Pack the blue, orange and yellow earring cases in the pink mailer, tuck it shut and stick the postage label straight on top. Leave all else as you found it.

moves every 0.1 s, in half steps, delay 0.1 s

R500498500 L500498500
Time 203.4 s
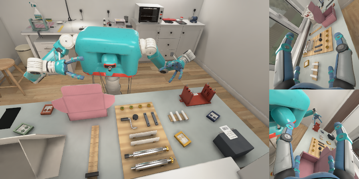C540 R433603406596514525522523405126t500427623i572500623m500572623r428500623e340639433 L563619428431530434433509574126t500573623i573500623m500427623r427500623e576654508

E510499
E535496
E568491
E599488
E616486
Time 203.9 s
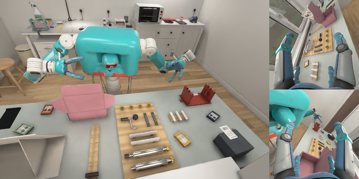C540 R433603406596514525522523405126t500427623i572500623m500572623r428500623e340639433 L563619428431530434433509574126t500573623i573500623m500427623r427500623e576654508

E614486
E595488
E561492
hold
hold
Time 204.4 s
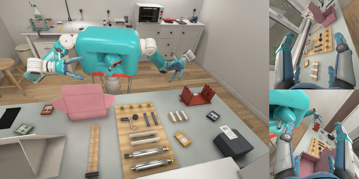C540 R433603406596514525522523405126t500427623i572500623m500572623r428500623e340639433 L563619428431530434433509574126t500573623i573500623m500427623r427500623e576654508

hold
hold
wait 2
R492502499501502504500t500502500i498500500m500498500r502500500 L512492495503492503500t500498500i498500500m500502500r502500500
R483508496504504507500t500504501i494500502m500494502r506500502 L525484487506482508500t500496501i494500502m500506502r506500502
R481510492505504509500t500501500i499500500m500499500r501500500 L536478481512474511500t500499500i499500500m500501500r501500500
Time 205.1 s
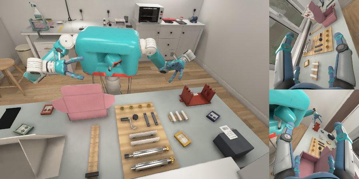C540 R432604406596515525521524405126t500428623i572500623m500572623r428500623e340639433 L564618427432529433432508572126t500572623i572500623m500428623r428500623e576654508

R481512492505504509500 L543476477513470513500
R477514491505506512500 L547474475513468513500i501500499m500499499r499500499
R473516489506508513500 L547474475513468513500
R471518487507508515500 L547474475514468514500
R471518487507506515500 L547474475513468515500
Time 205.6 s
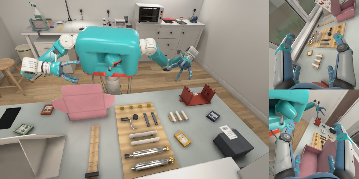C540 R426608403595523521513530406126t500429623i571500623m500571623r429500623e335635437 L576613421449531420415492551126t500571623i570500623m500430623r430500623e582647509

R470518489506506516500 L544474474511468514500
R470518489506508516500 L545476473513468513500
R470518489506508513500 L547480475513468513500
R471518487506508513500 L547484475513468513500
R470518486506508516500 L548492473514468514500
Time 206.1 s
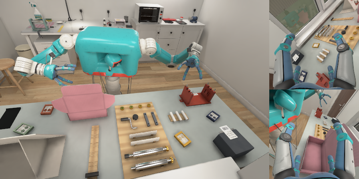C540 R418614400592535516502537407126t500429623i571500623m500571623r429500623e329630440 L589607413470536412406476522126t500571623i570500623m500430623r430500623e590638509

R469518487506506516500 L550500472514466514500
R470518489507506515500 L550506472513466513500
R471518487507508515500 L549508475513468513500
R471518487507508515500 L549508475513468513500
R471518487507508515500 L551508474514468514500
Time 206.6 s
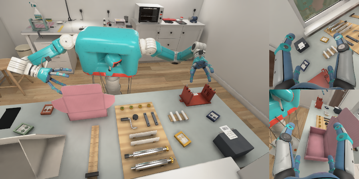C540 R410620396587547512490542410126t500429623i571500623m500571623r429500623e326625443 L603607406492545411408463489126t500571623i570500623m500430623r430500623e596629508

R470518489507508515500 L550508472514468514500
R470518489506506516500 L550508472513468513500
R471520487506506516500 L551506474513466513500
R470522486507508515500 L551506474513466513500
R469524487506508513500 L550508472513468513500
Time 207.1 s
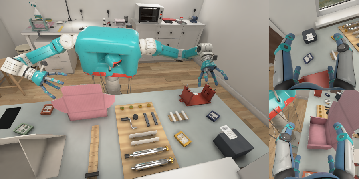C540 R402626392580559510478545413126t500429623i571500623m500571623r429500623e323621444 L617610398512556418421455458126t500571623i570500623m500430623r430500623e602619502

R469526487506506513500 L550510469513468513500
R469528487507506515500 L549520468514468514500
R469530487506508516500 L548530463513468515500
R469530487504508515500 L547542459511468514500
R469530487506506513500 L546550455513468513500
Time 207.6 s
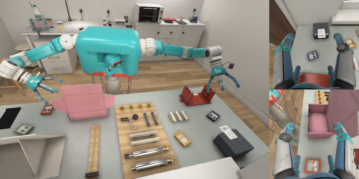C540 R393634388573568508466546418126t500429623i571500623m500571623r429500623e322618445 L631616390526569432444453431126t500571623i570500623m500430623r430500623e608609491

R474526488505504512500 L544554453513468513500
R478522489503504510500 L543552454513468513500
R481520492505504509500 L538546464510472510500
R481518492505504509500 L531534472508478506500
R489510496 L519518485504488505500
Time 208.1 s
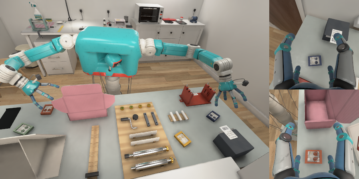C540 R386642385565575508457546422126t500429623i571500623m500571623r429500623e321617445 L643631378534579450472457414126t500571623i570500623m500430623r430500623e610598475

hold
hold
hold
hold
hold
R500496503
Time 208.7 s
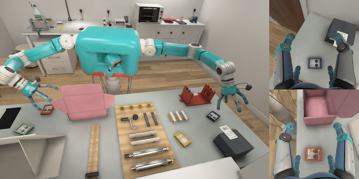C540 R384643384564577509456546423126t500429623i571500623m500571623r429500623e321617444 L645633376535581453478458412126t500571623i570500623m500430623r430500623e610597471

R500494503 L498496501
hold
hold
hold
R501516502 L500520503
R503534503 L497544503
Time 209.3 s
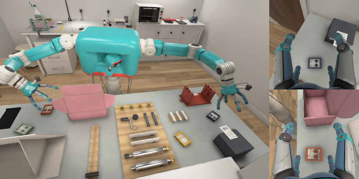C540 R384643384564577509456546423126t500429623i571500623m500571623r429500623e321617445 L645633376535581453478458412126t500571623i570500623m500430623r430500623e610597471

R503546503 L497560503500502500500
R503546503 L496562501
R503540503 L496564501500502500500
R501530502t500503500i497500500m500497500r503500500 L497562503e497538500
R498524501t500504501i494500502m500494502r506500502 L500552503e496536501
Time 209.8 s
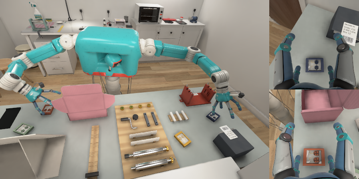C540 R385654385564576509456546423126t500429623i571500623m500571623r429500623e322622446 L644649376535581452476458412126t500571623i570500623m500430623r430500623e609604472

R498518501t500502500i498500500m500498500r502500500 L500540503t500497500i498500500m500502500r502500500
R497512500i499500500m500499500r501500500 L498526501t500496501i494500502m500506502r506500502
R496508501t500504501i493500501m500493501r507500501 L498520504t500497500i497500500m500503500r503500500
R496506501t500504500i497500499m500498499r503500499 L498512504i497500501m500503501r503500501
R497508503m500498499 L498508504t500495501i492500502m500508502r508500502
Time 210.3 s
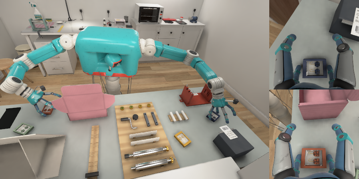C540 R385659384564576508456545423119t500433624i566500624m500565624r434500624e323624447 L644659376534581452476458412121t500568624i567500624m500433624r433500624e609610472

R497506503t500502499i499500499m500499499r501500499 L497504503t500496499i497500499m500503499r503500499
R494506502t500506499i494500499m500494499r506500499 L497506503
Rt500510500i490500500m500490500r509500500 L498506504t500498499i500500498m500501498r500500498
Rt500502500i499500500m500498500r502500500 Lt500494500i494500499m500506499r506500499
R500494503t500501501i496500502m500493502r507500502 L498504504t500494501i498500500m500502500r501500500
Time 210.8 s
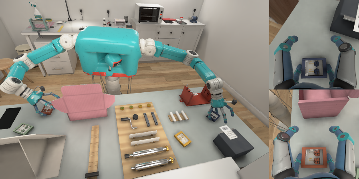C540 R384660384564577508456545423105t500442623i558500623m500560623r440500623e323624447 L643661377535581452476458412112t500563623i562500623m500438623r439500623e609611473

R501484502t500504501i490500502m500486502r514500502 L500500503t500497502i493500502m500507502r507500502
R501466502t500508501i485500501m500482502r518500502 L498490501t500495501i488500502m500514502r514500502
R501452502i487500500 L498476501t500492501i483500501m500519502r519500501
R500442500i493500500r517500501 L500452500r518500501
R500436500 L500436500
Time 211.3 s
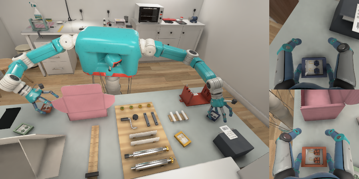C540 R384654385564577508455546423096t500449625i545500625m500558624r442500624e322621447 L643659377534581452476458412100t500554625i549500625m500441624r442500624e609610473

R500442500 L498424501i497500500
R500454500 L498418501
R498474501 L497426500
Rt500497498i511500498m500494499r506500499 L500442500i501500500m500516501r516500501
Rm500493498r507500498 L501466502t500503498i511500498m500506499r506500499
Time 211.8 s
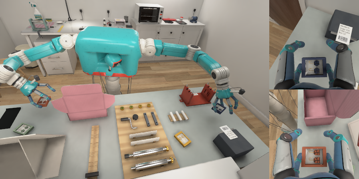C540 R384641384564577508455546423095t500450625i542500625m500558624r442500624e321616445 L643640377535581452476458412095t500550625i542500625m500442624r442500624e610599474

R501498502t500498499m500492499r508500499 Lm500507499r507500499
Ri504500499m500490499r510500499 Li509500499m500508499r508500499
Rm500489500r511500500 Lm500510500r510500500
Rm500488500r512500500 Lm500511500r511500500
Rm500487501r513500501 Lm500512500r512500500
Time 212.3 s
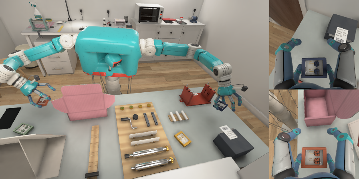C540 R384641385564577509456546423098t500447623i553500623m500559622r441500622e321616445 L643636378535581452476459412099t500553623i552500623m500441622r441500622e610598474

Rm500486501r514500501 Lm500513500r513500500 E493500
Rm500485501r515500501 Lm500514501r514500501 E472500
Rm500484501r516500501 Lm500515501r515500501 E439500
Rm500483501r517500501 Lm500516501r516500501 E406500
Rm500482501r518500501 Lm500517501r517500501 E383500
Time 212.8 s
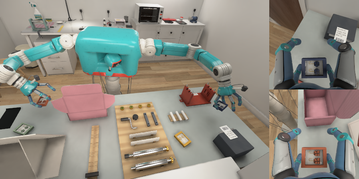C540 R384641385564577509456546423097t500447623i553500623m500558622r442500622e321616445 L643637377535581452476458412098t500553623i553500623m500442622r442500622e610598474

Rm500481501r519500501 Lm500518501r518500501 E376500
Rm500480501r520500501 Lm500519501r519500501 E387500
Rm500479501r521500501 Lm500520501r520500501 E414500
Rm500478501r522500501 Lm500521501
Rm500477501r523500501 Lm500522500r521500500
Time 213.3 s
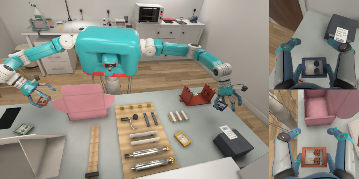C540 R384641385564577509456546423097t500447623i553500623m500558622r442500622e321616445 L643637377535581452476458412097t500553623i553500623m500442622r442500622e610598474

Rr524500500 Lm500523500r522500500
Rm500476500 Lm500524500r523500500
Rm500475500r525500500 Lr524500500
Rm500474499r526500499 Lm500525499r525500499
Rm500473499r527500499 Lm500526499r526500499
Lr527500499e500508496
Rm500472498r528500498 Lm500527499r528500499e498526498
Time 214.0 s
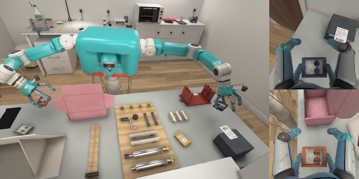C540 R384641385564577509456546423097t500447623i553500623m500557623r443500623e321616445 L643637377535581452476458412097t500553623i553500623m500443623r442500623e610598474

Rm500471498r529500498 Lm500528498e498536496
Rm500470497 L496498502500502500500r529500498e499532494
Rm500470497r530500498 L474498503502510500500m500529498r530500498e500524504
Rm500469497r531500497 L450484501500520500500m500530498r531500498e498512516
L429486507500528500500
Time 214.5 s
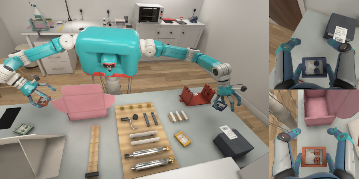C540 R384641384564577509456546423096t500447623i553500623m500557623r443500623e321616445 L641636377533581452474459413097t500553623i553500623m500443623r443500623e610605473

Rm500468496r532500496 L415484505500534500500m500531497r532500497
Rr533500496 L409486506500536500500m500532497r533500497e498518518
Rm500467496r533500496 L407482504500538502500m500533497e497522510
Rr534500496 L407480506500538502500r534500497
Rm500466495r535500495 L407480504500536500500m500534496r534500496
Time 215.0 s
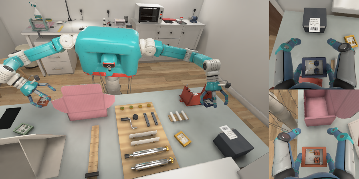C540 R384642384564576509456546423096t500447623i553500623m500557623r443500623e321616445 L620633378519581444451459423097t500553623i553500623m500443623r443500623e609608478

Rm500465495 L407482504500536500500m500535496r535500496
Rr536500495 L407480504500538502500r536500496
Rm500464494 L409480506500538502500m500536495r536500495
Rr537500494 L409482504500536500500m500537495r537500495
L407482504500536500500
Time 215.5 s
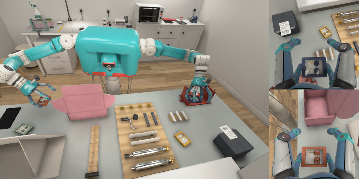C540 R384641385564577509456546423096t500447623i553500623m500556623r443500623e321616445 L592628380497581441426458447097t500553623i553500623m500443623r444500623e609608478

Rm500463494r538500494 L407480504500536500500m500538494r538500494
L409482504500538500500
Rm500462494r538500494 L409482504500538502500m500539494r539500494
L409486506500536502500
Rm500461494r539500494 L409490508500536500500m500540494r540500494
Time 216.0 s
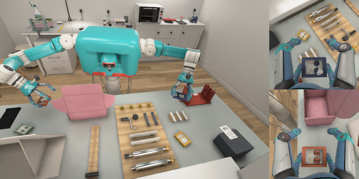C540 R384641385564577509456546423096t500447623i553500623m500556623r444500623e321616445 L567623381477581446412459475096t500553623i553500623m500443623r444500623e609603471

L406494510500536500500r540500493
Rm500460494 L406498510500536500500m500541493r541500493
Rr540500494 L408500512500536502500
Rm500459493r540500493 L408500512500536502500
L408500510500536502500m500542493r542500493
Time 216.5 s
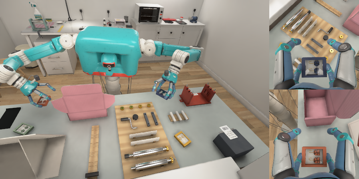C540 R384641385564577509456546423096t500447623i553500623m500556623r444500623e321616445 L541623384461581457409459506096t500553623i553500623m500444623r444500623e608596460

Rr541500493 L406500510500538500500
Rm500458493 L406502514500536500500
L406506518500534500500
Rr542500493 L409516527500530500500
L410524533502524500500
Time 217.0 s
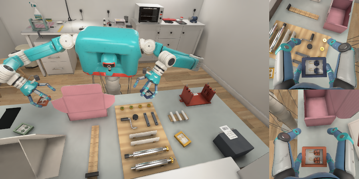C540 R384641385564577509456546423096t500447623i553500623m500556623r444500623e321616445 L515624388449581472416459536096t500553623i553500623m500444623r444500623e601604438

L411530539502522502500
L409530539500520502500
L409526529500516500500
L406520516500512500500
L402510498500506500500
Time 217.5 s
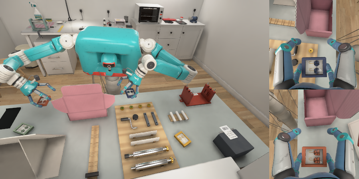C540 R384641385564577509456546423096t500447623i553500623m500556623r444500623e321616445 L490632397444581484425458552096t500553623i553500623m500444623r444500623e587614420

L399502483
L398498475e404498436
L398498475e405492446
L400496473e404490456
L400498473
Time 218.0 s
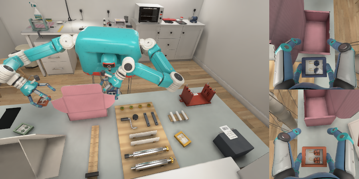C540 R384642384564577509456546423096t500447623i553500623m500556623r444500623e321616445 L463634393443581486427458554096t500553623i553500623m500444623r444500623e561616402

L400504473
L406512476
L420516479
L439516484
L467510490
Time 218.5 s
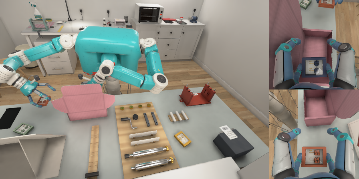C540 R384641384564577509456546423096t500447623i553500623m500556623r444500623e321616445 L437636386443581486427458554096t500553623i553500623m500444623r444500623e537615396

hold
hold
hold
hold
hold
hold
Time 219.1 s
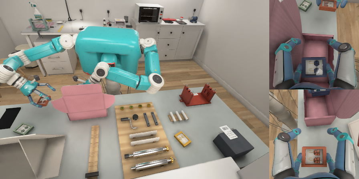C540 R384641384564577509456546423096t500447623i553500623m500556623r444500623e321616445 L433638385443581485427458554096t500553623i553500623m500444623r444500623e533616396

L502496502
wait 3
L489520505
L481544510
L485566508
L496576504t500502500i503500500m500540494r540500494
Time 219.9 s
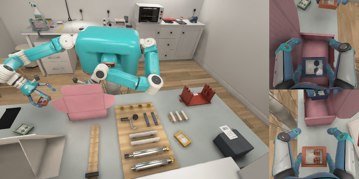C540 R384641384564577509456546423096t500447623i553500623m500556623r444500623e321616445 L431643386443581485427458554096t500553623i553500623m500444623r444500623e532618396

L502566502
L500548502t500504501i505500500m500538496r538500496
L500532502t500504500
L500520502t500504500i504500500m500537497r537500497
L500508500t500511500i511500500m500529503r529500503
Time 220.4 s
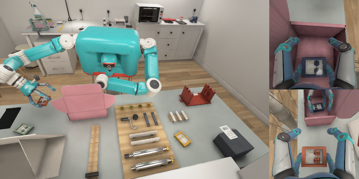C540 R384641384564577509456546423096t500447623i553500623m500556623r444500623e321616445 L430659386443581485427458554100t500557623i557500624m500443623r444500623e533627400

Lm500526504r526500504
Lm500524504r525500504
Lm500521503r523500503
Lm500519502r521500502
L500508502500500500500m500517502r519500501
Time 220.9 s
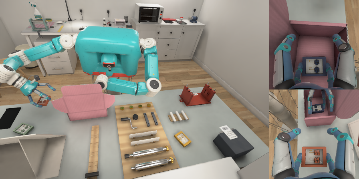C540 R384641385564577509456546423096t500447623i553500623m500556623r444500623e321616445 L430659386443581485427459554111t500568623i568500623m500443627r442500627e532626400

Lm500514501r516500501
Lm500512501r514500501
L498508502m500510501r512500501
L498506502m500508500r510500500
L498506500m500506500r508500500
L498504500m500504500r506500500
L498502500m500502500r504500500
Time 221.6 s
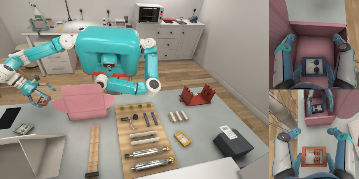C540 R384641385564577509456546423096t500447623i553500623m500556623r444500623e321616445 L430659386444581485427459554113t500568623i568500623m500442626r441500626e532626399

L496500500m500500499r503500500
L496496500m500499500r501500500
L498490500m500497500r500500499
L502474500m500497500r499500500
R504496502 L508454503m500497499r497500499
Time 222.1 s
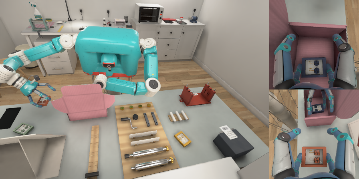C540 R384641384564576509456546423096t500447623i553500623m500556623r444500623e321616445 L429658386443581485427459554117t500568623i568500623m500438625r440500625e531626399

R524494503 L513430507m500497499r496500499
R548490503500498500500 L521414510t500498500i498500500m500498499
R570486503 L539420514t500494500i495500501m500502500r503500500
R584484503498498500500 L556434520t500495500i498500500m500500499r501500499e545476495
R594482504500498500500 L578456524t500498500i499500500r500500499e566494505
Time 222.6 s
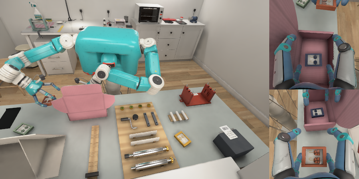C540 R393640385564577509456546423096t500447623i553500623m500556623r444500623e324617440 L435641387443581485427459554117t500566623i566500624m500436624r437500624e535617396

R596482504500498500500 L594476528t500495501i493500501m500506501r506500501
R596482504500496500500 L604488529t500497500i497500500m500503500r502500500
R594482504 L605492531i497500499m500503499
R594482504500498500500 L605492531t500502499i502500499m500499499
R594486504498498500500 L606492529t500497501i494500501m500506501r507500501
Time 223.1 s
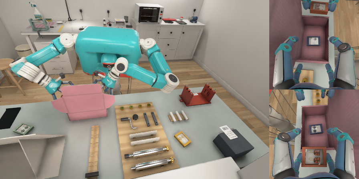C540 R418636386563577511458546421096t500447623i553500623m500556623r444500623e334620425 L460635394443581485427459554107t500560624i561500624m500440624r441500624e558617401

R590496507498498500500 L602488521t500500499i499500500m500501500r499500500
R586506509 L602484509500498500500t500496500i493500500m500507500r505500500
R571512510 L600476490500496502500t500501499i501500499m500498499r496500499
R555514508 L597470474500494502500r497500499
R530508505 L590466463500488502500t500502500
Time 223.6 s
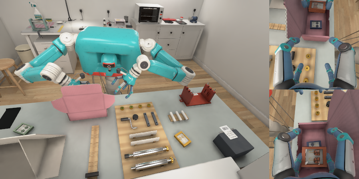C540 R442636387563577512459545421096t500447623i553500623m500556623r444500623e349622413 L488632397443581484426458553101t500558623i557500624m500444624r444500624e586612418

R510502503 L585468459500484502500
L579474456500476502500i501500500
L573482453500470502500
L569486453498466500500
L567486453498462500500
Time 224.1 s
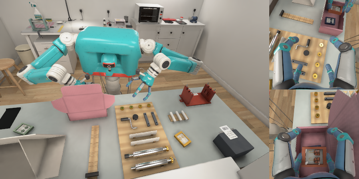C540 R446638388563577511459545421096t500447623i553500623m500556623r444500623e352623412 L510625385445579474419457539106t500560623i560500623m500441623r440500623e599604434

L565486453498460500500
L563490454500462500500
L559496458498462502500
L556500462498462502500
L554504467498462500500
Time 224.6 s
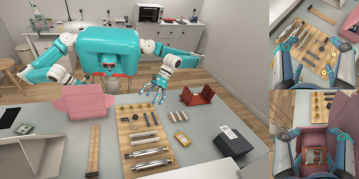C540 R446638388563577511459545421096t500447623i553500623m500556623r444500623e352623412 L528623372458579455410456508106t500560623i560500623m500440623r440500623e603599442

L552508469498462500500
L551510471498462500500
L551510471498462500500
L550510469498462500500
L550510469498462500500
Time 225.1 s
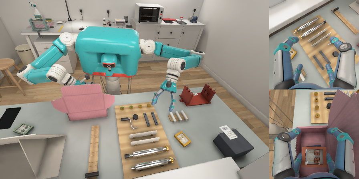C540 R446638388563577511459545421096t500447623i553500623m500556623r444500623e352623412 L541625363474578443413456480106t500560623i560500623m500440623r440500623e605597445

L549510471498462500500
L549510471498462500500
L549510471498462498500
L550510469498462500500
L550510469496462500500
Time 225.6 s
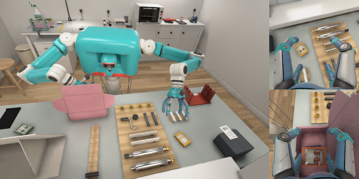C540 R446638388563577511459545421096t500447623i553500623m500556623r444500623e352623412 L557629353498577436427455449106t500560623i560500623m500440623r440500623e604600443

L550510469498462500500
L550512467500462500500
L548514463502464500500
L549520459504464500500
L547522457506464503500
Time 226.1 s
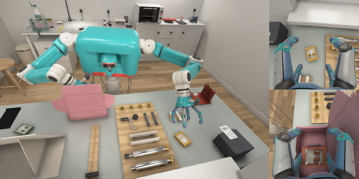C540 R446638388563577511459545421096t500447623i553500623m500556623r444500623e352623412 L571633344520577439449455427106t500560623i560500623m500440623r440500623e600605436

L540520462506468503500
L531514469506476503500
L518506484502486500500
L506500497500496500500
hold
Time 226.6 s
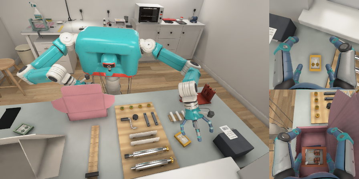C540 R446638388563577511459545421096t500447623i553500623m500556623r444500623e352623412 L580638334532580449470458414106t500560623i560500623m500440623r440500623e594608426

L500496502
hold
Le502484498
Le508468503
Le508460503
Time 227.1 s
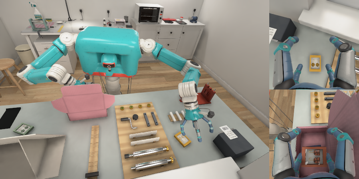C540 R446638388563577511459545421096t500447623i553500623m500556623r444500623e352623412 L580638334532580450470458414106t500560623i560500623m500440623r440500623e594607426

L502496502e508460505
Le504460500
hold
Le502486502
hold
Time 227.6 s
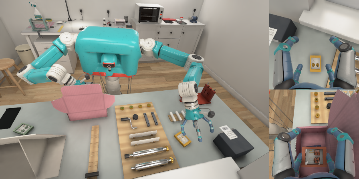C540 R446638388563577511459545421096t500447623i553500623m500556623r444500623e352623412 L580638334532580449470458414106t500560623i560500623m500440623r440500623e595597427

hold
hold
R502520502 L498516502
R502544502500498500500 L496534502
R504558500 L494548503500502500500
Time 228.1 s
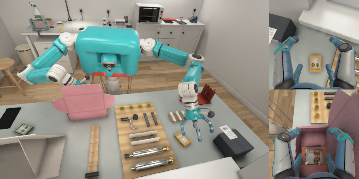C540 R446640388563577511459545421096t500447623i553500623m500556623r444500623e352624412 L580640334532580449470458414106t500560623i560500623m500440623r440500623e595597427

R504558498t500498500i502500500m500460494r540500494 L494552503498504500500
R502548502 L494554503
R500534502t500495500i505500500m500462496r538500496 L494550501500502500500
R500524502i504500500 L496542502
R500516502t500496500i504500500m500463497r537500497 L498532502t500499500m500501500r501500500
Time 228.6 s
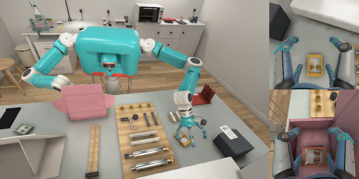C540 R447654388563576512460546420098t500445623i555500623m500556623r444500623e352631416 L578654335531580448468458415106t500560623i560500623m500440623r440500623e595604427

Rt500489500i511500500m500471503r529500502 L500522504t500495501i494500501m500507501r507500501
R500500500i511500500m500474504r526500504 L500516504t500496500i497500500m500503500r503500500
R502500500m500476504r524500504 L500512504i497500500m500503500r503500500
R504502502m500477503r522500503 L498508504t500494500i492500500m500508500r508500500
R504502502m500479502r519500502 L498504504t500498500i496500500m500503500r503500500
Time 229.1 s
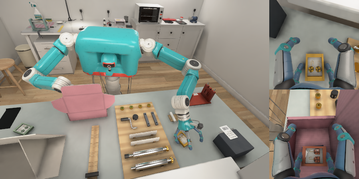C540 R447655387563577512460545420112t500432623i568500623m500558626r443500626e352632416 L578661335531580448468458415098t500556623i556500624m500444623r444500623e594607427

R504502502m500481502r517500502 L500504504t500498500i496500500m500504500r504500500
R504500502m500484501r515500501 L500502502t500498500m500501500
R506498503m500486501r513500501 L500504504i496500500m500503500r503500500
R506496503m500488501r511500501 L500504504t500497500
R504490502m500490500r509500500 L500504504t500496500i496500500m500504500r504500500
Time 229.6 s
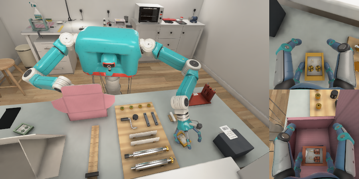C540 R447655388563577512460545420113t500432623i569500623m500558627r442500627e353631416 L577662336531580448468458415088t500552624i551500624m500451623r450500623e594607427

R498474502m500492500r507500500 L500504504i496500500
R492454499m500494500r506500500 L500504504t500493500i493500500m500501500r501500500
R480434500m500496500r504500500 Lt500490500i496500500m500499500r499500500
R468422501t500503500i497500500m500502499r498500499 L500502502t500495499i495500499m500499500r499500500
R447424503500502496500t500507501i494500502m500500499r500500499 L500494502t500495499i495500499
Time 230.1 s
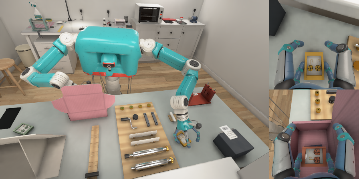C540 R445646388563577512460546420114t500432623i569500623m500559626r441500626e351627414 L577662336531580448468457415076t500543624i544500624m500454623r453500623e595607428

R429434507501506494500t500510502i488500503m500494501r506500501 L500482502t500498499i495500499m500506500r506500500
R410448511501506492500t500512501i483500503m500487501r513500501 L500460502t500494499i490500499m500513499r513500499
R400458514501506490500t500507501i490500502m500491502r509500502 L498442502t500491498i485500497m500519497r519500497
R396464513503508490500t500506500i491500501m500488501r512500501 L500434502t500491498m500519497r519500497
R400464514503508492500t500501500i499500500m500493501r507500501 L500430502t500495499
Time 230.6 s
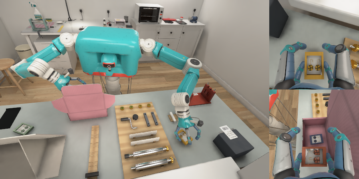C540 R425630389568573509459548423100t500445625i554500626m500559625r441500625e336620424 L577655337531580449468458415066t500535622i533500622m500456623r455500623e595604428

R414468511501506492500t500502500i496500500m500488501r512500501 L500434502t500507502i511500502m500506500r507500500
R433476509501506494500t500502500i496500500m500487501r513500501 L500448502m500507500
R461486504t500503500i495500500 L500472500i511500503m500508500r509500500
Rm500487501 L500488500m500510500r511500500
Lm500511499r512500499
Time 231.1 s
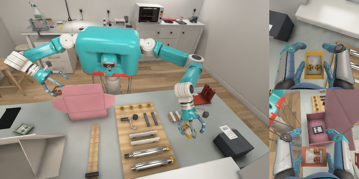C540 R405624391573568506457552426096t500448625i548500626m500558625r441500625e324615439 L577641337531580448468458415069t500538623i537500623m500455623r455500623e596598428

Lm500513499r513500499
Lm500514499r514500499
R510500501t500497500i505500500m500492501r508500501 L498496504500506500500m500515498r515500498
R533508495500496502500t500499500i501500500m500488501r512500501 L489490509500514500500m500516498
R557514490499494506500i500500501m500487501r513500501 L478484514500522500500m500517498r516500498
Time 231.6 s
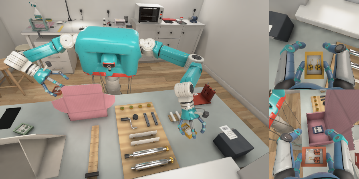C540 R406624391573569506457552426096t500449625i547500627m500558625r441500625e324616439 L577641337530580448467458416070t500539623i539500623m500456624r456500624e596598428

R576520486499492510500t500501500i498500500 L470480517500530500500m500518497r517500497
R586524487497492510500t500501500 L470476519500536500500m500518497r518500497
R590526487497492510500 L468474519500536502500m500519496r519500496
R590526489499494510500 L466476521498536502500m500520496r520500496
R589526493499494508500 L466476521498536500500m500521496r521500496
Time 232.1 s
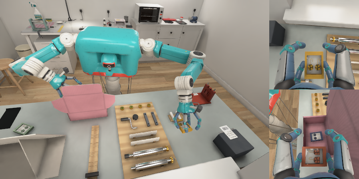C540 R426630388567574510459548422096t500449625i547500627m500558625r441500625e337619422 L569636341515580442445458428069t500539623i539500623m500456624r456500624e600594434

R582526501498496504500 L468476519500536500500m500522495r522500495
R568522505498498502500 L466474519500538500500
R548526507 L466476521500538500500m500523495r523500495
R524538505 L466476521500536500500m500524494r524500494e505480515
R508552503 L464480520500536500500m500525494r525500494
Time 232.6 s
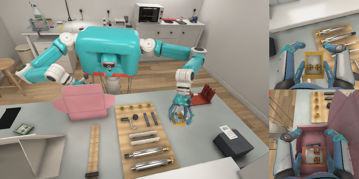C540 R445638387563577512460545420096t500449625i547500627m500558625r441500625e351622412 L559631346494580440424458451069t500539623i539500623m500457624r457500624e602590439

R504560504 L459484522500536502500
R506556505 L459490526500536502500m500526493r526500493
R504542502 L459490528500536500500m500527493r527500493
R500528502t500494500i509500500m500496501r504500501 L457490528500536500500
R500520502t500495500i507500500m500494501r505500501 L457492528500536500500m500528492r528500492
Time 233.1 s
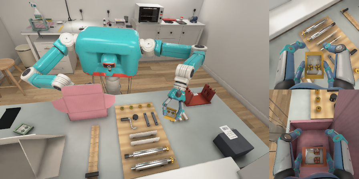C540 R447652388563577512460546420096t500449625i547500627m500558625r441500625e352630415 L548628352474580445412457480068t500539623i539500623m500457623r457500623e603587442

R500512502t500495500i507500500m500495501r505500501 L455494527500536500500m500529492r529500492
Rt500494499i508500498m500501500r500500501 L455494525500536500500r530500492
R500502502t500490499i513500497m500507499r494500499 L457494526500538500500m500530491r530500491
R502500502t500489498i513500497m500509498r492500498 L457494528500538500500m500531491r531500491
Rm500508498r492500498 L455492527500536500500m500531490
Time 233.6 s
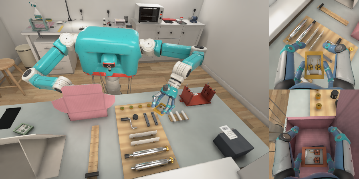C540 R447655388563577512460545420108t500439624i559500626m500561625r439500625e352631416 L536627360457580457410458511068t500539623i539500623m500457623r457500623e603589441

R502494502 L455490527500536500500m500532490r532500490
R504494500i502500499m500502499r498500499 L455492525500536500500m500533490r533500490
R504494500 L457494526500536500500m500533489
R502492502 L459494524500534500500m500534489r534500489
R502490502 L464494520502528500500r535500489
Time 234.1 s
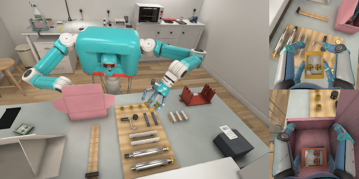C540 R448655388563577512460545421123t500432623i568500623m500568623r432500623e353631416 L524625367446580474419458540068t500539623i539500623m500457623r457500623e600592435

R502490502 L476494516502518500500m500535488r535500488
L489496509500508500500r536500488
R500496502 L498496504m500536487
Lr537500487
Lm500537487r538500487
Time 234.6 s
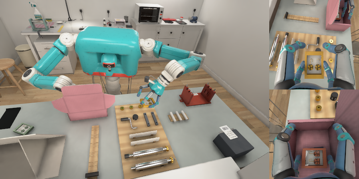C540 R448654388563577512460545420124t500431623i568500623m500569623r432500623e353631415 L518625371443580483425458552068t500539623i539500623m500458623r457500623e598594432

Lr538500486
R498484502 Lm500538486r539500486
R494468499
R488448499 Lm500539486
R482434500t500503500i497500500m500497500r503500500 Lr540500485
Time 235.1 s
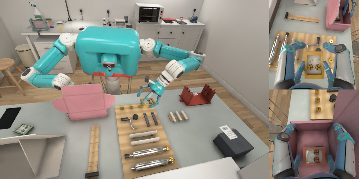C540 R447650388563577512460545421124t500432623i568500623m500569623r432500623e353629415 L519625370443580483425458551068t500539623i539500623m500458623r457500623e599594432

R467430505500502498500t500505502i494500502m500494502r506500502
R451432505t500503500i498500500m500498500r502500500
R435442509500504496500t500501501i498500501m500498501r502500501
R422454512501506492500t500504500i492500501m500492501r508500501
R416462513503506492500t500503499i497500499m500497499r503500499
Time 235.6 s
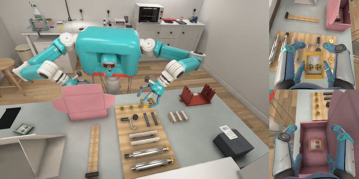C540 R435633389565575510459546422116t500435624i564500624m500565624r436500624e344621416 L519625370443580483425458551068t500539623i539500623m500458623r457500623e599594432

R412464513503506492500t500503499i498500499m500498499r502500499
R412466513501506492500t500502500i499500499m500498499r501500499
R414468515501506492500t500503500i497500500m500496500r503500500
R426472514501506492500t500503500i496500500m500496500r504500500
R443476510501504494500t500504500i496500500m500496500r504500500
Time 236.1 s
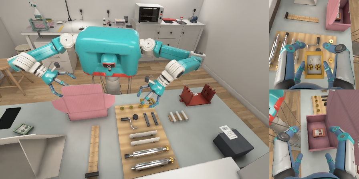C540 R411624392571570507458551425104t500441623i558500623m500558623r441500623e327616433 L519625370443580483425458551068t500539623i539500623m500458623r457500623e599594432

R465484504t500503500i497500500r503500500
Rt500503500m500498500r502500500
R498498502t500501500i496500500m500496500r504500500
Ri499500500m500499500r501500500
Rt500502500i496500500m500495500r504500500
Rt500501500i501500500m500501500r499500500 B498500504
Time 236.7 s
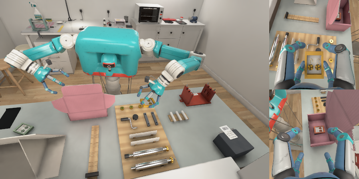C540 R405622393573568506458552425096t500444623i554500623m500553623r446500623e323614440 L519625370443580483425458551068t500539623i539500623m500458623r457500623e599594432

B495500511
B492500522
R502496504 B488500533
B484501543
R502498500 L502498502 B481502552
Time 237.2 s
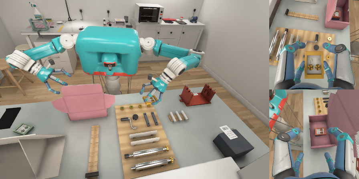C540 R409622393572568510462552423095t500445623i554500623m500554623r446500623e325614436 L524625377444580480423458547068t500539623i539500623m500458623r457500623e600594443

B478503562
R502498500 L502496502 B475504573
B472504585
L501496502 B470505597
R502496501 B469506604
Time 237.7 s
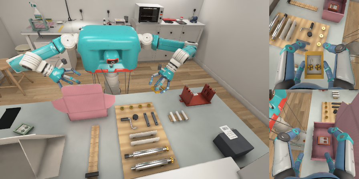C540 R424622398570568522476552418095t500445623i554500623m500554623r446500623e333614425 L539624402448580470416458533068t500539623i539500623m500458623r457500623e603594480

L502498501 B469507608
R500498500 B468509610
B468511609
R500498500 B469513607
B471515604
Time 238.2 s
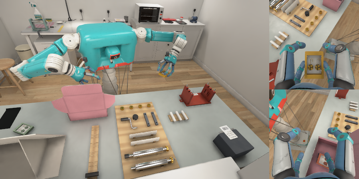C540 R446622407560568541500552414095t500445623i554500623m500554623r446500623e352614407 L556625444459580457410458508068t500539623i539500623m500458623r457500623e595594537

B474516601
B477518596
B479520590
B482521584
B485523574
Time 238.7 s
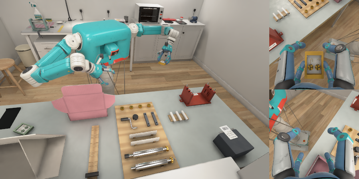C540 R464622420548568555522552417095t500445623i554500623m500554623r446500623e372614396 L560625483471580448411458485068t500539623i539500623m500458623r457500623e575594583

B488524566
L499498498 B492525557
B495526546
R500498500 L502500499
hold
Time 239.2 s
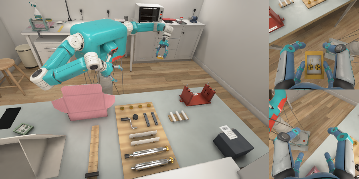C540 R474622428539568562534552421095t500445623i554500623m500554623r446500623e387614390 L560624505479580444414458472068t500539623i539500623m500458623r457500623e560594605

R497498499 L499496498
hold
L497496499 B499530495
hold
B498529503
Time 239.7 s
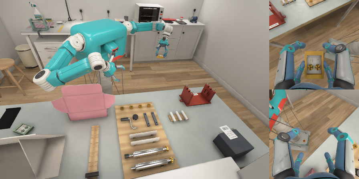C540 R476622428538568562535552422095t500445623i554500623m500554623r446500623e389614390 L561625506480580444414458471068t500539623i539500623m500458623r457500623e558594607

B498529504
B498529503
B497528503
B497528502
B497528504
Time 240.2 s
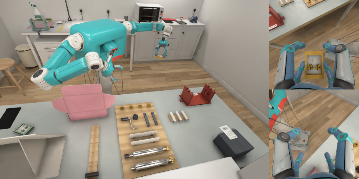C540 R473622429539568562534552421095t500445623i554500623m500554623r446500623e386614391 L559625505479580444414458472068t500539623i539500623m500458623r457500623e558594606

B497528504
B496528503
B496528502
B496527505
B496527506
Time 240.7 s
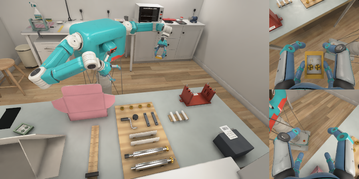C540 R470622430540568561533552421095t500445623i554500623m500554623r446500623e382614394 L557625505478580444414458473068t500539623i539500623m500458623r457500623e558594606

B496527504
B495527504
B495526503
B495526507
B495525508
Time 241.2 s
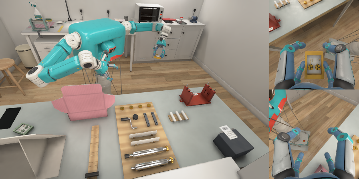C540 R465622431541568560531552420095t500445623i554500623m500554623r446500623e377614397 L554625505477580445413458475068t500539623i539500623m500458623r457500623e557594605

B495525507
B496525506
B496525505
B495525504
B495525505
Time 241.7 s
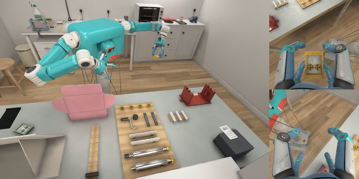C540 R462622433542568560530552420095t500445623i554500623m500554623r446500623e373614400 L552625505476580445413458476068t500539623i539500623m500458623r457500623e556594606

B495524508
B496524507
B496524506
B496524505
B496523505
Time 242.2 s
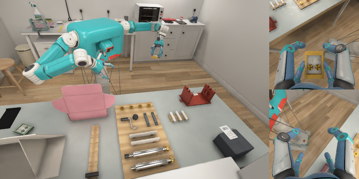C540 R458622434543568559529552419095t500445623i554500623m500554623r446500623e369614403 L549625505476580445412458477068t500539623i539500623m500458623r457500623e555594606

B497523505
B497523504
B497523503
B497523503
R497496502 B498523503
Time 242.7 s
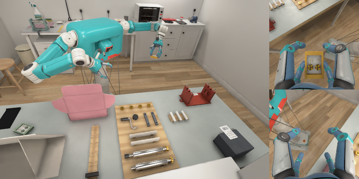C540 R456622436543568559528552419095t500445623i554500623m500554623r446500623e366614405 L547625506475580446412458478068t500539623i539500623m500458623r457500623e554594607

B498523502
B498523501
hold
B499523502
hold
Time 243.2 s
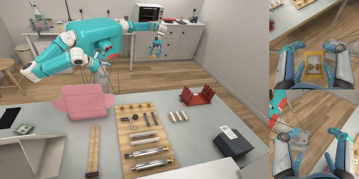C540 R454622437544568559528552419095t500445623i554500623m500554623r446500623e365614406 L546625507475580446412458478068t500539623i539500623m500458623r457500623e553594607

B500522502
hold
B501523500
B500523499
B493523493
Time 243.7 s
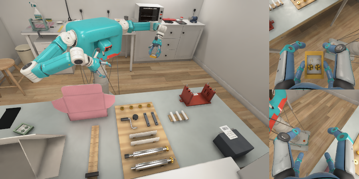C540 R454622437544568559528552419095t500445623i554500623m500554623r446500623e364614407 L546625507475580446412458478068t500539623i539500623m500458623r457500623e552594608

B481523484
R492496503 B466520487
L497494505 B455518485
B447516479
R497498500500502500500 B443514474
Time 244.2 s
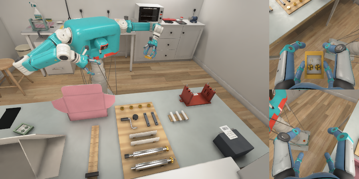C540 R432622446550568553518552416095t500445623i554500623m500554623r446500623e339614426 L532625504468580449410458489068t500539623i539500623m500458623r457500623e551594603

B442511473
L500498500 B446509475
B454506481
B465505489
B479504498
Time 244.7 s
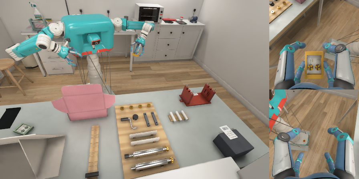C540 R398622469559568543503551414095t500445623i554500623m500554623r446500623e303614465 L506624511461580455409458504068t500539623i539500623m500458623r457500623e541594605

hold
hold
B503503503
R498496503 B505503498
B507503495
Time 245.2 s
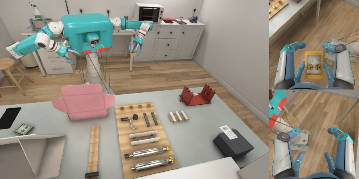C540 R395622473559568544503552415095t500445623i554500623m500554623r446500623e300614470 L503625515461580455410458504068t500539623i539500623m500458623r457500623e538594609

B507503493
B508503491
B509503489
B510503487
L499498502 B510503486
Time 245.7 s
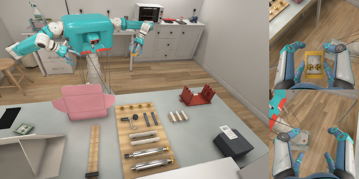C540 R397622471559568543503552414095t500445623i554500623m500554623r446500623e302614467 L505625511460580455409458504068t500539623i539500623m500458623r457500623e540594606

B510503486
B511502486
B512502486
B511501485
B511501485
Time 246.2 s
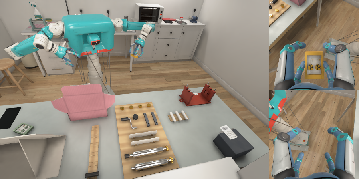C540 R397622466560568542501552414095t500445623i554500623m500554623r446500623e302614465 L506625504459580456410458506068t500539623i539500623m500458623r457500623e544594598

B511501486
B511500487
B510500487
B510499488
B509499489
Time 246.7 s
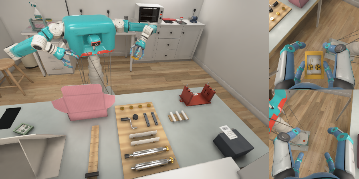C540 R397622462561568540498552414095t500445623i554500623m500554623r446500623e301614464 L507625496458580457410458509068t500539623i539500623m500458623r457500623e547594589

B508499490
B507498492
B506498494
B504498496
B503497497
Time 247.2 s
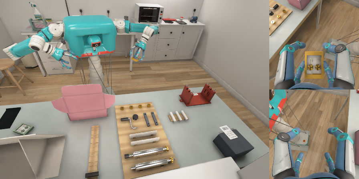C540 R396622458562568538496552415095t500445623i554500623m500554623r446500623e301614463 L507625490457580459410458512068t500539623i539500623m500458623r457500623e550594581

B503497499
hold
B501497500
B502497499
B503497498
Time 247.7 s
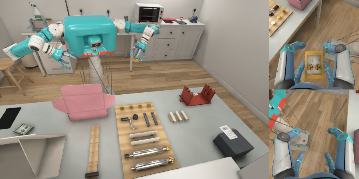C540 R396622457562568538495552415095t500445623i554500623m500554623r446500623e301614463 L507625488456580459410458513068t500539623i539500623m500458623r457500623e551594579

B505497497
B506497496
B507496496
B509496496
B510496497
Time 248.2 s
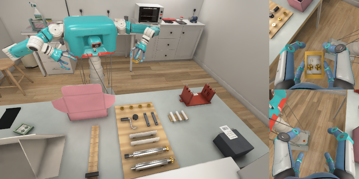C540 R395622455563568536493552415095t500445623i554500623m500554623r446500623e300614462 L507625484456580460411458514068t500539623i539500623m500458623r457500623e552594574

B510495498
B510495497
B509495497
B509495497
B509494497
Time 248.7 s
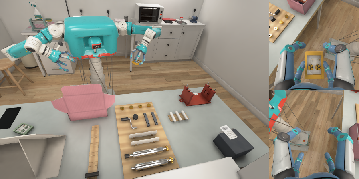C540 R395622450564568535491552415095t500445623i554500623m500554623r446500623e300614460 L507625476455580461411458516068t500539623i539500623m500458623r457500623e555594565

B507494497
B506494498
B505494498
B504494498
hold
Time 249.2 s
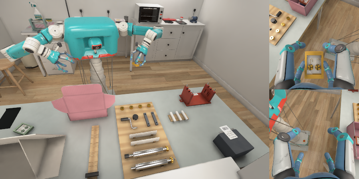C540 R395622447565568534490552415095t500445623i554500623m500554623r446500623e301614458 L508625470454580462411458518068t500539623i539500623m500458623r457500623e557594559

hold
B500493498
B501493497
B503493496
B504493494
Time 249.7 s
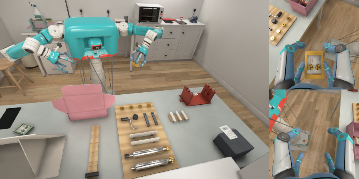C540 R395622446565568534490552415095t500445623i554500623m500554623r446500623e301614457 L508625469454580462411458518068t500539623i539500623m500458623r457500623e558594557

B505493496
B506493496
B508492496
B509492496
B509492499
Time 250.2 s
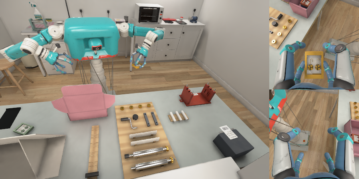C540 R394622443566568532487552415095t500445623i554500623m500554623r446500623e300614457 L507625463453580463412458521068t500539623i539500623m500458623r457500623e560594549

B509491499
B509491498
B509491499
B508490500
B507490500
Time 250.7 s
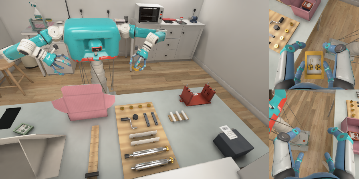C540 R393622438567568530485552416095t500445623i554500623m500554623r446500623e299614455 L507625455452580464412458523068t500539623i539500623m500458623r457500623e562594540

B507490500
B506490500
B505489501
B503489501
B501489501
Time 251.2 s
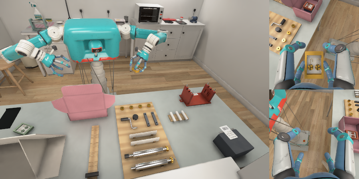C540 R393622435567568529483552416095t500445623i554500623m500554623r446500623e300614453 L507625450451580465413458524068t500539623i539500623m500458623r457500623e563594534

hold
B500489500
B501489499
B502489497
B504489496
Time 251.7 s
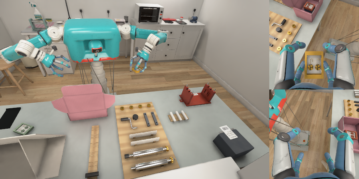C540 R393622434567568529484552416095t500445623i554500623m500554623r446500623e300614451 L508625449451580465413458524068t500539623i539500623m500458623r457500623e563594534

B505489495
B506489497
B507489497
B508488498
B508488499
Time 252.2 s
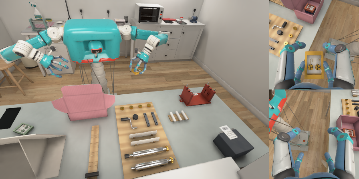C540 R392622431568568527481552416095t500445623i554500623m500554623r446500623e299614451 L507625444450580466413458527068t500539623i539500623m500458623r457500623e565594526

B509487500
B509487500
B509487502
B510487502
B510486502
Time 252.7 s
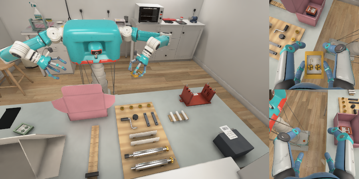C540 R390622427569568525479552417095t500445623i554500623m500554623r446500623e298614450 L505625436449580468414458530068t500539623i539500623m500458623r457500623e566594516

B509486505
B508486505
B507486504
B506485503
B505485502
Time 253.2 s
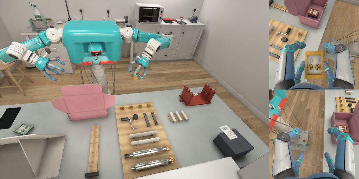C540 R390622423569568524477552418095t500445623i554500623m500554623r446500623e298614448 L505625430449580469415458531068t500539623i539500623m500458623r457500623e567594509

B505485502
B503485501
B502485502
B503485500
B511485493
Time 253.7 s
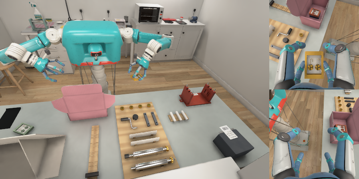C540 R390622420569568524477552418095t500445623i554500623m500554623r446500623e299614446 L505625427449580469415458531068t500539623i539500623m500458623r457500623e568594506

B522485485
B526485492
B518486504
hold
hold
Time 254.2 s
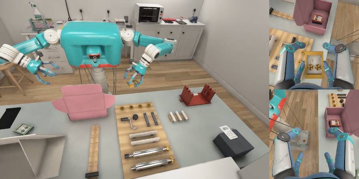C540 R385623413571568518471552420095t500445623i554500623m500554623r446500623e295614446 L500625410446580474418457538068t500539623i539500623m500458623r457500623e568594485

hold
hold
hold
hold
hold
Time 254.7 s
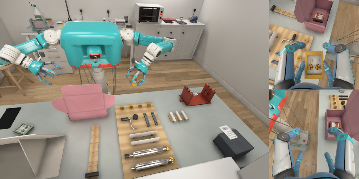C540 R387622412570568521473552419095t500445623i554500623m500554623r446500623e297614442 L503625414447580471416458535068t500539623i539500623m500458623r457500623e568594490

hold
hold
hold
R511498491501508498500t500502500i498500500m500497500r502500500 L477502493500502500500 B500500500
R524500478499518496500t500507500i492500500m500491500r508500500 L452506480500504500500
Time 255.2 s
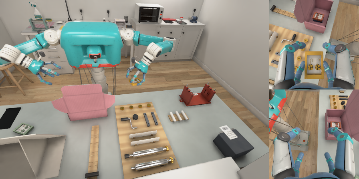C540 R387622413570568520473552419095t500445623i554500623m500554623r446500623e297614442 L503625414447580471416458535068t500539623i539500623m500458623r457500623e568594490

R533502469498528493500t500505500i496500500m500495500r504500500 L432510470500508500500
R541502465499532491500i496500500m500495500r504500500 L421512466500508500500
R546504462501534490500t500501500i497500500r504500500 L415512464500508500500
R546504460499536489500t500501500i496500500m500495500r505500500 L412512461500510500500
R544502462499536491500t500502500i496500500r505500500 L411512463500510500500
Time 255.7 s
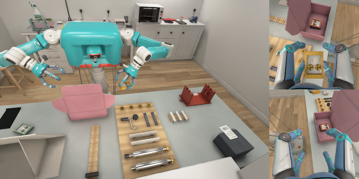C540 R397623404577564502458554427083t500451623i549500623m500547623r451500623e300617439 L485628406446580475419457540068t500539623i539500623m500458623r457500623e560600473

R541502463499534491500t500504500i495500500m500495500r505500500 L411512463498508499500
R537500470498528493500t500504500i495500500m500496500r505500500 L413512464498508499500
R529500476500522494500t500504500i495500500 L413512464500510500500
R517498487499514496500t500505500i497500500 L411512463499510502500
Rt500502500i497500500m500497500r503500500 L411514463499508502500
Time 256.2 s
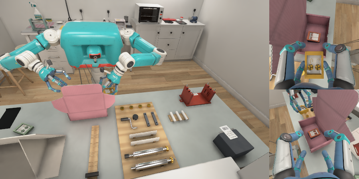C540 R408624394579558480443558441073t500455623i542500623m500542623r458500623e305619435 L460632396444580480423458547068t500539623i539500623m500458623r457500623e543604454

Rt500506499i491500498m500490498r509500498 L414516468498506499500
Rt500502500i500500499m500499500r500500499 L419520472498504499500
Ri502500500m500502500r498500500 L430522477
L444518484
R499498502 L469508492
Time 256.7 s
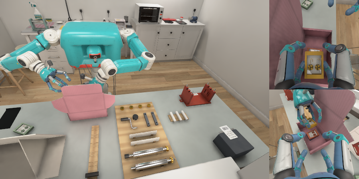C540 R408624393579557478442558443064t500460623i538500623m500538623r462500623e306619435 L438638387442580483426457552068t500539623i539500623m500458623r457500623e524606443

hold
hold
hold
hold
L499518504
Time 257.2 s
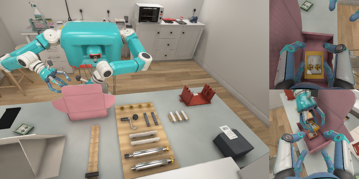C540 R408624393579557478442558443067t500460623i540500623m500540623r460500623e306619435 L434639386442580483426458552068t500539623i539500623m500458623r457500623e520606442

L496538505500502500500
L494548506
L494546504t500503500i502500500m500537487r538500487
L496538505
L497526503t500504500i505500500m500535488r536500488
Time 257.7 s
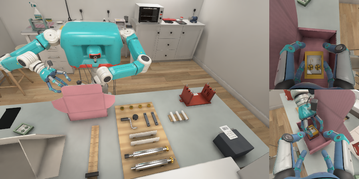C540 R408624393579557478442558443067t500460623i540500623m500540623r460500623e306619435 L433647387442580483426457552068t500539623i539500623m500458623r457500623e519612443

L499518502t500503500r535500488
L499512502t500504500i505500500m500533489r534500489
Lt500511500i512500500m500525494r526500494
Lt500514500i514500499m500520496r521500496
Li511500499m500518497r518500497
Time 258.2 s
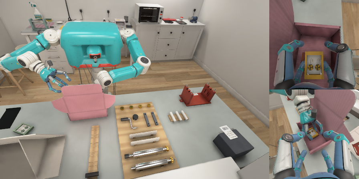C540 R408624393579557478442558443067t500460623i540500623m500540623r460500623e306619435 L433654387442580483426457552076t500546623i546500624m500458623r457500623e519614443

Lm500516498r516500498
Lm500513499r513500499
Li501500500m500511499r511500499
Lm500508500r509500499
Lm500506500r506500500
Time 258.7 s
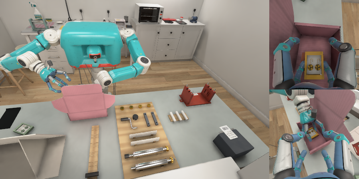C540 R408624393579557478442558443067t500460623i540500623m500540623r460500623e306619435 L433654387442580483426457552088t500557623i557500623m500456624r456500624e519614443

Lm500504500r504500500
Lm500502500r502500500
Lm500499500r500500499
Lm500497500r498500500
Lm500495500r496500500
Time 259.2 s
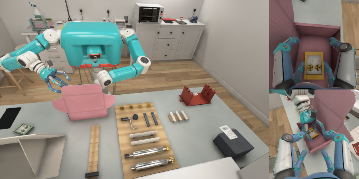C540 R408624393579557478442558443067t500460623i540500623m500540623r460500623e306619435 L433654387442580483426457552089t500557623i557500623m500455624r454500624e519614443

Lm500493500r495500500
Lm500492500r493500500
Lm500490499r493500499
Lm500488499r494500499
Lm500487499
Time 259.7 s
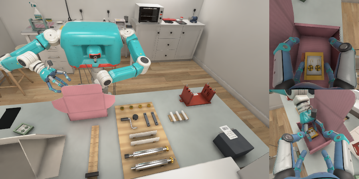C540 R408624393579557478442558443067t500460623i540500623m500540623r460500623e306619435 L432653387442580483426457552093t500557623i557500623m500451624r446500624e519614443

Lm500487499
Lm500487499
Lm500487498
Lm500487498
hold
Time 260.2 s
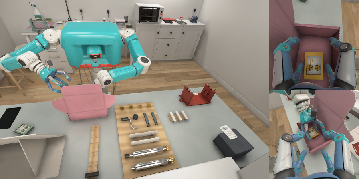C540 R408624393579557478442558443067t500460623i540500623m500540623r460500623e306619435 L433653387442580483426458552100t500557623i557500623m500444623r443500623e519614443

hold
L497504501m500491499
hold
L497504501
L497502501m500494499
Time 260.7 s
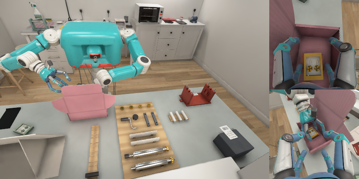C540 R408624393579557478442558443067t500460623i540500623m500540623r460500623e306620435 L432653387443580482426458553104t500557623i557500623m500440623r443500623e519614443

L496502499m500495499
L496500499m500496499
L496496501m500497500
L496494501m500499500
L497494501m500500501
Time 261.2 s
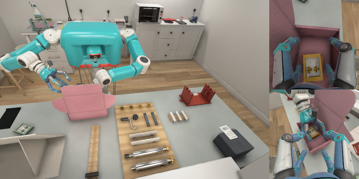C540 R408624393579557478442558443067t500460623i540500623m500540623r460500623e306620435 L432652387443580483426458552107t500557623i557500623m500437622r443500623e518613443

Lm500502500
Lm500505500
Lm500505500
L499494502
L501484503
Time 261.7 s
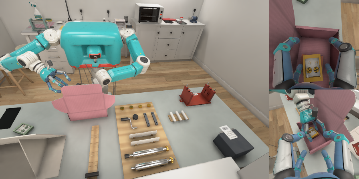C540 R408624393579557478442558443067t500460623i540500623m500540623r460500623e306619435 L431652387442580483426457552103t500557623i557500623m500441623r443500623e518613442

L506470502
L510456503
R501498503i499500500r501500500 L515444507t500497500i497500500m500504500r502500500
R515506505t500504499i494500499m500494499r506500499 L524440512i494500501m500507501r506500501
R534514507t500503500i497500500m500497500r503500500 L535444515t500498500i496500500m500504500r504500500
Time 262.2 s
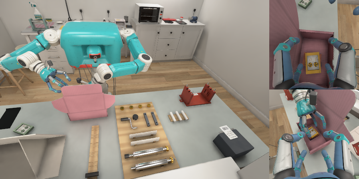C540 R409625393579557478442558443067t500460623i540500623m500540623r460500623e306620435 L434642387442580483426458552099t500556623i556500623m500444623r444500623e520609442

R548520509t500502500i498500500r502500500 L548454520t500497500i497500500m500503500r503500500
R556524510t500506499i492500499m500493499r508500499 L560466523t500497500i496500500m500504500r504500500
R561528511t500505500i495500500m500496500r504500500 L568476524t500497500m500504500
R563528512m500496500r504500500 L572478525t500497500i495500500m500506500r505500500
R563528512t500504501i497500501m500497501r503500501 L572480525t500496500i496500500r504500500
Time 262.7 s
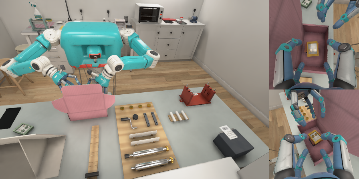C540 R423632395579557478442558443053t500467623i532500622m500533622r468500622e315625430 L450633392442580483426458552089t500552623i550500623m500450623r450500623e533604447

R561528511t500501500i498500500m500498500r502500500 L572480525i495500500m500505500r505500500
R561528511t500505498i492500498m500492498r508500498 L571482527t500497500i495500500m500504500r505500500
R560526511t500505500i495500500m500494500r505500500 L568480524t500493500i495500500m500505500r505500500
R549522510t500505501m500497501 L561472513499502504500t500496500i495500500m500505500r505500500
R537518508i497500501m500498501r502500501 L550466501495504509500t500495500i495500500m500505500r505500500
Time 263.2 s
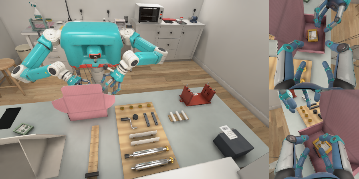C540 R440640398579557478442558443040t500473622i527500622m500527622r474500622e330633426 L469628399442580483426457552075t500545623i543500623m500457623r457500623e548602458

R521508507t500504500i496500500m500496500r504500500 L533456483491504514500t500495500i495500500m500505500r505500500
Ri498500500m500497500r502500500 L519448468488506517500i495500500m500505500r505500500
R499498502499500502500t500505498i495500498m500494498r505500498 L511442459487508521500t500495500i495500500m500505500r505500500
Rt500502500i498500500m500498500r502500500 L509440459487508521500t500495500i495500500m500505500r505500500
R500496500500500500500t500503499i495500499m500496499r504500499 L507440458487506521500t500495500i495500500m500505500r505500500
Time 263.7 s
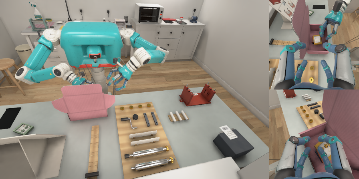C540 R444642398579558478442558443030t500478622i522500622m500522622r478500622e335635425 L475615391429568480436452560061t500538623i536500623m500464623r463500623e550602461

Rt500506498i491500497m500491497r509500497 L507442458487506521500t500492500i495500500m500505500r505500500
Rt500501500i499500500m500499500r501500500 L505450464488506519500t500495500i495500500m500505500r505500500
Rt500503499i496500498m500495498r504500498 L507460473491504516500t500495500i495500500m500505500r505500500
Rt500496502i505500503m500505503r495500503 L502476486495502509500t500495500i495500500m500505500r505500500
Rm500504502r496500502 Lt500497499i495500499m500504499r505500499
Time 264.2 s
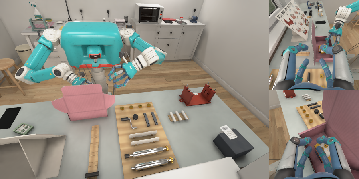C540 R444642398579557478442558443021t500482622i517500621m500517621r483500621e335635425 L477602381418553478448448568046t500530623i529500623m500471623r471500623e545602456

Lt500498500i498500500m500502500r502500500
Lt500497499i495500498m500505498r506500498
R499500502i501500500 L499500502t500501500i500500501m500499500r501500500
R499506502m500501500 L486508498t500497499i494500498m500505498r506500498
R499516502 L473518493t500501501i502500501m500498501r497500501
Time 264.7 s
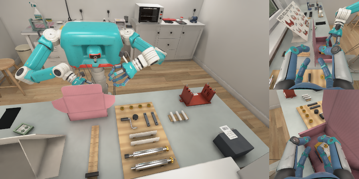C540 R443642398579557478442558443029t500478623i521500624m500521623r479500623e335635425 L477602381418553478448448568039t500527622i525500623m500475622r476500622e545602456

R499522502 L462526488t500500501r497500501
R497522501e494506506 L454530485
R498516499 L450532486
R498510499 L449532488498500499500
R498510499r498500501 L456528488494502498500
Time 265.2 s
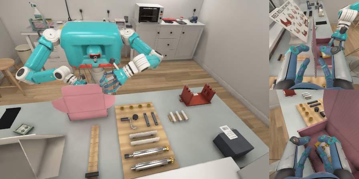C540 R443646398579557478442558443030t500478623i522500623m500522623r481500622e334637426 L465610378418553478448448568040t500527623i526500623m500473623r474500623e539606452

Rr496500502 L461522490489506496500
R499508497r494500502 L471514493481512494500
Rr493500503 L478510495473516491500
Rr492500503 L483508494470518490500
Rr491500503 L484506497470518490500
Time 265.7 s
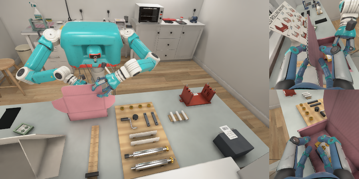C540 R443647399579557478442558443030t500478623i522500623m500522623r483500622e334637427 L457616375418553477454464581040t500527623i526500623m500473623r473500623e534609449

Rr491500503 L488504505470514490500
Rr490500503 L490502511468508490500
Rr489500503 L493502517466502487500
L494500519465500485500
Rr488500503 L495500522465500485500
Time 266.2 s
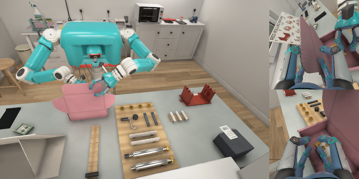C540 R443647399579557478442558443030t500478623i522500623m500522623r482500622e334637427 L454617377422553468459495591040t500527623i527500623m500473623r473500623e535611450

Rr487500503 L496502520465500485500
L497504516466500483500
Rr487500503 L498504512466500483500
Rr486500503 L499504508466500483500
L499504508466500481500
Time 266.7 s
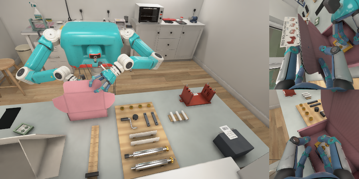C540 R443646398579557478442558443030t500478623i522500623m500522623r481500622e334637427 L453618382429550451460529587040t500527623i528500623m500473623r474500623e542611455

Rr485500503 L498506506464500480500
L498506506464502480500i498500500
L498508506464502482500
Rr485500504 L498510506464502482500
Rr484500504 L498510506464502482500r497500501
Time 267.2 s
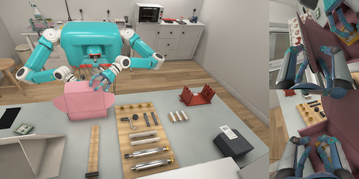C540 R443646398579557478442558443030t500478623i522500623m500522623r480500623e334637426 L453619384436542436467560572040t500527623i527500623m500473623r476500622e544614458

L499512504464502482500r496500501
L499512504464502482500i498500499r495500501
Rr484500503 L499512504464502482500r494500501
L499514502466502483500r493500502
L499516502465500485500r492500502
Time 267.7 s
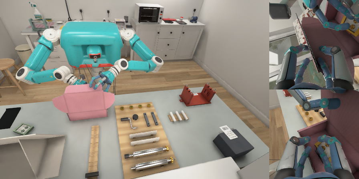C540 R443646398579557478442558443030t500478623i522500623m500522623r479500623e334637426 L452621385440527424477585548040t500527623i527500623m500473623r477500622e545622462

Rr484500503 L499520502465500485500e485564527
L499522502466500483500r492500502e470586534
L500524500466500483500r492500502e447612546
L501522498468498483500r493500502e430618555
Rr483500503 L501520498473496485500i497500500e431596551
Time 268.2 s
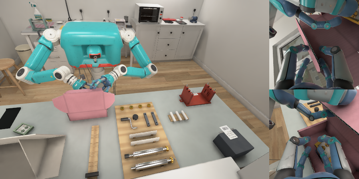C540 R443646398579557478442558443030t500478623i522500623m500522623r479500623e334637426 L452624386443508418490598517040t500527623i527500623m500473623r471500623e538642470

L501516498479496487500r497500501e445564539
L503512497488498492500e469534524
Lr503500499e489512509
Lr505500499
hold
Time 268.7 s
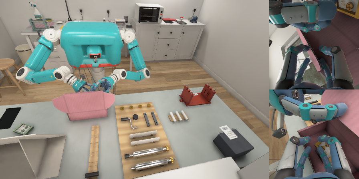C540 R443646398579557478442558443030t500478623i522500623m500522623r479500623e334637426 L452626386445501416497600503040t500527623i527500624m500473623r469500624e527656478

L501502498i497500499
L499496496511500506500
L497490495520500509500
L498484493528502511500i498500499
L498480493533502515500
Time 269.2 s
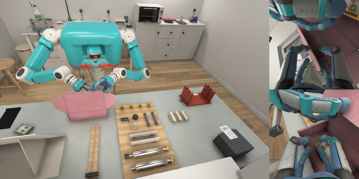C540 R443646398579557478442558443030t500478623i522500623m500522623r479500623e334637426 L452625385445506417492599513040t500527623i525500623m500473623r473500624e527655476

L500478494535502515500
L502478494535502515500i500500499
L508480494536500514500i501500500
R498508499 L512482495536500514500
R494490500 L514484496536500514500
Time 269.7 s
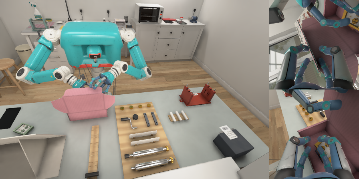C540 R443646398579557478442558443030t500478623i522500623m500522623r479500623e334637426 L453620384441525423480588544040t500527623i527500623m500473623r473500624e528648468

R486468498 L516484495536500514500i499500500
R465454491499498502500 L520482496536498514500e502474480
R444450484t500498500i502500500m500502500r502500499 L524482497536498514500e502476482
R425460480499498502500r510500498 L523484499534498513500e506476483
R411470478501498503500r511500497 L526486498534496513500e507478485
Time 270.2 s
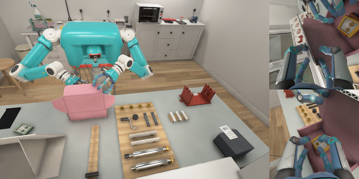C540 R434638395578558479442557442032t500477623i522500623m500522623r466500626e328631425 L458617383437542434469565570040t500527623i527500623m500473623r473500624e529640461

R405474476501496504500r508500498 L527488496533494515500
R405474474501496504500 L524490497532492517500
R412474467501494504500 L522492497532490517500
R417474463501488504500 L520492496532488517500
R427470451501480504500r501500500 L520492496531488516500
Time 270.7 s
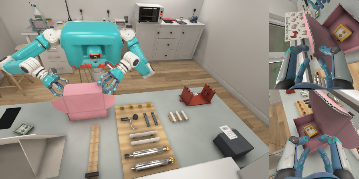C540 R410631387577561483442555440034t500476623i523500623m500524623r475500623e310621431 L465615381435552444457535583040t500527623i526500623m500473623r473500624e530635458

R439468442501474504500 L522494497531488516500
R453466437501470503500 L522494497532490519500e496492492
R466470435499468502500 L522494497532490519500e494492492
R486476432497470501500 L522494497532488517500e496490492
R502482435497474503500 L526494498531488514500
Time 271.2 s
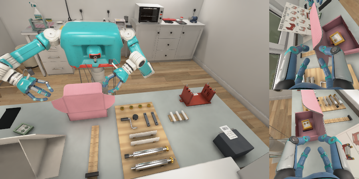C540 R396624371577563503458554427034t500476623i523500623m500524623r476500623e313615426 L471615380431556454445502583040t500527623i526500623m500473623r473500624e530632456

R512486443497478501500 L530496499531492514500
R516490457497484501500 L535500503534494513500t500497500i498500501m500503501r503500500
R510494476497492501500 L539504504536494512500t500496499i496500499m500504499r506500498
L542506505537496510500t500498500i498500500m500502500r503500500
L537508503535494509500m500501500r501500500
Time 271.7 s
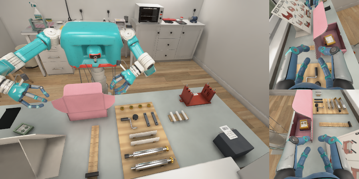C540 R399621360575564514470553421034t500476623i523500623m500524623r476500623e330608416 L480616380427561468441469574035t500524623i524500623m500476623r476500623e531627454

L527514500534492507500
L516518497528492505500
R499498502 L508516496522492503500
L503510499515496500500
hold
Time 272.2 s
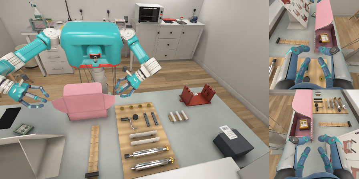C540 R399621360575564513469552421034t500476623i523500623m500524623r476500623e330608416 L485620380426564479439448559035t500524623i524500623m500476623r476500623e532623453

hold
hold
R505512510500504500500 L486516498e487516500
R511526518500508500500t500503500i497500500m500497500r503500500 L474532496498502499500t500497500i497500500m500503500r503500500
R518530516t500504499i494500498m500495498r506500498 L468534496t500497499i496500499m500505499r505500499
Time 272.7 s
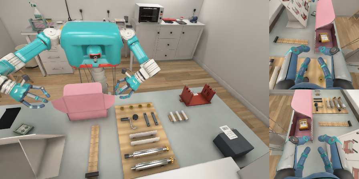C540 R400624361575565512468553421034t500476623i523500623m500524623r476500623e329609417 L483623379426564480439447559035t500524623i524500623m500476623r476500623e531624452

R526522510500502500500t500503500i496500500m500497500r503500500 L470526497t500497500i497500500m500503500r503500500
R529520509t500504500i496500500m500496500r504500500 L473522498t500495500i496500500m500505500r504500500
R522516505t500504501i496500501m500497501r503500501 L478516497r504500500
R515510505t500505500i495500500m500496500r505500500 L484510499t500495500i496500500m500505500r505500500
R510504503t500504500m500496500r505500500 L492504499t500496500i496500500m500505500r505500500
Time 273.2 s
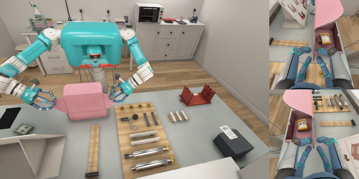C540 R405630363576564511466553422023t500482623i518500623m500519623r481500623e329614418 L477630378426564481439448560023t500518623i520500623m500481623r481500623e527628452

Rt500503499i496500499m500497499r504500499 L496502501t500497500i496500500
Rt500506497i491500496m500492497r508500496 Lt500498499i498500499m500503499r503500499
Rt500501499i498500499m500499499r502500499 Lt500495498i493500497m500508497r508500497
Rt500504499i495500498m500495498r505500498 L501496503t500496500i496500500m500505500r505500500
Rt500504498i495500497m500495497r506500497
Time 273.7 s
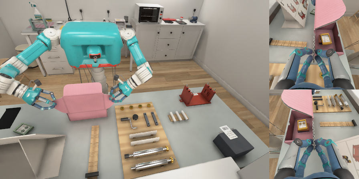C540 R407631363576564511466553422011t500488622i510500621m500512621r488500621e330615418 L475631378426564481439448560010t500512622i513500621m500489622r489500622e526629452

Rt500503499i497500499m500496499r504500499 Lt500497501i499500502m500497501r497500501
Rm500499500 Lt500496500i497500501
Ri497500499m500498500r503500499 Lt500501500i496500500
Rt500503498i495500497m500496498r505500497 Lt500501500i494500500
Lt500496498i495500497m500505498r505500498
Rt500504498i494500497m500495497r505500497 Lt500491496i492500494m500510495r510500495
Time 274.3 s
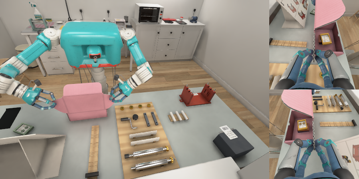C540 R406631363576564511466553422007t500490621i509500621m500510621r491500621e330615418 L476631378426564481439448560011t500511623i510500624m500487623r487500623e526629452

R499498504498500499500m500495498r505500498 L499498504m500510495
R498500512488500498500 L499498510490502497500m500507497r506500498
R495500522478498495500i494500497r506500498 L496500518478504495500t500494497r505500498
R493502529470496495500r506500497 L494502525470504495500
R492504531466496495500t500504498i492500496m500494497r507500496 L493504527466506493500i492501496r506500497
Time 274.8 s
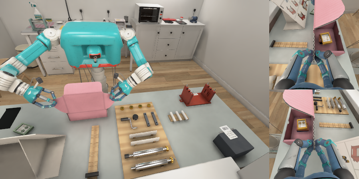C540 R406631366577563504468544416005t500491621i509500621m500509621r491500621e326617420 L475631380427564475439456566004t500508623i509500622m500491622r491500622e528631454

R491506533464496495500t500505498i491500495m500493496r508500495 L493506527465506491500t500492496i490501495m500508496r507500496e510542535
R491508533466494495500i490500495 L493508527465508491500t500492495i489501494m500509495r508500495
R494510532465492497500t500504498 L494512525465510491500t500491495i488501494r509501495
R495512530465492497500 L495514523468512490500i489501494r508501496
R495514530467492498500i491500495m501494497 L495516522468512490500i489501494r508501496
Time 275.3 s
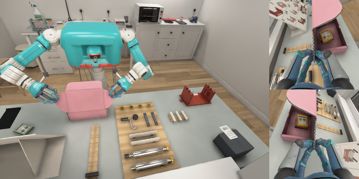C540 R404633374580559487474516405004t500491621i509500621m500509620r491500621e315624429 L474633387429558460442484580003t500508622i509500622m500492621r492500621e531641464

R495516528466492500500m501494497 L495516522468512490500i489501494r508501496
R496516526466490502500m501494497e474512529 L496518520468514488500i489501494r509501496
R496516524465490504500m501494497 L495518515469514486500i489501494m501509495r509501495
R500516521467490506500m501494497 L496518513469514484500i489501494m501509495r509501495
R500516519468490509500m501494497 L496516511470514482500t500492495i489502494m501509495r509501495e503516524
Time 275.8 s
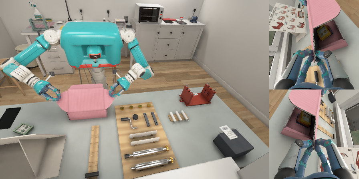C540 R403637380581553476481485403004t500491621i509500621m500508620r491500621e307628438 L473637392430553452452515586003t500508623i509500622m500491621r491500622e534648472

R500516519468490509500 L496516511470514482500i489502494m501509495r509501495e501516523
R500516519466490508500 L496518511470514482500i489502494m501509495r509501495
R501518517466492508500 L494520511470512482500i489502494m501509495r509502495
R501518515467492510500 L494520511471510480500i489502494m501509496r509502495
R502520513467492510500 L494520511471508480500i489502494m501509496r509502495
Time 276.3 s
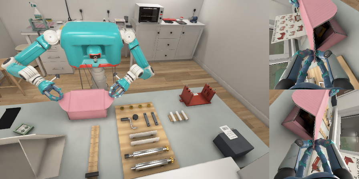C540 R403641384580549465490454412004t500491621i509500621m500509620r491500621e303631444 L472641395433550445466546582004t500508623i509500622m500491621r491500622e535651479

R501520511467492510500 L494520511471508480500i489502494m501509496r509502495
R501520511470494509500 L495522509474506483500i489502494m501509495r509502495
R501518509474496508500i490500494m501493496 L496520507478506484500i490502494m501509495r509502495
R500514506486496506500m501493496 L496514505i490502494m501509495r509502495
Rm501493496 Li490502495m501510495r509502495
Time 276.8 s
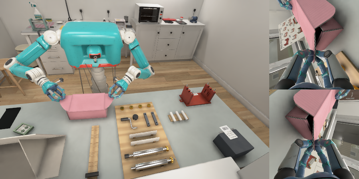C540 R403645387578544456499430428005t500491621i509500621m500509620r491500621e301634449 L471645397437544436480570569004t500508623i508500622m500491621r492500621e537654486

Ri491500495m501493496 Li490502495m501510495r508502495
Rm501493496 L499504502502500501500i490503495m501510495r508502495
Rm502493497 Lt500491495i490503494m501510495r508502495
Rm502493497 Li490503494m501510495r508502495
R498504499504502501500m502493497 L500502500i490503495m501510495r508502496
R499498497513504498500m502493496 L501498498511498506500i490503495m501510495r508502496e492500491
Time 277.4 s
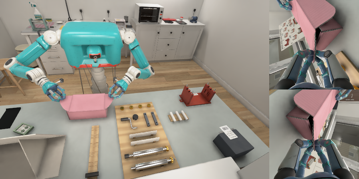C540 R403645387578544456500430429005t500491621i509500621m500510620r491500620e301634449 L471645397437544436480570568004t500508623i508500622m500490621r492500621e537655487

R501492496525506495500m502493496r508500496 L502490494522496511500i490503495m501510495r508502496
R502486492532506491500m502492496 L503484490529494516500i490503494m501510495r508502495
R505482491535508490500m502493497 L503482490532494519500i490503494m501510495r508502495
R505480491537508491500m502493497 L503480490533492521500i490503494m501509495r509502495
R507478492537508489500m502493497 L503478490531492521500i490503494m501509495r509503495
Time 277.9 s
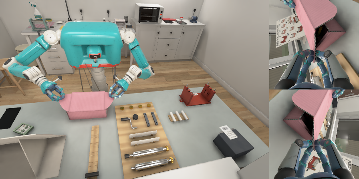C540 R403642386579548462493445417005t500491621i508500621m500509620r491500621e302632446 L472643395434548442470554579004t500508623i508500622m500491621r491500621e536653482

R507482492536512486500m502493496 L501482492529490522500i490503494m501509495r509503495e486496479
R506486494532514485500m502493496 L499484491527486521500i490503495m502509496r509503496e482502484
R506488494530516485500m502493496 L498488493526484523500i490503495m502509496r508503496
R506488494530518485500t500503498i491500495m502493496 L496488494524482523500i491503495m502509495r508503495
R506490496530518485500m502493496 L496490494524482524500i491503495m502509495r508503495
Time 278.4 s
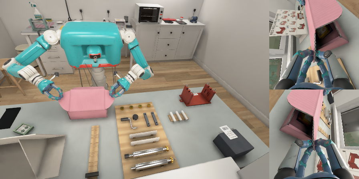C540 R403639384581549468478474406004t500491621i508500621m500509620r491500621e305632443 L473639393431549447453525585004t500508623i508500622m500491622r491500622e534652478

R506490496531518483500m502493496 L496490494522482524500i491503495m502509495r508503495
R507490498529520482500m502493496 L493492496522480522500i491503495m502509495r508503496
R508492501526524483500m502493497 L492492498520478521500i491503495m502509495r508503496
R510494501524526485500m502493497 L489494501518476523500i491503495m502509495r508503496
R512494502522526484500m502493496 L487494502516474522500i491503495m502509495r508503496e470524509
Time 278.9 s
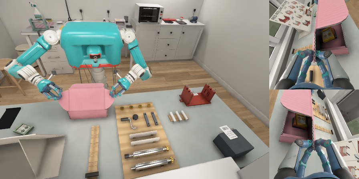C540 R404637382582546465459502409005t500491621i508500620m500509620r492500621e306634444 L473637392431546444436497577004t500508622i508500622m500491621r492500621e531654478

R511492504521528481500m502493496 L485494501517474520500i491503495m502509495r508503496e466524508
R513492504521528481500m502493496 L485494501517474520500i491503495m502509495r508503496
R513494504522526484500m502493496 L483496501516474522500i491503495m502509495r508503495
R515494505522526484500t500503499m502493496 L483496501514474521500i491503495m502509495r508503495
R515494505522528484500m502493496 L481496500517474520500i491503495m502509495r508503496
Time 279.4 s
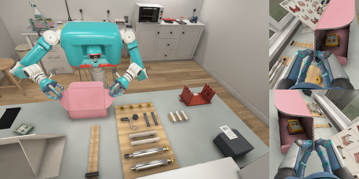C540 R405636382577542453440526424004t500491620i508500620m500509620r492500621e309641446 L472636392438542434422474557003t500507622i509500622m500491621r492500621e524659480

R517492506522528484500m502493496 L479496501517474520500i491503495m502509495r508503496
R520492504522526484500m502493496r508500495 L479496501517474520500i491503495m502509495r508503496
R522492505522526484500m502493497 L477496501519474521500i490503495m502509495r508503495e449514494
R521492507522526484500m502494497r509500495 L477494501519476521500i490504495m502509495r508503495e447512494
R521492507522524484500m502494497 L477494501517476520500i490504495m502509495r508503495e450508492
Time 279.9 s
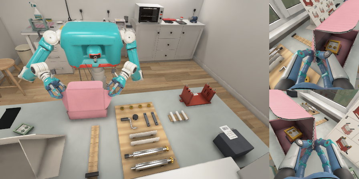C540 R407635383570542443429545446004t500491621i509500621m500509620r491500621e318650447 L470635391447542426417454533003t500508622i509500622m500491621r491500621e514663480

R521494507523522482500m502494497 L477494501517478520500i490504495m502509496r509503495e451508495
R522494505521522480500t500505497i491500496r509500495 L475496500515478524500i490504495m502508496r509503495
R523494505520522477500e560534509 L473496500515480526500i490504495m502508496r509503495
R525494506521520475500e575542520 L473498500512482527500i488500494m500510495r511500494
R527496509519518475500e583546531 L472498502509482530500
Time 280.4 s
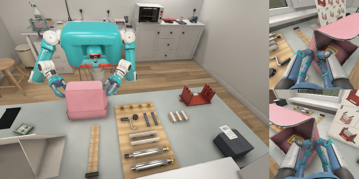C540 R410634383563543435430567476006t500490622i509500621m500509620r490500622e330657448 L466634391457543421426433503005t500509623i509500622m500491621r490500622e501665480

R529498509515516473500e584546540 L470502503507484532500
R528504511507512471500e578546559 L467508504501488530500
R525510514499508470500e564542575 L468514507493494529500
R517518518486500479500e525534578 L475520513481502519500
R513524519476492488500 L480528517476510509500
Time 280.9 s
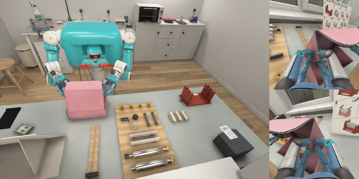C540 R414635385560533427445583492011t500485624i510500621m500510620r488500623e350669462 L463634392463534413443418493011t500514625i510500622m500489621r489500623e489669487

R507528519472484495500 L484532518474520502500
R505528516473478500500 L491534516475524498500
R504526514477476501500 L494532513480524496500
R503522509482478503500 L493528510486524498500
R506514506491484501500 L492518506493520502500
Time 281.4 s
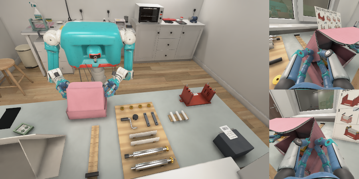C540 R413640389567514427447578466012t500485624i511500620m500510620r488500623e339672476 L463640396457514411438424518012t500514625i511500623m500489621r490500623e497674502

hold
L489508501504510506500
hold
hold
Ri490500496
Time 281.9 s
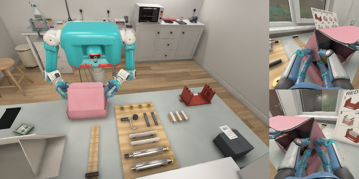C540 R412642390569511429447575460012t500485624i511500621m500510620r488500623e335671477 L463641397454510412437426524013t500515626i512500623m500489622r490500623e501674504

Rt500508496i494500498m500496499r507500495 Lt500489494i490500495m500507497r507500495
Rt500500498i503500501m500504501r497500498 Lt500499496i501500498m500498500r497500498
Rt500495499i510500503m500510503r491500500 Lt500505498i508500500m500491502r490500500
Rt500494499i511500503m500511503r491500500 Lt500506498i509500500m500490502r489500500
Ri510500503r492500501 Lt500505499i508500501m500490502r490500501
Rt500498500i507500501r496500500 Li506500501m500493501r496500501
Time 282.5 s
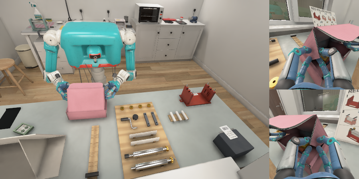C540 R413642390571511430448576460026t500479623i520500623m500519623r481500623e334671476 L462643397451511414440424525026t500520623i520500623m500481623r481500623e502674503

Rr499500500 Lt500501500
Rt500498500i505500500m500503500r498500500 L499498502t500502500i505500500m500495500r498500500
R499498504 L500498506
R496496511i502500500 L500496513m500499500
R493496521i498500499 L501496521i499500500m500502500
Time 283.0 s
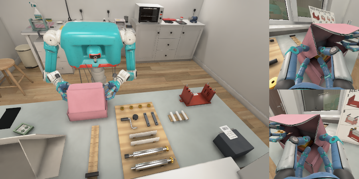C540 R414642391571511431449576460033t500477623i527500624m500523623r477500623e334671475 L461643397450511414440424525037t500523623i527500623m500473623r477500623e503673503

R487496527499498502500i497500499 L503496530i497500500
R472496529496494505500 L517494537
R456492526493488510500i498500500e416466500 L535492536501502498500
R450480513490482518500e392440471 L553488519502506494500m500501500
R451468501488478524500t500497500i502500500m500503500r497500500e386418449 L559484498504510489500
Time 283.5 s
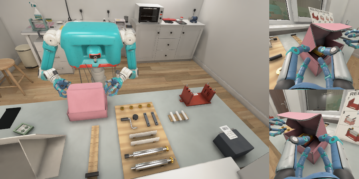C540 R406641397575513435448571454034t500476623i525500623m500524623r477500623e324667479 L467642405449512415440424526035t500524623i524500623m500476623r476500623e507674510

R465456491486476525500e403406431 L554480477504518482500
R481446488486476525500t500496500i504500500m500504500r495500500 L544480462505522477500t500503500i502500500m500497500r497500500
R490440486488474525500t500496500i504500500m500504500r496500500 L534480441506524475500
R492438487488474525500t500496500i504500500m500504500r495500500 L519482426506524475500t500504500i504500500m500496500r496500500
R492440487486476523500t500496500i504500500m500504500r496500500 L503488411506524475500t500503500i504500500m500496500r496500500
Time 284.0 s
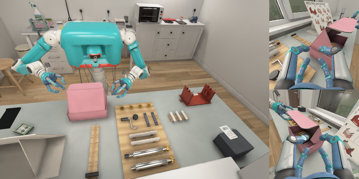C540 R400629395584525451446551433043t500471623i528500623m500528623r472500623e300643461 L478638396438527426432436535039t500526623i525500623m500474623r474500623e530663496

R494440487486476523500t500496500i504500500m500504500r495500500 L492494401508524475500
R497440489486474525500t500496500i505500500m500505500r495500500 L477498400507524477500e482432387
R507442490486474525500t500496500m500505500r496500500 L463502406505524477500
R533450496488474525500t500495500i505500500m500505500r495500500 L443508416505522477500
R559460500488474525500i504500500m500504500 L430512425505520477500
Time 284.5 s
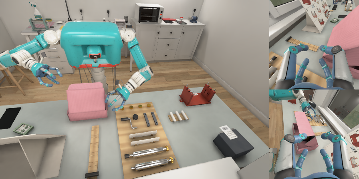C540 R401614392586539467454529416056t500465623i534500623m500535623r465500623e296620446 L472638370431546444428450548045t500529623i529500623m500471623r471500623e531644466

R578468504486474523500t500495500i506500500m500505500r495500500 L425516434505520478500
R587472505486476523500m500504500r496500500 L428518443504518480500
R592476509486476525500t500495500i506500500m500506500r494500500 L434524462506514483500
R594480514486478523500 L441530481504510487500
R596490521489480520500t500496500i504500500m500505500r495500500 L450528492501508490500
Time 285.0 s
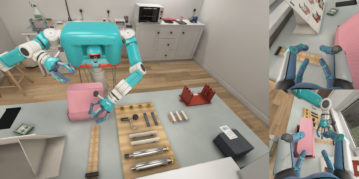C540 R423607394581556481471509405069t500459623i541500623m500541623r459500623e315611424 L452645356432561459429460558045t500529623i529500623m500470623r470500623e513627446

R596502527491484516500m500503500r497500500 L461522498501506492500
R592512528494488513500 L479512500
R581514524495492509500 L494502500
R560514517 L499498502
R539514510
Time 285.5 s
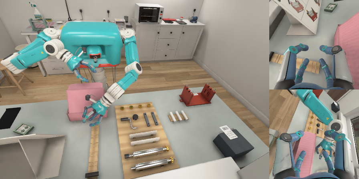C540 R447610400575565487483500402075t500456623i544500623m500545623r455500623e339606413 L445650355434564461429463560045t500529623i529500623m500470623r470500623e505624443

R517508506
R505500504
hold
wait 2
R499504502500496500500 L501498504
R501512503 L501502509500498500500
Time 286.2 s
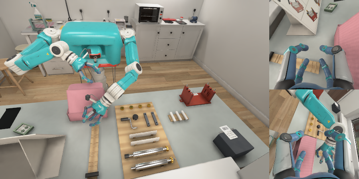C540 R450612401575564487482500402075t500456623i544500623m500545623r455500623e344607412 L445650355434564461429463560045t500529623i529500623m500470623r470500623e505625443

R501522503500494500500 L500504513500496500500
R501528504500494500500 L500504513500494500500
R499536508500496500500 L500504513
R499542510 L501502511500496500500e503518509
R500546506
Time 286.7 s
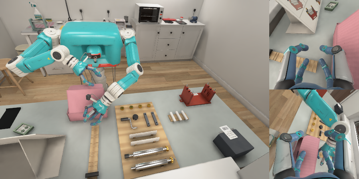C540 R450619401576564490487500401075t500456623i544500623m500545623r456500623e343611413 L445651357435564459427463558045t500529623i529500623m500470623r471500623e508628445

R500546500 L498500506
R502544494502500501500e494520506
R502540488506500502500
R503530484514500502500r498500500
R504524482522500503500
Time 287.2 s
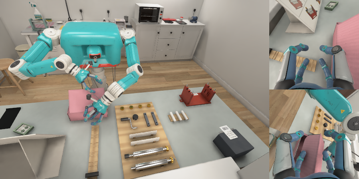C540 R451631401575565492487502401075t500456623i544500623m500545623r457500623e342617415 L446651358436564459427463557045t500529623i529500623m500470623r471500623e508630446

R504518482528500505500r497500501
R501516484530500505500r497500501
R501516490524500504500r497500501
R501518498518500504500
R498518506
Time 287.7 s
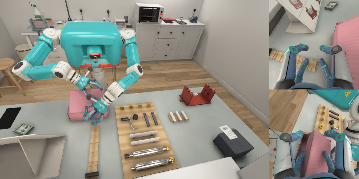C540 R452636397573568508487525404076t500456623i544500623m500545623r453500624e346619415 L446651358436564459427463557045t500529623i529500623m500470623r471500623e508630446

R497518510r503500500
R498514508m500501501r506500499
Rr508500499
Rr509500499 Lr498500500
Rr510500499
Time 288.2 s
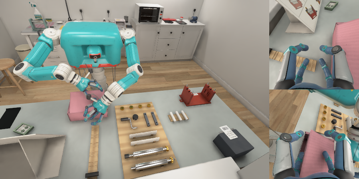C540 R451639398573568509486527405076t500456623i544500623m500545622r449500623e346621415 L446651358436564459427463557045t500529623i529500623m500470623r471500623e508630446

R497506501506498502500t500497500i504500500m500504502r508500500
R497504501513498504500r508500500
R497502503519498506500t500495500i505500500m500507501r506500500
R498504506519498506500i504500500m500508501
R499508510518498504500t500496500i504500500m500510500r505500500
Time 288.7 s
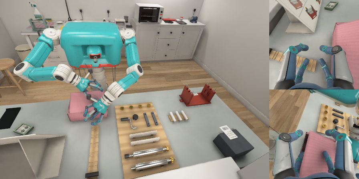C540 R451639399572568514486533407080t500453623i548500623m500546623r450500623e347621415 L446651358436564459427463557045t500529623i529500623m500470623r471500623e508630446

R499510510518500504500t500496500i504500500m500511500r503500500
R499512510518500504500m500511500r502500500
R499512510513500504500t500496500i504500500m500512499r499500500
R498512512511500504500m500511499r497500501
R499512510510500503500m500509498r495500500
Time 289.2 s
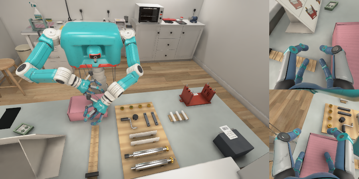C540 R451642401570568523486545412094t500447623i553500623m500554624r451500623e348622416 L446652358436564459427463557045t500529623i529500623m500470623r470500623e508630446

R498510506508500502500r496500500
R498510506r497500500
R498510506m500505499r498500500
Rm500505500 Lr500500499
Rm500504500
R496508505 L500496500
R494496504m500504500 L505494497r500500501
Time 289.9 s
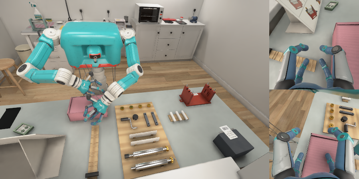C540 R451642402570567525486547413099t500445623i555500623m500557623r445500623e349623416 L446651358436564458426463557045t500529623i529500623m500470623r471500622e508630446

R489482503506502502500t500504500i496500500m500497501r503500500 L509488497t500497500i496500500m500505500r502500501
R482468496504506499500t500505500i495500500m500495500r504500500 L514482496t500496500i495500500m500506500r504500501
R473462491503512499500i495500500m500490500r504500500 L516476497t500496500i495500500m500506500r505500500
R461472483503520497500i495500500m500495500r504500500 L520472498t500496501i495500500m500506500r505500500
R452484474501528496500t500505500i495500500m500495500r504500500 L521468500t500496501i495500500m500506500r506500500
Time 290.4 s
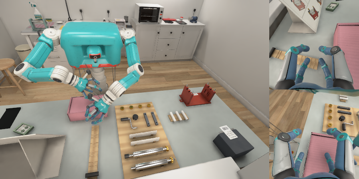C540 R447638401570567523482548414090t500449623i551500623m500553623r448500623e345621415 L448648357436564458426463557037t500525623i525500623m500475624r473500623e509628445

R445490470501534496500t500502500i495500500m500495500r504500500 L523460505t500495500i495500500m500505500r505500500
R443490469499536496500t500505500i495500500m500495500r505500500 L526454510500502500500t500494500i495500500m500506500r505500500
R443494469499536496500t500506500i495500500m500495500r505500500e436494522 L529456516503504499500t500494500i495500500r506500500
R443494467501536496500i495500500m500495500r505500500 L529460522504504499500t500494500i495500500m500506500r506500500
R443494467501536496500t500505500i495500500m500495500r505500500 L529468528504506499500t500495500i494500500r506500500
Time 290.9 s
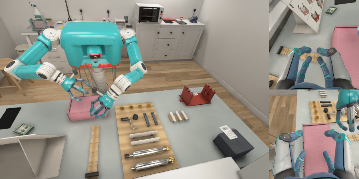C540 R433635392577564501459550424078t500455623i544500623m500546623r454500623e329620420 L455639358435565460427463557022t500518624i518500623m500483624r481500623e515624445

R445494470499536496500t500505500i495500500m500495500r505500500 L529480534507510498500t500497499i497500499m500504499r503500499
R443494469499536496500t500505500i495500500m500495500r505500500 L529488541509514499500t500494497i491500496m500509496r508500496
R443492467499536496500t500505500i495500500m500495500r505500500 L527492547509516497500t500495500i495500500m500505500r506500500
R445494468501536496500t500505500i495500500m500495500r505500500 L528498551511516497500r503500501
R445494468501536496500t500505500i495500500m500495500r505500500 L527502553511516497500t500499501m500500501r502500501
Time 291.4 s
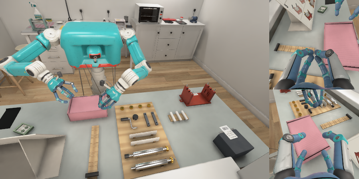C540 R418634382575561475438553442063t500463623i537500623m500539623r461500623e315619427 L463634368433569471432460562005t500510622i510500622m500491622r489500622e523623448

R443494469499536496500t500505500i495500500m500495500r505500500 L527504553511518497500t500497499i496500498m500505498r504500498e520510515
R443492469499536496500t500505500i495500500m500495500r506500500 L526504550512518495500t500500499i499500500m500500499r501500500e517508512
R445494470499536496500t500505500i495500500m500495500r506500500 L523504547512516495500t500501500
R449494469501534496500t500505500i495500500m500495500r506500500 L522502543509514497500t500501500m500499500
R454492473501530496500t500505500i495500500m500495500r506500500 L519500538509512499500
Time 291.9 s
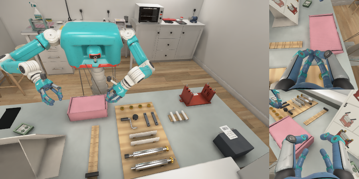C540 R403633372565559451424556466048t500471623i530500623m500532623r469500623e307619433 L470636382433573489440455567004t500509623i509500623m500491623r491500623e529625451

R462494480499524497500t500503500m500495500r505500500 L515502532507510498500
R480496489499514497500m500495500 L508502520504506499500
Rt500503499i495500498m500496499r505500498
R500498500t500500501i499500500m500498500r501500500
Rt500499500 L499496502
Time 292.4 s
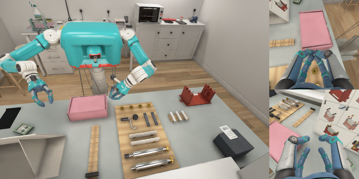C540 R395632367557557441421558480036t500476623i525500623m500525623r475500623e305620436 L474637389433574497445453569005t500509623i509500623m500491623r491500623e532626453

R499496502
R501488503e506502502 L499488502e506482502
R501474503e513506504 L500474500e512458502
R499460504e519502506 L499456502498500499500e513440504
R499450504e521494507 L501448503e511434504
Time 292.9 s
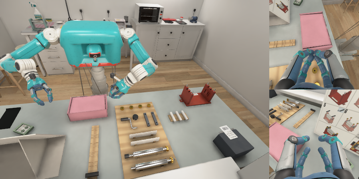C540 R395629367557557441421558480037t500475623i524500623m500525623r475500623e306620436 L474634388433574497445453569005t500509623i509500623m500491623r491500623e533621454

R501440503t500501500e522486503 L500440500e510430503
R501448503e518482502 L499448502e506438502
R499458502e515480505 L499456502e503448503
R499458502e515480505 L499458502e503450503
R500456500e516478503 L499456502e503450503
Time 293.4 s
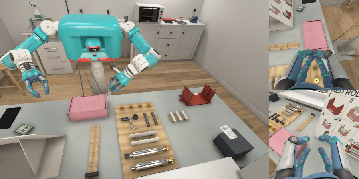C540 R395616367557557441421558480036t500476623i524500623m500525623r475500623e311616437 L474620389433574497445453569005t500509623i509500623m500491623r491500623e535604454

R500458500e516478503 L502458501e503450503
R499460502e515480505 L502460501e501452503
R499462504e517482506 L499460502e501452503
R501462503e521486507 L499462502e503454503
R501470503e523490507 L499470502e503456505
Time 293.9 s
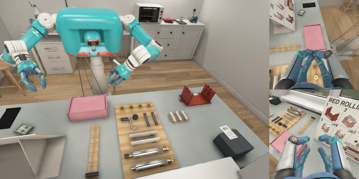C540 R395605367557557441421558480036t500476623i524500623m500525623r475500623e315611438 L474610389433574497445453569005t500509623i509500623m500491623r491500623e536590455

R499484502e522502509 L499484502e503472503
Re515508505
hold
hold
hold
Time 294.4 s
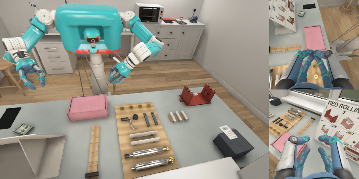C540 R395603367557557441421558481036t500476623i524500623m500525623r475500623e319611440 L474607388433574497445453569005t500509623i509500623m500491623r491500623e536584456

hold
B500500502
B502500507
B503500515
B504500524
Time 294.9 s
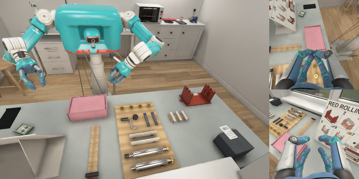C540 R396603366557557441421558480036t500476623i524500623m500525623r475500623e319611439 L475607388433574497444453568005t500509623i509500623m500491623r491500623e537584456

R503496503 L502496505 B506501530
B507502535
B508504540
B510505546
B511507548
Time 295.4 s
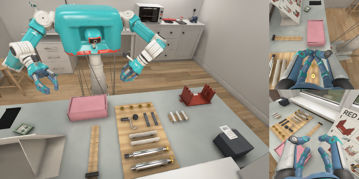C540 R417603360565557450425558469036t500476623i524500623m500525623r475500623e329611423 L492607393434574487435453560005t500509623i509500623m500491623r491500623e543584467

R503498499 B512509549
L500498500 B513511552
B514513554
R502498501500498503500 B515515555
B516518556
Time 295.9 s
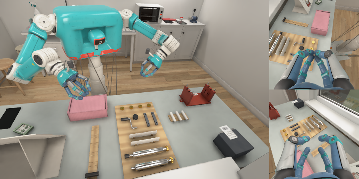C540 R456603356576557468435558451036t500476623i524500623m500525623r475500623e354611396 L520607407440574471422453542005t500509623i509500623m500491623r491500623e550584490

R500496500500500500500 B518520556
L501498501 B520523558
B521525560
B521527562
B521529562
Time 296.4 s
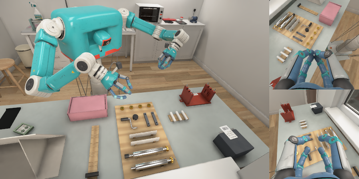C540 R502602362581558492452558434036t500476623i524500623m500525623r475500623e393610371 L548607430451574455413453517005t500509623i509500623m500491623r491500623e553584519

B521532561
B521534561
B520537560
B519539558
R501498502 B518542554
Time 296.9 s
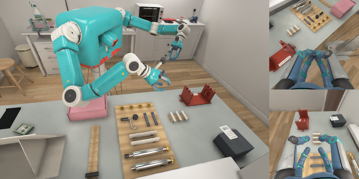C540 R547602382580558517475558422036t500476623i524500623m500525623r475500623e441610357 L571607461467574442412453490005t500509623i509500623m500491623r491500623e548584546

B518544552
B517547549
R500498500 B515549545
B514551540
B512554535
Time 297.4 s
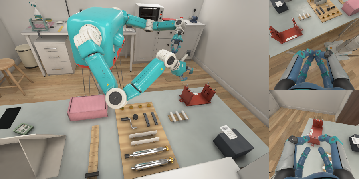C540 R581603409573558537496558419036t500476623i524500623m500525623r475500623e486610357 L583607491483574435418453467005t500509623i509500623m500491623r491500623e537584568

B510555530
B509557525
B508559518
R498498498 B506561512
B504562506
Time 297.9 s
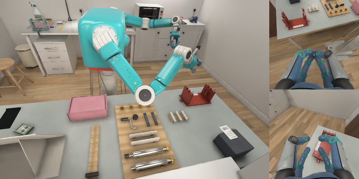C540 R599603431565558550510558419036t500476623i524500623m500525623r475500623e517610364 L587607512495574433425453453005t500509623i509500623m500491623r491500623e528584581

B502564499
B499565492
R496496499 B497566486
L497494495500500500500
hold
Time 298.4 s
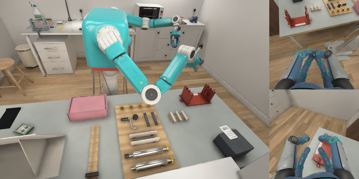C540 R603603433564558551512558419036t500476623i524500623m500525623r475500623e523610366 L589607514496574433426453452005t500509623i509500623m500491623r491500623e528584583

hold
L498498502
hold
hold
hold
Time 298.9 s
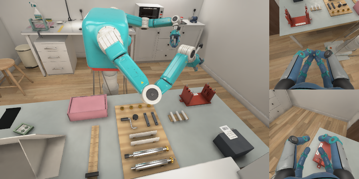C540 R603603435563558552513558419036t500476623i524500623m500525623r475500623e524610366 L589607516497574433427453451005t500509623i509500623m500491623r491500623e527584584

R499498496500502500500i499500500r501500500 B500500500
R504508481500510498500t500504500i495500500m500495500r506500500
R512520462501518496500 L502498500
R516526452499526494500t500504500i495500500m500495500r505500500 L494498509500498500500
R513526439500532492500t500501500i497500499m500498499r503500499
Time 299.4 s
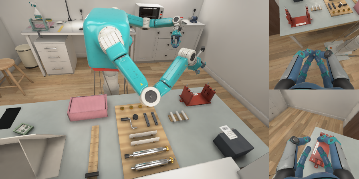C540 R606606429569556545506558419029t500479623i521500623m500521623r480500624e523612365 L590607516497574433427453451005t500509623i509500623m500491623r491500623e529584583

R517534426501538494500t500505498i492500497m500493497r508500496 L498496500
R522538423501538494500t500501500i498500499m500498499r503500499e461538510 L503498495500502500500
R519536424500538492500t500503499i495500498m500495498r506500498e463556537
R517534426500538492500t500505498i492500497m500492497r508500497e466560552 L496496499
R517534426499538494500t500500501i503500502m500502502r496500502e470554559 L499496498
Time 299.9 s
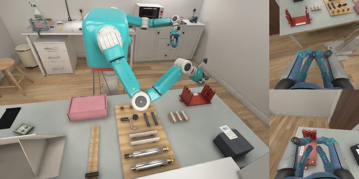C540 R611616410584551519482559421020t500483622i515500621m500516621r486500621e513622367 L588607516497574433427453451005t500509623i509500623m500491623r491500623e527584584

R521534425499538494500t500500501i500500501m500501501r499500501e477540554
R521536425499538494500t500497502i506500503m500505503r493500503e483536558
R521534427500538492500e489532567
R521534429500538492500e496526571
R521534429500538492500e503518575
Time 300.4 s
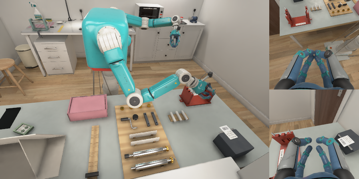C540 R617626388588546489459561432022t500482623i517500623m500517623r483500623e507633383 L589607516497574433427453451005t500509623i509500623m500491623r491500623e527584584

R521534427499538494500i501500500e513510575 L498498500
R521534429499536494500e521500569
R521536435499530494500e523494561
R519540443501524494500e525490553
R513546454501516496500e521490536
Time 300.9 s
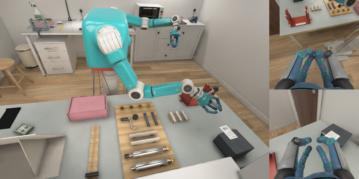C540 R623637369583542462444564448022t500482623i518500623m500518623r482500623e511635401 L588607516497574433427453451005t500509623i509500623m500491623r491500623e527584584

R509550463500508498500
R507546471e507496504
R505536479e509496506
R502518492
L498496500
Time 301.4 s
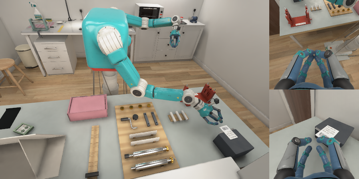C540 R626649360581541457442565451022t500482623i518500623m500518623r482500623e514633406 L589607516497574433427453451005t500509623i509500623m500491623r491500623e527584584

hold
hold
R500498490
R501500480500502500500
R502500474
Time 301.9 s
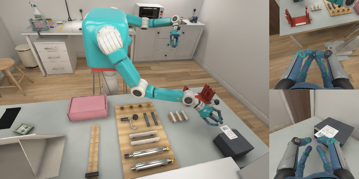C540 R626649359581541457441565451022t500482623i518500623m500518623r482500623e515633406 L589607516497574433427453451005t500509623i509500623m500491623r491500623e527584584

R502500472
R502500472
R504500474
R503498480
R503496486
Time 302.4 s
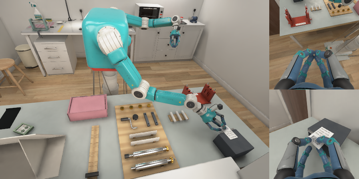C540 R627650352580541457441565451022t500482623i518500623m500518623r482500623e517632401 L589607516497574433427453451005t500509623i509500623m500491623r491500623e527584584

hold
R499496498
hold
R498496500t500505500i495500500m500495500r505500500
hold
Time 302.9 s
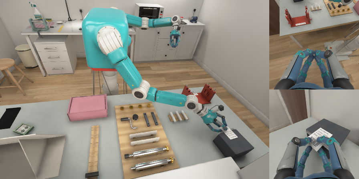C540 R628650351580541457441565452022t500482623i518500623m500518623r482500623e517631399 L588607516497574433427453451005t500509623i509500623m500491623r491500623e527584584

Rt500505500i495500500m500495500r506500500
Rt500505500i494500500m500494500r506500500
Rt500505500i494500500m500495500r506500500
Rt500505500i494500500m500494500r506500500
Rt500505500i494500500m500494500r506500500
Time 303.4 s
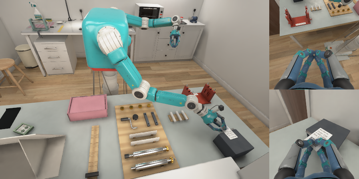C540 R628650351580541457441565452006t500490623i511500624m500510624r490500624e517631399 L589607516497574433427453451005t500509623i509500623m500491623r491500623e527584584

Rt500500499i499500499m500494499r507500499
Rt500503498i494500497m500495497r506500497
Rt500507496i489500493m500491494r511500493
Rt500510495i484500491m500486491r514500490
Rr515500490
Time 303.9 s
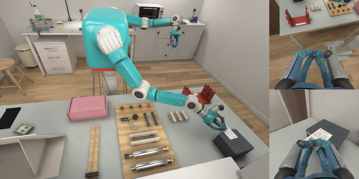C540 R628650350581540457441565451002t500492623i509500624m500507623r493500624e517631399 L589607516497574433427453451005t500509623i509500623m500491623r491500623e527584584

Rr514500491
Ri486500492
R498498502
R497492503
R495480511
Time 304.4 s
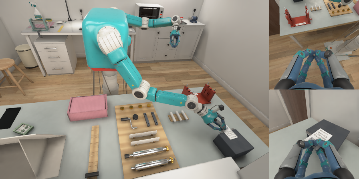C540 R628650350580540457441565451001t500493623i507500623m500507623r493500623e517631399 L589607516497574433427453451005t500509623i509500623m500491623r491500623e527584584

R494468519
R490458526t500507496i490500494m500489493r511500494
R489450530t500505497i492500496m500491495r509500495
R489446530e496502518
R491446531e498500516
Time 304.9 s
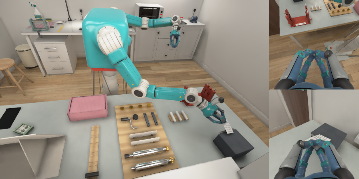C540 R626640357580541457441565452001t500493623i507500623m500507623r493500623e516632404 L589607516497574433427453451005t500509623i509500623m500491623r491500623e527584584

R493460521e501500513
R496480509
hold
hold
R493482521502490500500
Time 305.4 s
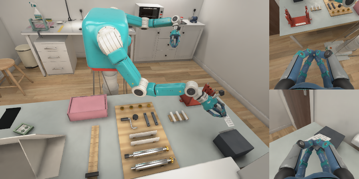C540 R625634360580541457441565452001t500493623i507500623m500507623r493500623e516632406 L589607516497574433427453451005t500509623i509500623m500491623r491500623e527584584

R488466544505480503500
R482452561507472506500
R480444571509468506500e492504490
R478440577509466506500e499500487
R480440579511464507500t500507496i490500494m500489494r510500494
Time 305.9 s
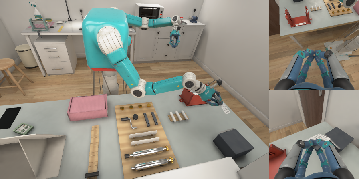C540 R621624375586546478450566443001t500493623i507500623m500507623r493500623e514633405 L589607516497574433427453451005t500509623i509500623m500491623r491500623e527584584

R480440579511464505500t500508496i489500493m500488493r512500493
R480440578509464504500t500507496i490500494m500490494r510500494
R476444579509464506500t500506497i492500496m500491495r509500495
R473446580511464507500e523484499
R467456583511466507500e516490504
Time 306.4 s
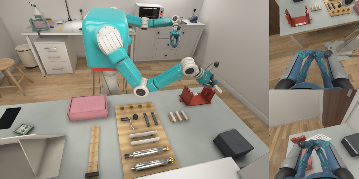C540 R615609398585551511467569435001t500493623i507500623m500507623r493500623e518631405 L589607516497574433427453451005t500509623i509500623m500491623r491500623e527584584

R460468585509466506500i491500495r510500495
R453478590509466506500
R450482593509466506500 L498496502
R448484591509468504500
R448486591509468504500
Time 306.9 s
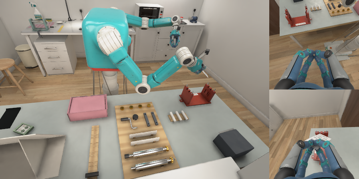C540 R604602422574553541484573433001t500493623i507500623m500507623r493500623e520630409 L589607516497574433427453451005t500509623i509500623m500491623r491500623e527584584

R448486591509468506500
R448486593509468506500
R448486593511468507500e496498528
R448484593509466506500e498500508
R450484591509466506500e501500494
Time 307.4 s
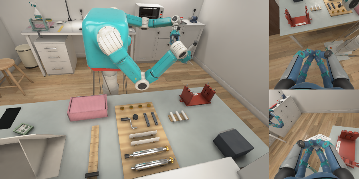C540 R589599448555552565500578438001t500493623i507500623m500507623r493500623e518630419 L588607516497574433427453451005t500509623i509500623m500491623r491500623e527584584

R451488587509468506500e500500498
R456490576509474504500e497500512
R465490562507478504500e500498510
R480492534e502498500
hold
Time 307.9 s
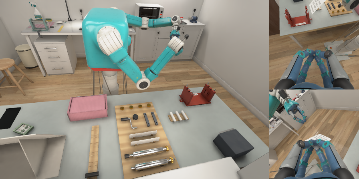C540 R578596469535549580511583445001t500493623i507500623m500507623r493500623e519629420 L588607516497574433427453451005t500509623i509500623m500491623r491500623e527584584

R498498500
hold
hold
Re509500463
Rt499506497i492499496e517498426
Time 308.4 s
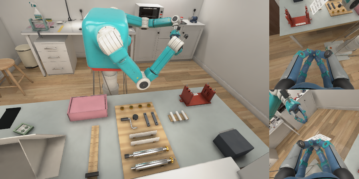C540 R578596469535549580511583445001t500493623i507500623m500507623r493500623e519629419 L588607516497574433427453451005t500509623i509500623m500491623r491500623e527584584

R498498498e520492412
Re520484414
Re520478414
R498498498e520470414
Re519464418
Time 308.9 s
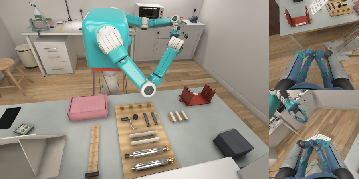C540 R578596469535549580512582445001t500493623i507500623m500507623r493500623e524626398 L588607516497574433427453451005t500509623i509500623m500491623r491500623e527584584

Re520456422
Re519450424
Re518444430
R498496498e517440436
Re516436440
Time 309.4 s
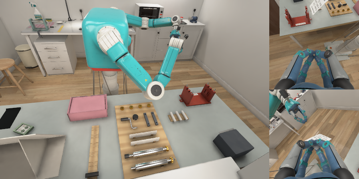C540 R578596469534549580512583445001t500493623i507500623m500507623r493500623e529613377 L589607516497574433427453451005t500509623i509500623m500491623r491500623e527584584

Re514430446
Re513430454
R498498498e508454473
Re502484490
hold
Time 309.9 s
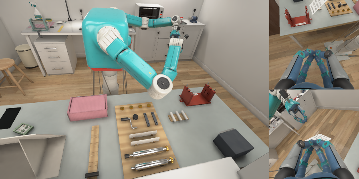C540 R578596469534549580512583445001t500493623i507500623m500507623r493500623e533597364 L588607516497574433427453451005t500509623i509500623m500491623r491500623e527584584

hold
R498496500 L498496498
B500501498
Rt499507496i492499496r510499494 B499501494
B497501486
B495501479
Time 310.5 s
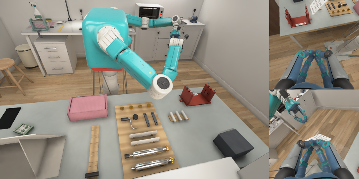C540 R578596469534549580511583445001t500493623i507500623m500507623r493500623e532596364 L589607515497574433427453451005t500509623i509500623m500491623r491500623e527584583

R496496497 B494500474
L498498500 B493499469
B491498461
R498498498500502500500 L498498498 B490497454
B489495448
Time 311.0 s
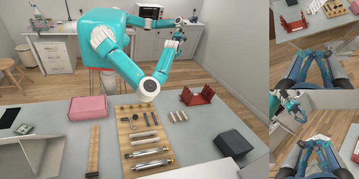C540 R573596457543549576506583444001t500493623i507500623m500507623r493500623e516596358 L589607502489574434422453459005t500509623i509500623m500491623r491500623e535584577

B488494442
L500498498 B487492434
B486491425
R498498498 B485489416
B485488407
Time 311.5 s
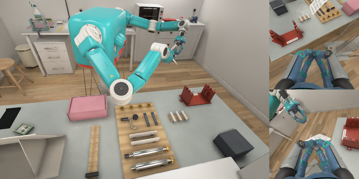C540 R561596439556549567495583444001t500493623i507500623m500507623r493500623e488596351 L584607480478574437416453474005t500509623i509500623m500491623r491500623e545584563

L500498498500502500500 B485486398
B485485393
R500498498 B485483390
B485480389
B484478388
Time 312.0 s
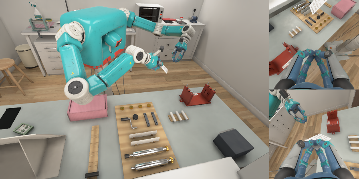C540 R538596415572549549480583447001t500493623i507500623m500507623r493500623e444596351 L572607449461574445412453498005t500509623i509500623m500491623r491500623e557584539

B484476388
B484473388
L499498498 B484471388
L499498498 B484469389
B484466391
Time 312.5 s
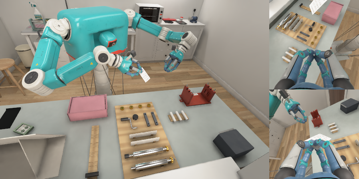C540 R508596396584549525465583456001t500493623i507500623m500507623r493500623e399596363 L551607417446574460416453525005t500509623i509500623m500491623r491500623e564584508

B483464394
B484461396
B484458400
B485456403
B485454407
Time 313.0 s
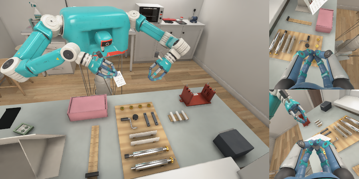C540 R477596386587549500454583468001t500493623i507500623m500507623r493500623e363596386 L524607394437574477426453548005t500509623i509500623m500491623r491500623e562584478

B486452413
B486450418
B487448423
L502498501 B488446429
B489444438
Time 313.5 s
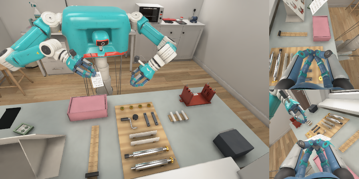C540 R452596384585549481448583478001t500493623i507500623m500507623r493500623e341596409 L500607382434574491438453563005t500509623i509500623m500491623r491500623e555584455

L500498500 B491442454
R504496501 L504498501500498500500 B491440464
L501496504 B492438471
R501496504 B494438472
B496438471
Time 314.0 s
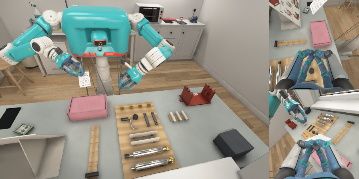C540 R440596385583549472446583484001t500493623i507500623m500507623r493500623e332596422 L488607378433574498445453569005t500509623i509500623m500491623r491500623e551584444

hold
hold
hold
hold
R500498500
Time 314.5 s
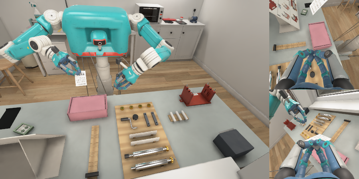C540 R436596386581549468445583487001t500493623i507500623m500507623r493500623e329596427 L483607377433574501448453571005t500509623i509500623m500491623r491500623e549584441

L502498501
hold
hold
hold
B500500501
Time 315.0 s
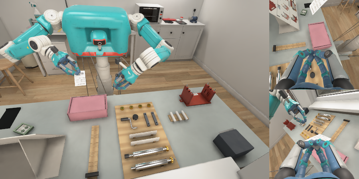C540 R435596386581549468445583487001t500493623i507500623m500507623r493500623e329596429 L482607377433574501449453572005t500509623i509500623m500491623r491500623e548584440

R500506502e506520501 L500506502e500506500
R497520503e511546505 L490516506e499518496
R510534500500498500500e525566498 L515536499500496500500e515532506
R516548496502496500500e525572500 L516550500e517542506
R503550503500498500500e517572506 L502550507e508544502
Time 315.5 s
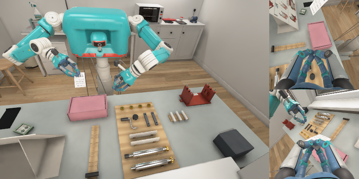C540 R435601386581549468445582487001t500493623i507500623m500507623r493500623e331605430 L482612377433574501449453572005t500509623i509500623m500491623r491500623e549588441

R490540506500502500500e506562508 L489538503500502500500e498540493
R491538502e503558505 L492538498e494538490
R498538499500502500500e505556503 L495538497500502500500e498540493
R499536502e506554502 L498536501e501540496
R499536504e508554502 L497534503e503540497
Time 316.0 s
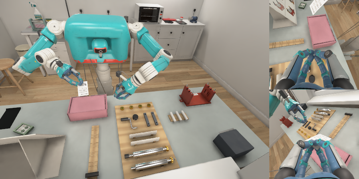C540 R435614386581549468445583488001t500493623i507500623m500507623r493500623e334622430 L482625377433574501449452571005t500509623i509500623m500491623r491500623e550599440

R497538503e508556502 L499536502e503540497
R498536501e510556501 L500536500e505538497
R499534502e513556499 L499534502e505538497
R501526502e516552496 L499526502e505536495
R501512502e516542494 L499512502e505524495
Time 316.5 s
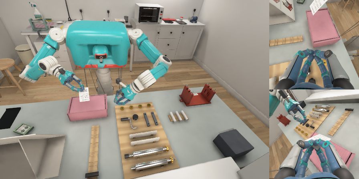C540 R435624386581549468445583488001t500493623i507500623m500507623r493500623e337637430 L482635377433574501449453572005t500509623i509500623m500491623r491500623e551610439

Re511522497
L499494502
hold
hold
hold
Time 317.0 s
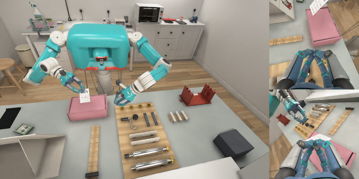C540 R435626386581549468445583487001t500493623i507500623m500507623r493500623e339642429 L482637377433574501449453572005t500509623i509500623m500491623r491500623e552613439

R500506506498502499500 L478500505
R502514509t499507496i493499496r510499494 L452502508500498500500
R503520511500504500500e506524518 L429504510500496500500
R505522512500506500500e513530522 L419506510500496500500
R505524514500506500500e516534525 L416504511501496498500
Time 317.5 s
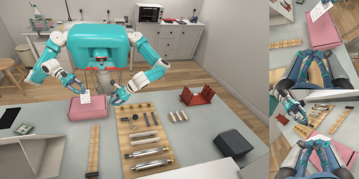C540 R435629387580549466445583488000t500493623i507500623m500507623r493500623e340645431 L473638378433574500448452571005t500509623i509500623m500491623r491500623e549614437

R503524511500504500500e516532525 L416504511501496498500
R503520511498504499500e517530523 L427504512498496499500
R503516511498504499500e515526521 L444502510
R502508507e511516513 L470500505
R501500502
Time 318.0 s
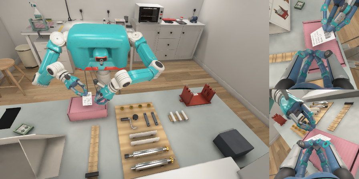C540 R436635390579548462445583490000t500493623i507500623m500507623r493500623e344653438 L453640381434575498445453569005t500509623i509500623m500491623r491500623e539615432

hold
L501498502
R499500502
R498506499502500501500 L496498499
R497514497504500499500e511516515 L490502497
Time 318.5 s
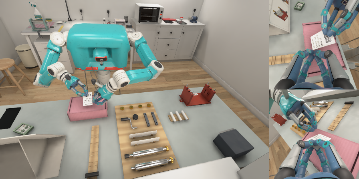C540 R436636390579548462445583490000t500493623i507500623m500507623r493500623e344654439 L452640381433575498445453569005t500509623i509500623m500491623r491500623e538615432

R497522495509500498500e521524522 L485504496
R499524498513500497500e516518517 L483504495
R498522499518500501500 L481504495
R497520503524500504500 L481506495500498500500
R499518504528500505500 L481506495
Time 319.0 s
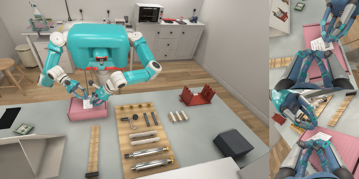C540 R436642389579551467445584499000t500493623i507500623m500507623r493500623e347658442 L448641379433575498445453569005t500509623i509500623m500491623r491500623e534615430

R498516506530500506500 L481506493
R499512504526500505500 L485504494
R499508502519500505500 L486504498
R499504502512500503500 L482510504
L478518507
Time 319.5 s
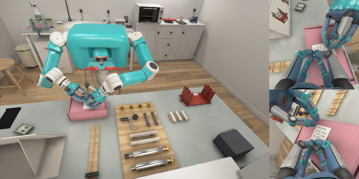C540 R436647390577561481442579518000t500493623i507500623m500507623r493500623e349656438 L443643378433575498445453569005t500509623i509500623m500491623r491500623e530615429

R501496502 L485520509
R501496502 L494518509
L500516506
L499516504
L501514502
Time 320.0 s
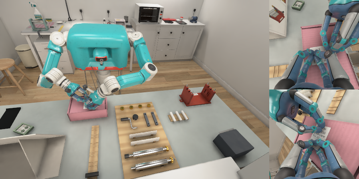C540 R436647390576562482441578520000t500493623i507500623m500507623r493500623e350655438 L440648379433574497445453569004t500509623i509500623m500492622r491500623e529618430

L501516502
Rt499508495i491499495m500489493r511499493 Lm500498502
Rt499509495i489499495m500488493r512499493
Rt499509494i489499494m500487492r513499492 Lm500497503r498500502
Rt499509495i489499494r512499493 Lr497500502
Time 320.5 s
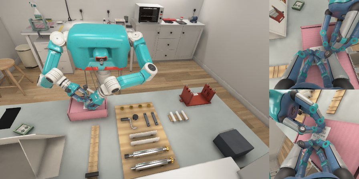C540 R436647390576562482441578520000t500493623i507500623m500507623r493500623e350655438 L440649379433574497445453569003t500509623i509500624m500493622r493500622e529619430

Rt499507496i492499495m500490494r509499495 Lm500496502
R498496501t500502499i497500499m500497499r503500499 Lm500495502r496500502
Rt500499500i501500500m500501500r499500500 Lm500494502
R498496499t500498500i502500500m500502500r498500500 L500514500m500494503r495500502
R498496499t500497500i503500500m500503500r496500500 Lm500493504r495500503
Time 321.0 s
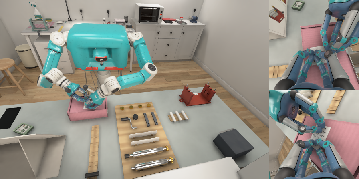C540 R436647390576562482441578520002t500492623i508500624m500508623r493500623e349656438 L440649379433574497445453569003t500509623i509500624m500493622r493500622e529619430

Rt500497500i503500500m500503500 Lr494500503
Ri503500500m500504500r496500500 Lm500492504
R498498501t500499500r496500500 Lr493500503
Ri501500500m500505501r496500500 Lm500491504
Rr496500500 Lm500490504
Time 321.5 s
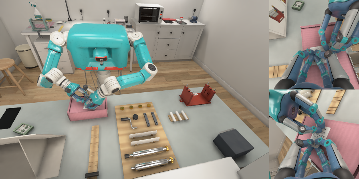C540 R436647390576562481441578520006t500489623i512500623m500508622r491500623e349655438 L440649379433574497445453569003t500509623i509500624m500493622r493500622e529619430

Rm500506502 Lr492500503
Rr496500501 Lm500489504r492500504
Rm500507502
Lm500488505r491500504
Rm500508503
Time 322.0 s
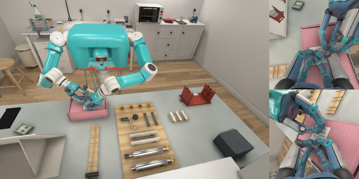C540 R435647390576562481441579520007t500489623i512500623m500509622r489500622e349655438 L440649379433574497445453569003t500509623i509500624m500493622r493500622e529619430

R497500503 Lm500488505r490500504
Rm500508503 Lm500487506r490500505
R497500503r500500501
Rm500507503r502500500 Lm500486506
R498502501t500497500i504500500m500510503r499500500 Lr489500505
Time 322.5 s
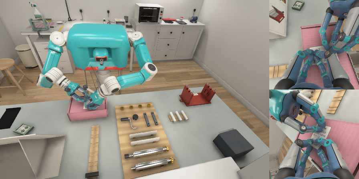C540 R435646391577562481441579519009t500489623i512500623m500511622r486500623e349655438 L440648379433574497445453569003t500509623i509500624m500493622r493500623e529619430

R496500501t500496500m500511502
R496498501t500496500m500512502r497500500 Lm500485505
R493498502t500496500i504500500m500514502r496500500
R493498502t500496500i504500500m500514502r496500500 Lm500485506r488500505
R490496506t500495500i505500500m500516501r494500500 Lm500485506
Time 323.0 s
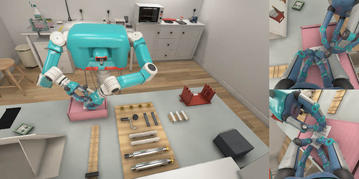C540 R435646391577562482441579519019t500484623i516500623m500516623r485500623e349655438 L440648379433574497445453569004t500509623i509500624m500493622r492500623e529619430

R491496510
R492496516t500495500i505500500m500516501r494500500 Lm500484506
R492496525t500496500i505500500m500515501r495500500
R486488529t500494500i506500500m500515501r494500500
R478480527500500500500i505500500m500513500 L499514502r487500504
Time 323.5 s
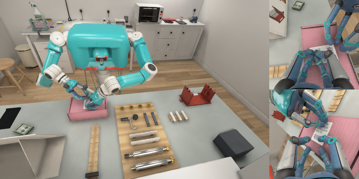C540 R433644395576562481441579519037t500477623i522500623m500528623r477500623e347656439 L440648379433574497445453569004t500509623i509500624m500492623r492500623e529618430

R470478511493494502500t500492500i508500500m500515499r492500500 L499506502
R463478492486488505500t500495500i505500500m500504500r495500500 L500496506m500483506
R454476480481484508500t500493500i508500500m500498500r492500500 L498490516m500485505r489500504
R444472475477482509500t500495500i506500500m500494500r494500500 L495490526m500488504r493500503
R441470474475480508500t500494500i507500500m500498500r493500500 L493500533m500493502r498500501
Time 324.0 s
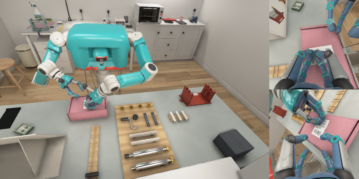C540 R424639396576563482437578508059t500468623i531500623m500540623r469500623e340652439 L440647380433574497445453569011t500509623i509500624m500485626r484500626e529618430

R439470474475478510500 L493510535m500497501r507500497
R439472472475478510500t500495500i506500500m500503500r494500500 L496518524m500500501r509500496
R439472472475478510500t500496500 L499524512502500499500m500501500r509500496
R439470474473478509500t500494500i506500500m500505500r494500500 L500522506m500499501r505500499
R439470474473478509500t500496500i504500500r496500500 Lm500496502r502500500
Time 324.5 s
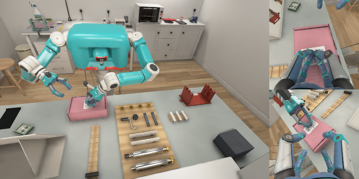C540 R408632389574565481432570477065t500461623i539500623m500539623r461500623e329643438 L438648386433574496445454569006t500509623i509500624m500490624r489500624e532619431

R439470474475480508500t500497500i503500500m500504500r497500500 L498514506
R441472472475480508500t500498500i502500500r498500500 L498512506
R450476477479482509500 L498504506
R461480484484486506500t500496500i504500500m500504500r496500500 L497494510m500493503
R477486492491492504500t500497500m500503500 L495488517
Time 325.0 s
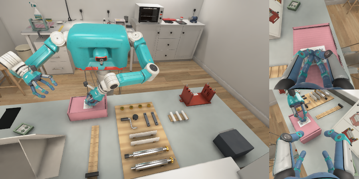C540 R392625382572567480434556449074t500456623i544500623m500544623r456500623e322636437 L439648386433574497445453569004t500509623i509500624m500492623r491500623e532620431

Rt500496500i504500500m500504500r496500500 L495488526
Rt500496500i504500500m500504500r496500500 L495494528m500500499
Ri504500500m500504500r496500500 L495506528m500504498
Rt500496500i505500500m500505500r495500500 L495514517
L498516508m500503499
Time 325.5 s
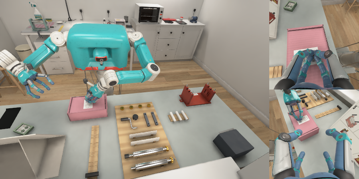C540 R389623380572567480435553445085t500451623i549500623m500549623r451500623e321634437 L437648392433575498445453569008t500509623i509500624m500488625r491500624e534620432

Rt500495500i505500500m500505500r495500500 L499512502m500501500
Rm500503500 L499512502
Rt500494500i506500500m500506500r494500500 Lr499500500
Rt500496500m500504500 Lm500498501
hold
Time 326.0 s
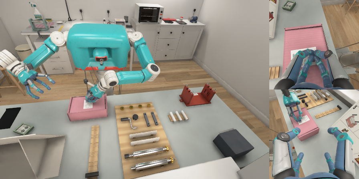C540 R389623380571567480435553445097t500444623i555500624m500555623r445500623e321634437 L437649393433574497445453569003t500509623i509500624m500493622r492500623e534621432

Lm500497501r498500501
R500498500
Rt500497500i503500500m500503500r497500500 L500508500m500496502
L500496500
Rm500503500 L500486500r497500502
L500486500m500496502r498500501
L499490502m500499500r501500500
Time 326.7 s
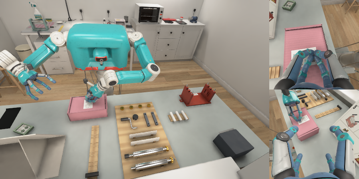C540 R389623380572567480435553445108t500439623i561500624m500560623r439500624e321634437 L437648393433575498445453569006t500509623i509500624m500490624r490500624e534620432

Lm500501499
Lm500502499
hold
hold
R499498502
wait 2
R499498502t500497500i503500500m500503500r497500500 L509480504500498500500
Rt500496500i504500500m500504500r496500500 L523462506499496502500t500502500i502500499m500498500r498500499
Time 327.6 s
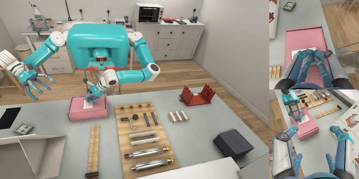C540 R389623380572567480435553445108t500439623i561500624m500561623r439500624e321634437 L437647393433575498445453569005t500509623i509500624m500491623r491500624e534620432

Rt500495500i505500500m500505500r495500500 L549454511499488502500
L570458516499480504500t500504500i504500500m500496500r496500500
Rt500496500i505500500m500505500r495500500 L584460520498474506500t500504500i504500500m500496500r496500500
Ri503500500m500503500r497500500 L590460521498472506500t500504500i505500500m500495500r495500500e582496550
Rt500495500i505500500m500505500r495500500 L591460522498470506500t500504500i505500500m500495500r495500500
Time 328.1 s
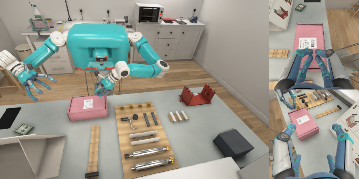C540 R389623380572567480435553445123t500432623i568500624m500568623r432500623e321634437 L454636396432572485436451559013t500514623i513500623m500487623r487500623e549616438

Rt500497500 L593462522498470506500t500504500i505500500m500495500r495500500
Rr498500500 L592462520498472506500t500505500i505500500m500495500r495500500
L590462519499472504500t500504500i505500500m500496500r495500500
L580464519499474504500t500511500i512500500m500488500r488500500
L566470517499480504500t500518500i519500500m500481500r481500500
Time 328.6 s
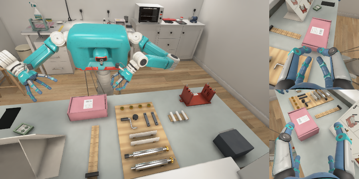C540 R389623380572567480435553445126t500428623i572500623m500572623r428500623e321634437 L479626400435568466424449540026t500520623i520500623m500480623r480500623e570612455

L539482510499488502500t500520500i520500500m500479500r480500500
Lm500485500
Li508500500r492500500
Lm500497500
hold
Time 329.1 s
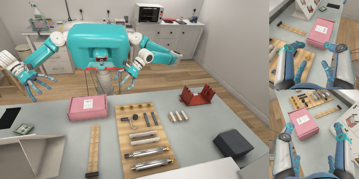C540 R389623380572567480435553445126t500428623i572500624m500572623r428500623e321634437 L486623402437567461422448535070t500542623i541500623m500459623r459500623e576609463

hold
hold
L498498499
hold
L499498502
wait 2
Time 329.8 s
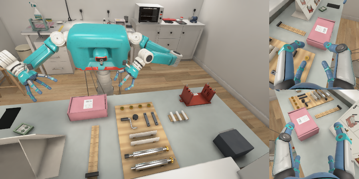C540 R389623380571567480435553445126t500428623i572500624m500572623r428500623e321634437 L486624401437567461422448535070t500542623i541500623m500459623r459500623e576609463

hold
hold
hold
hold
hold
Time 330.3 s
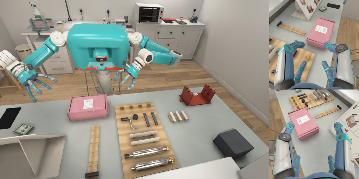C540 R389623380571567480435553445126t500428623i572500624m500572623r428500623e321634437 L486624402437567461422448535070t500542623i541500623m500459623r459500623e576609463

hold
hold
hold
hold
hold
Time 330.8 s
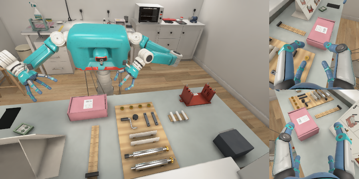C540 R389623380571567480435553445126t500428623i572500624m500572623r428500623e321634437 L486624402437567461422448535070t500542623i541500623m500459623r459500623e576609463

hold
hold
hold
hold
hold
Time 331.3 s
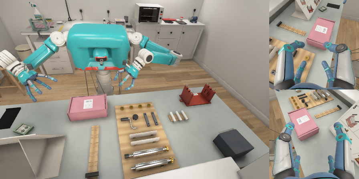C540 R389623380572567480435553445126t500428623i572500624m500572623r428500623e321634437 L486624402437567461422448535070t500542623i541500623m500459623r459500623e576609463

done
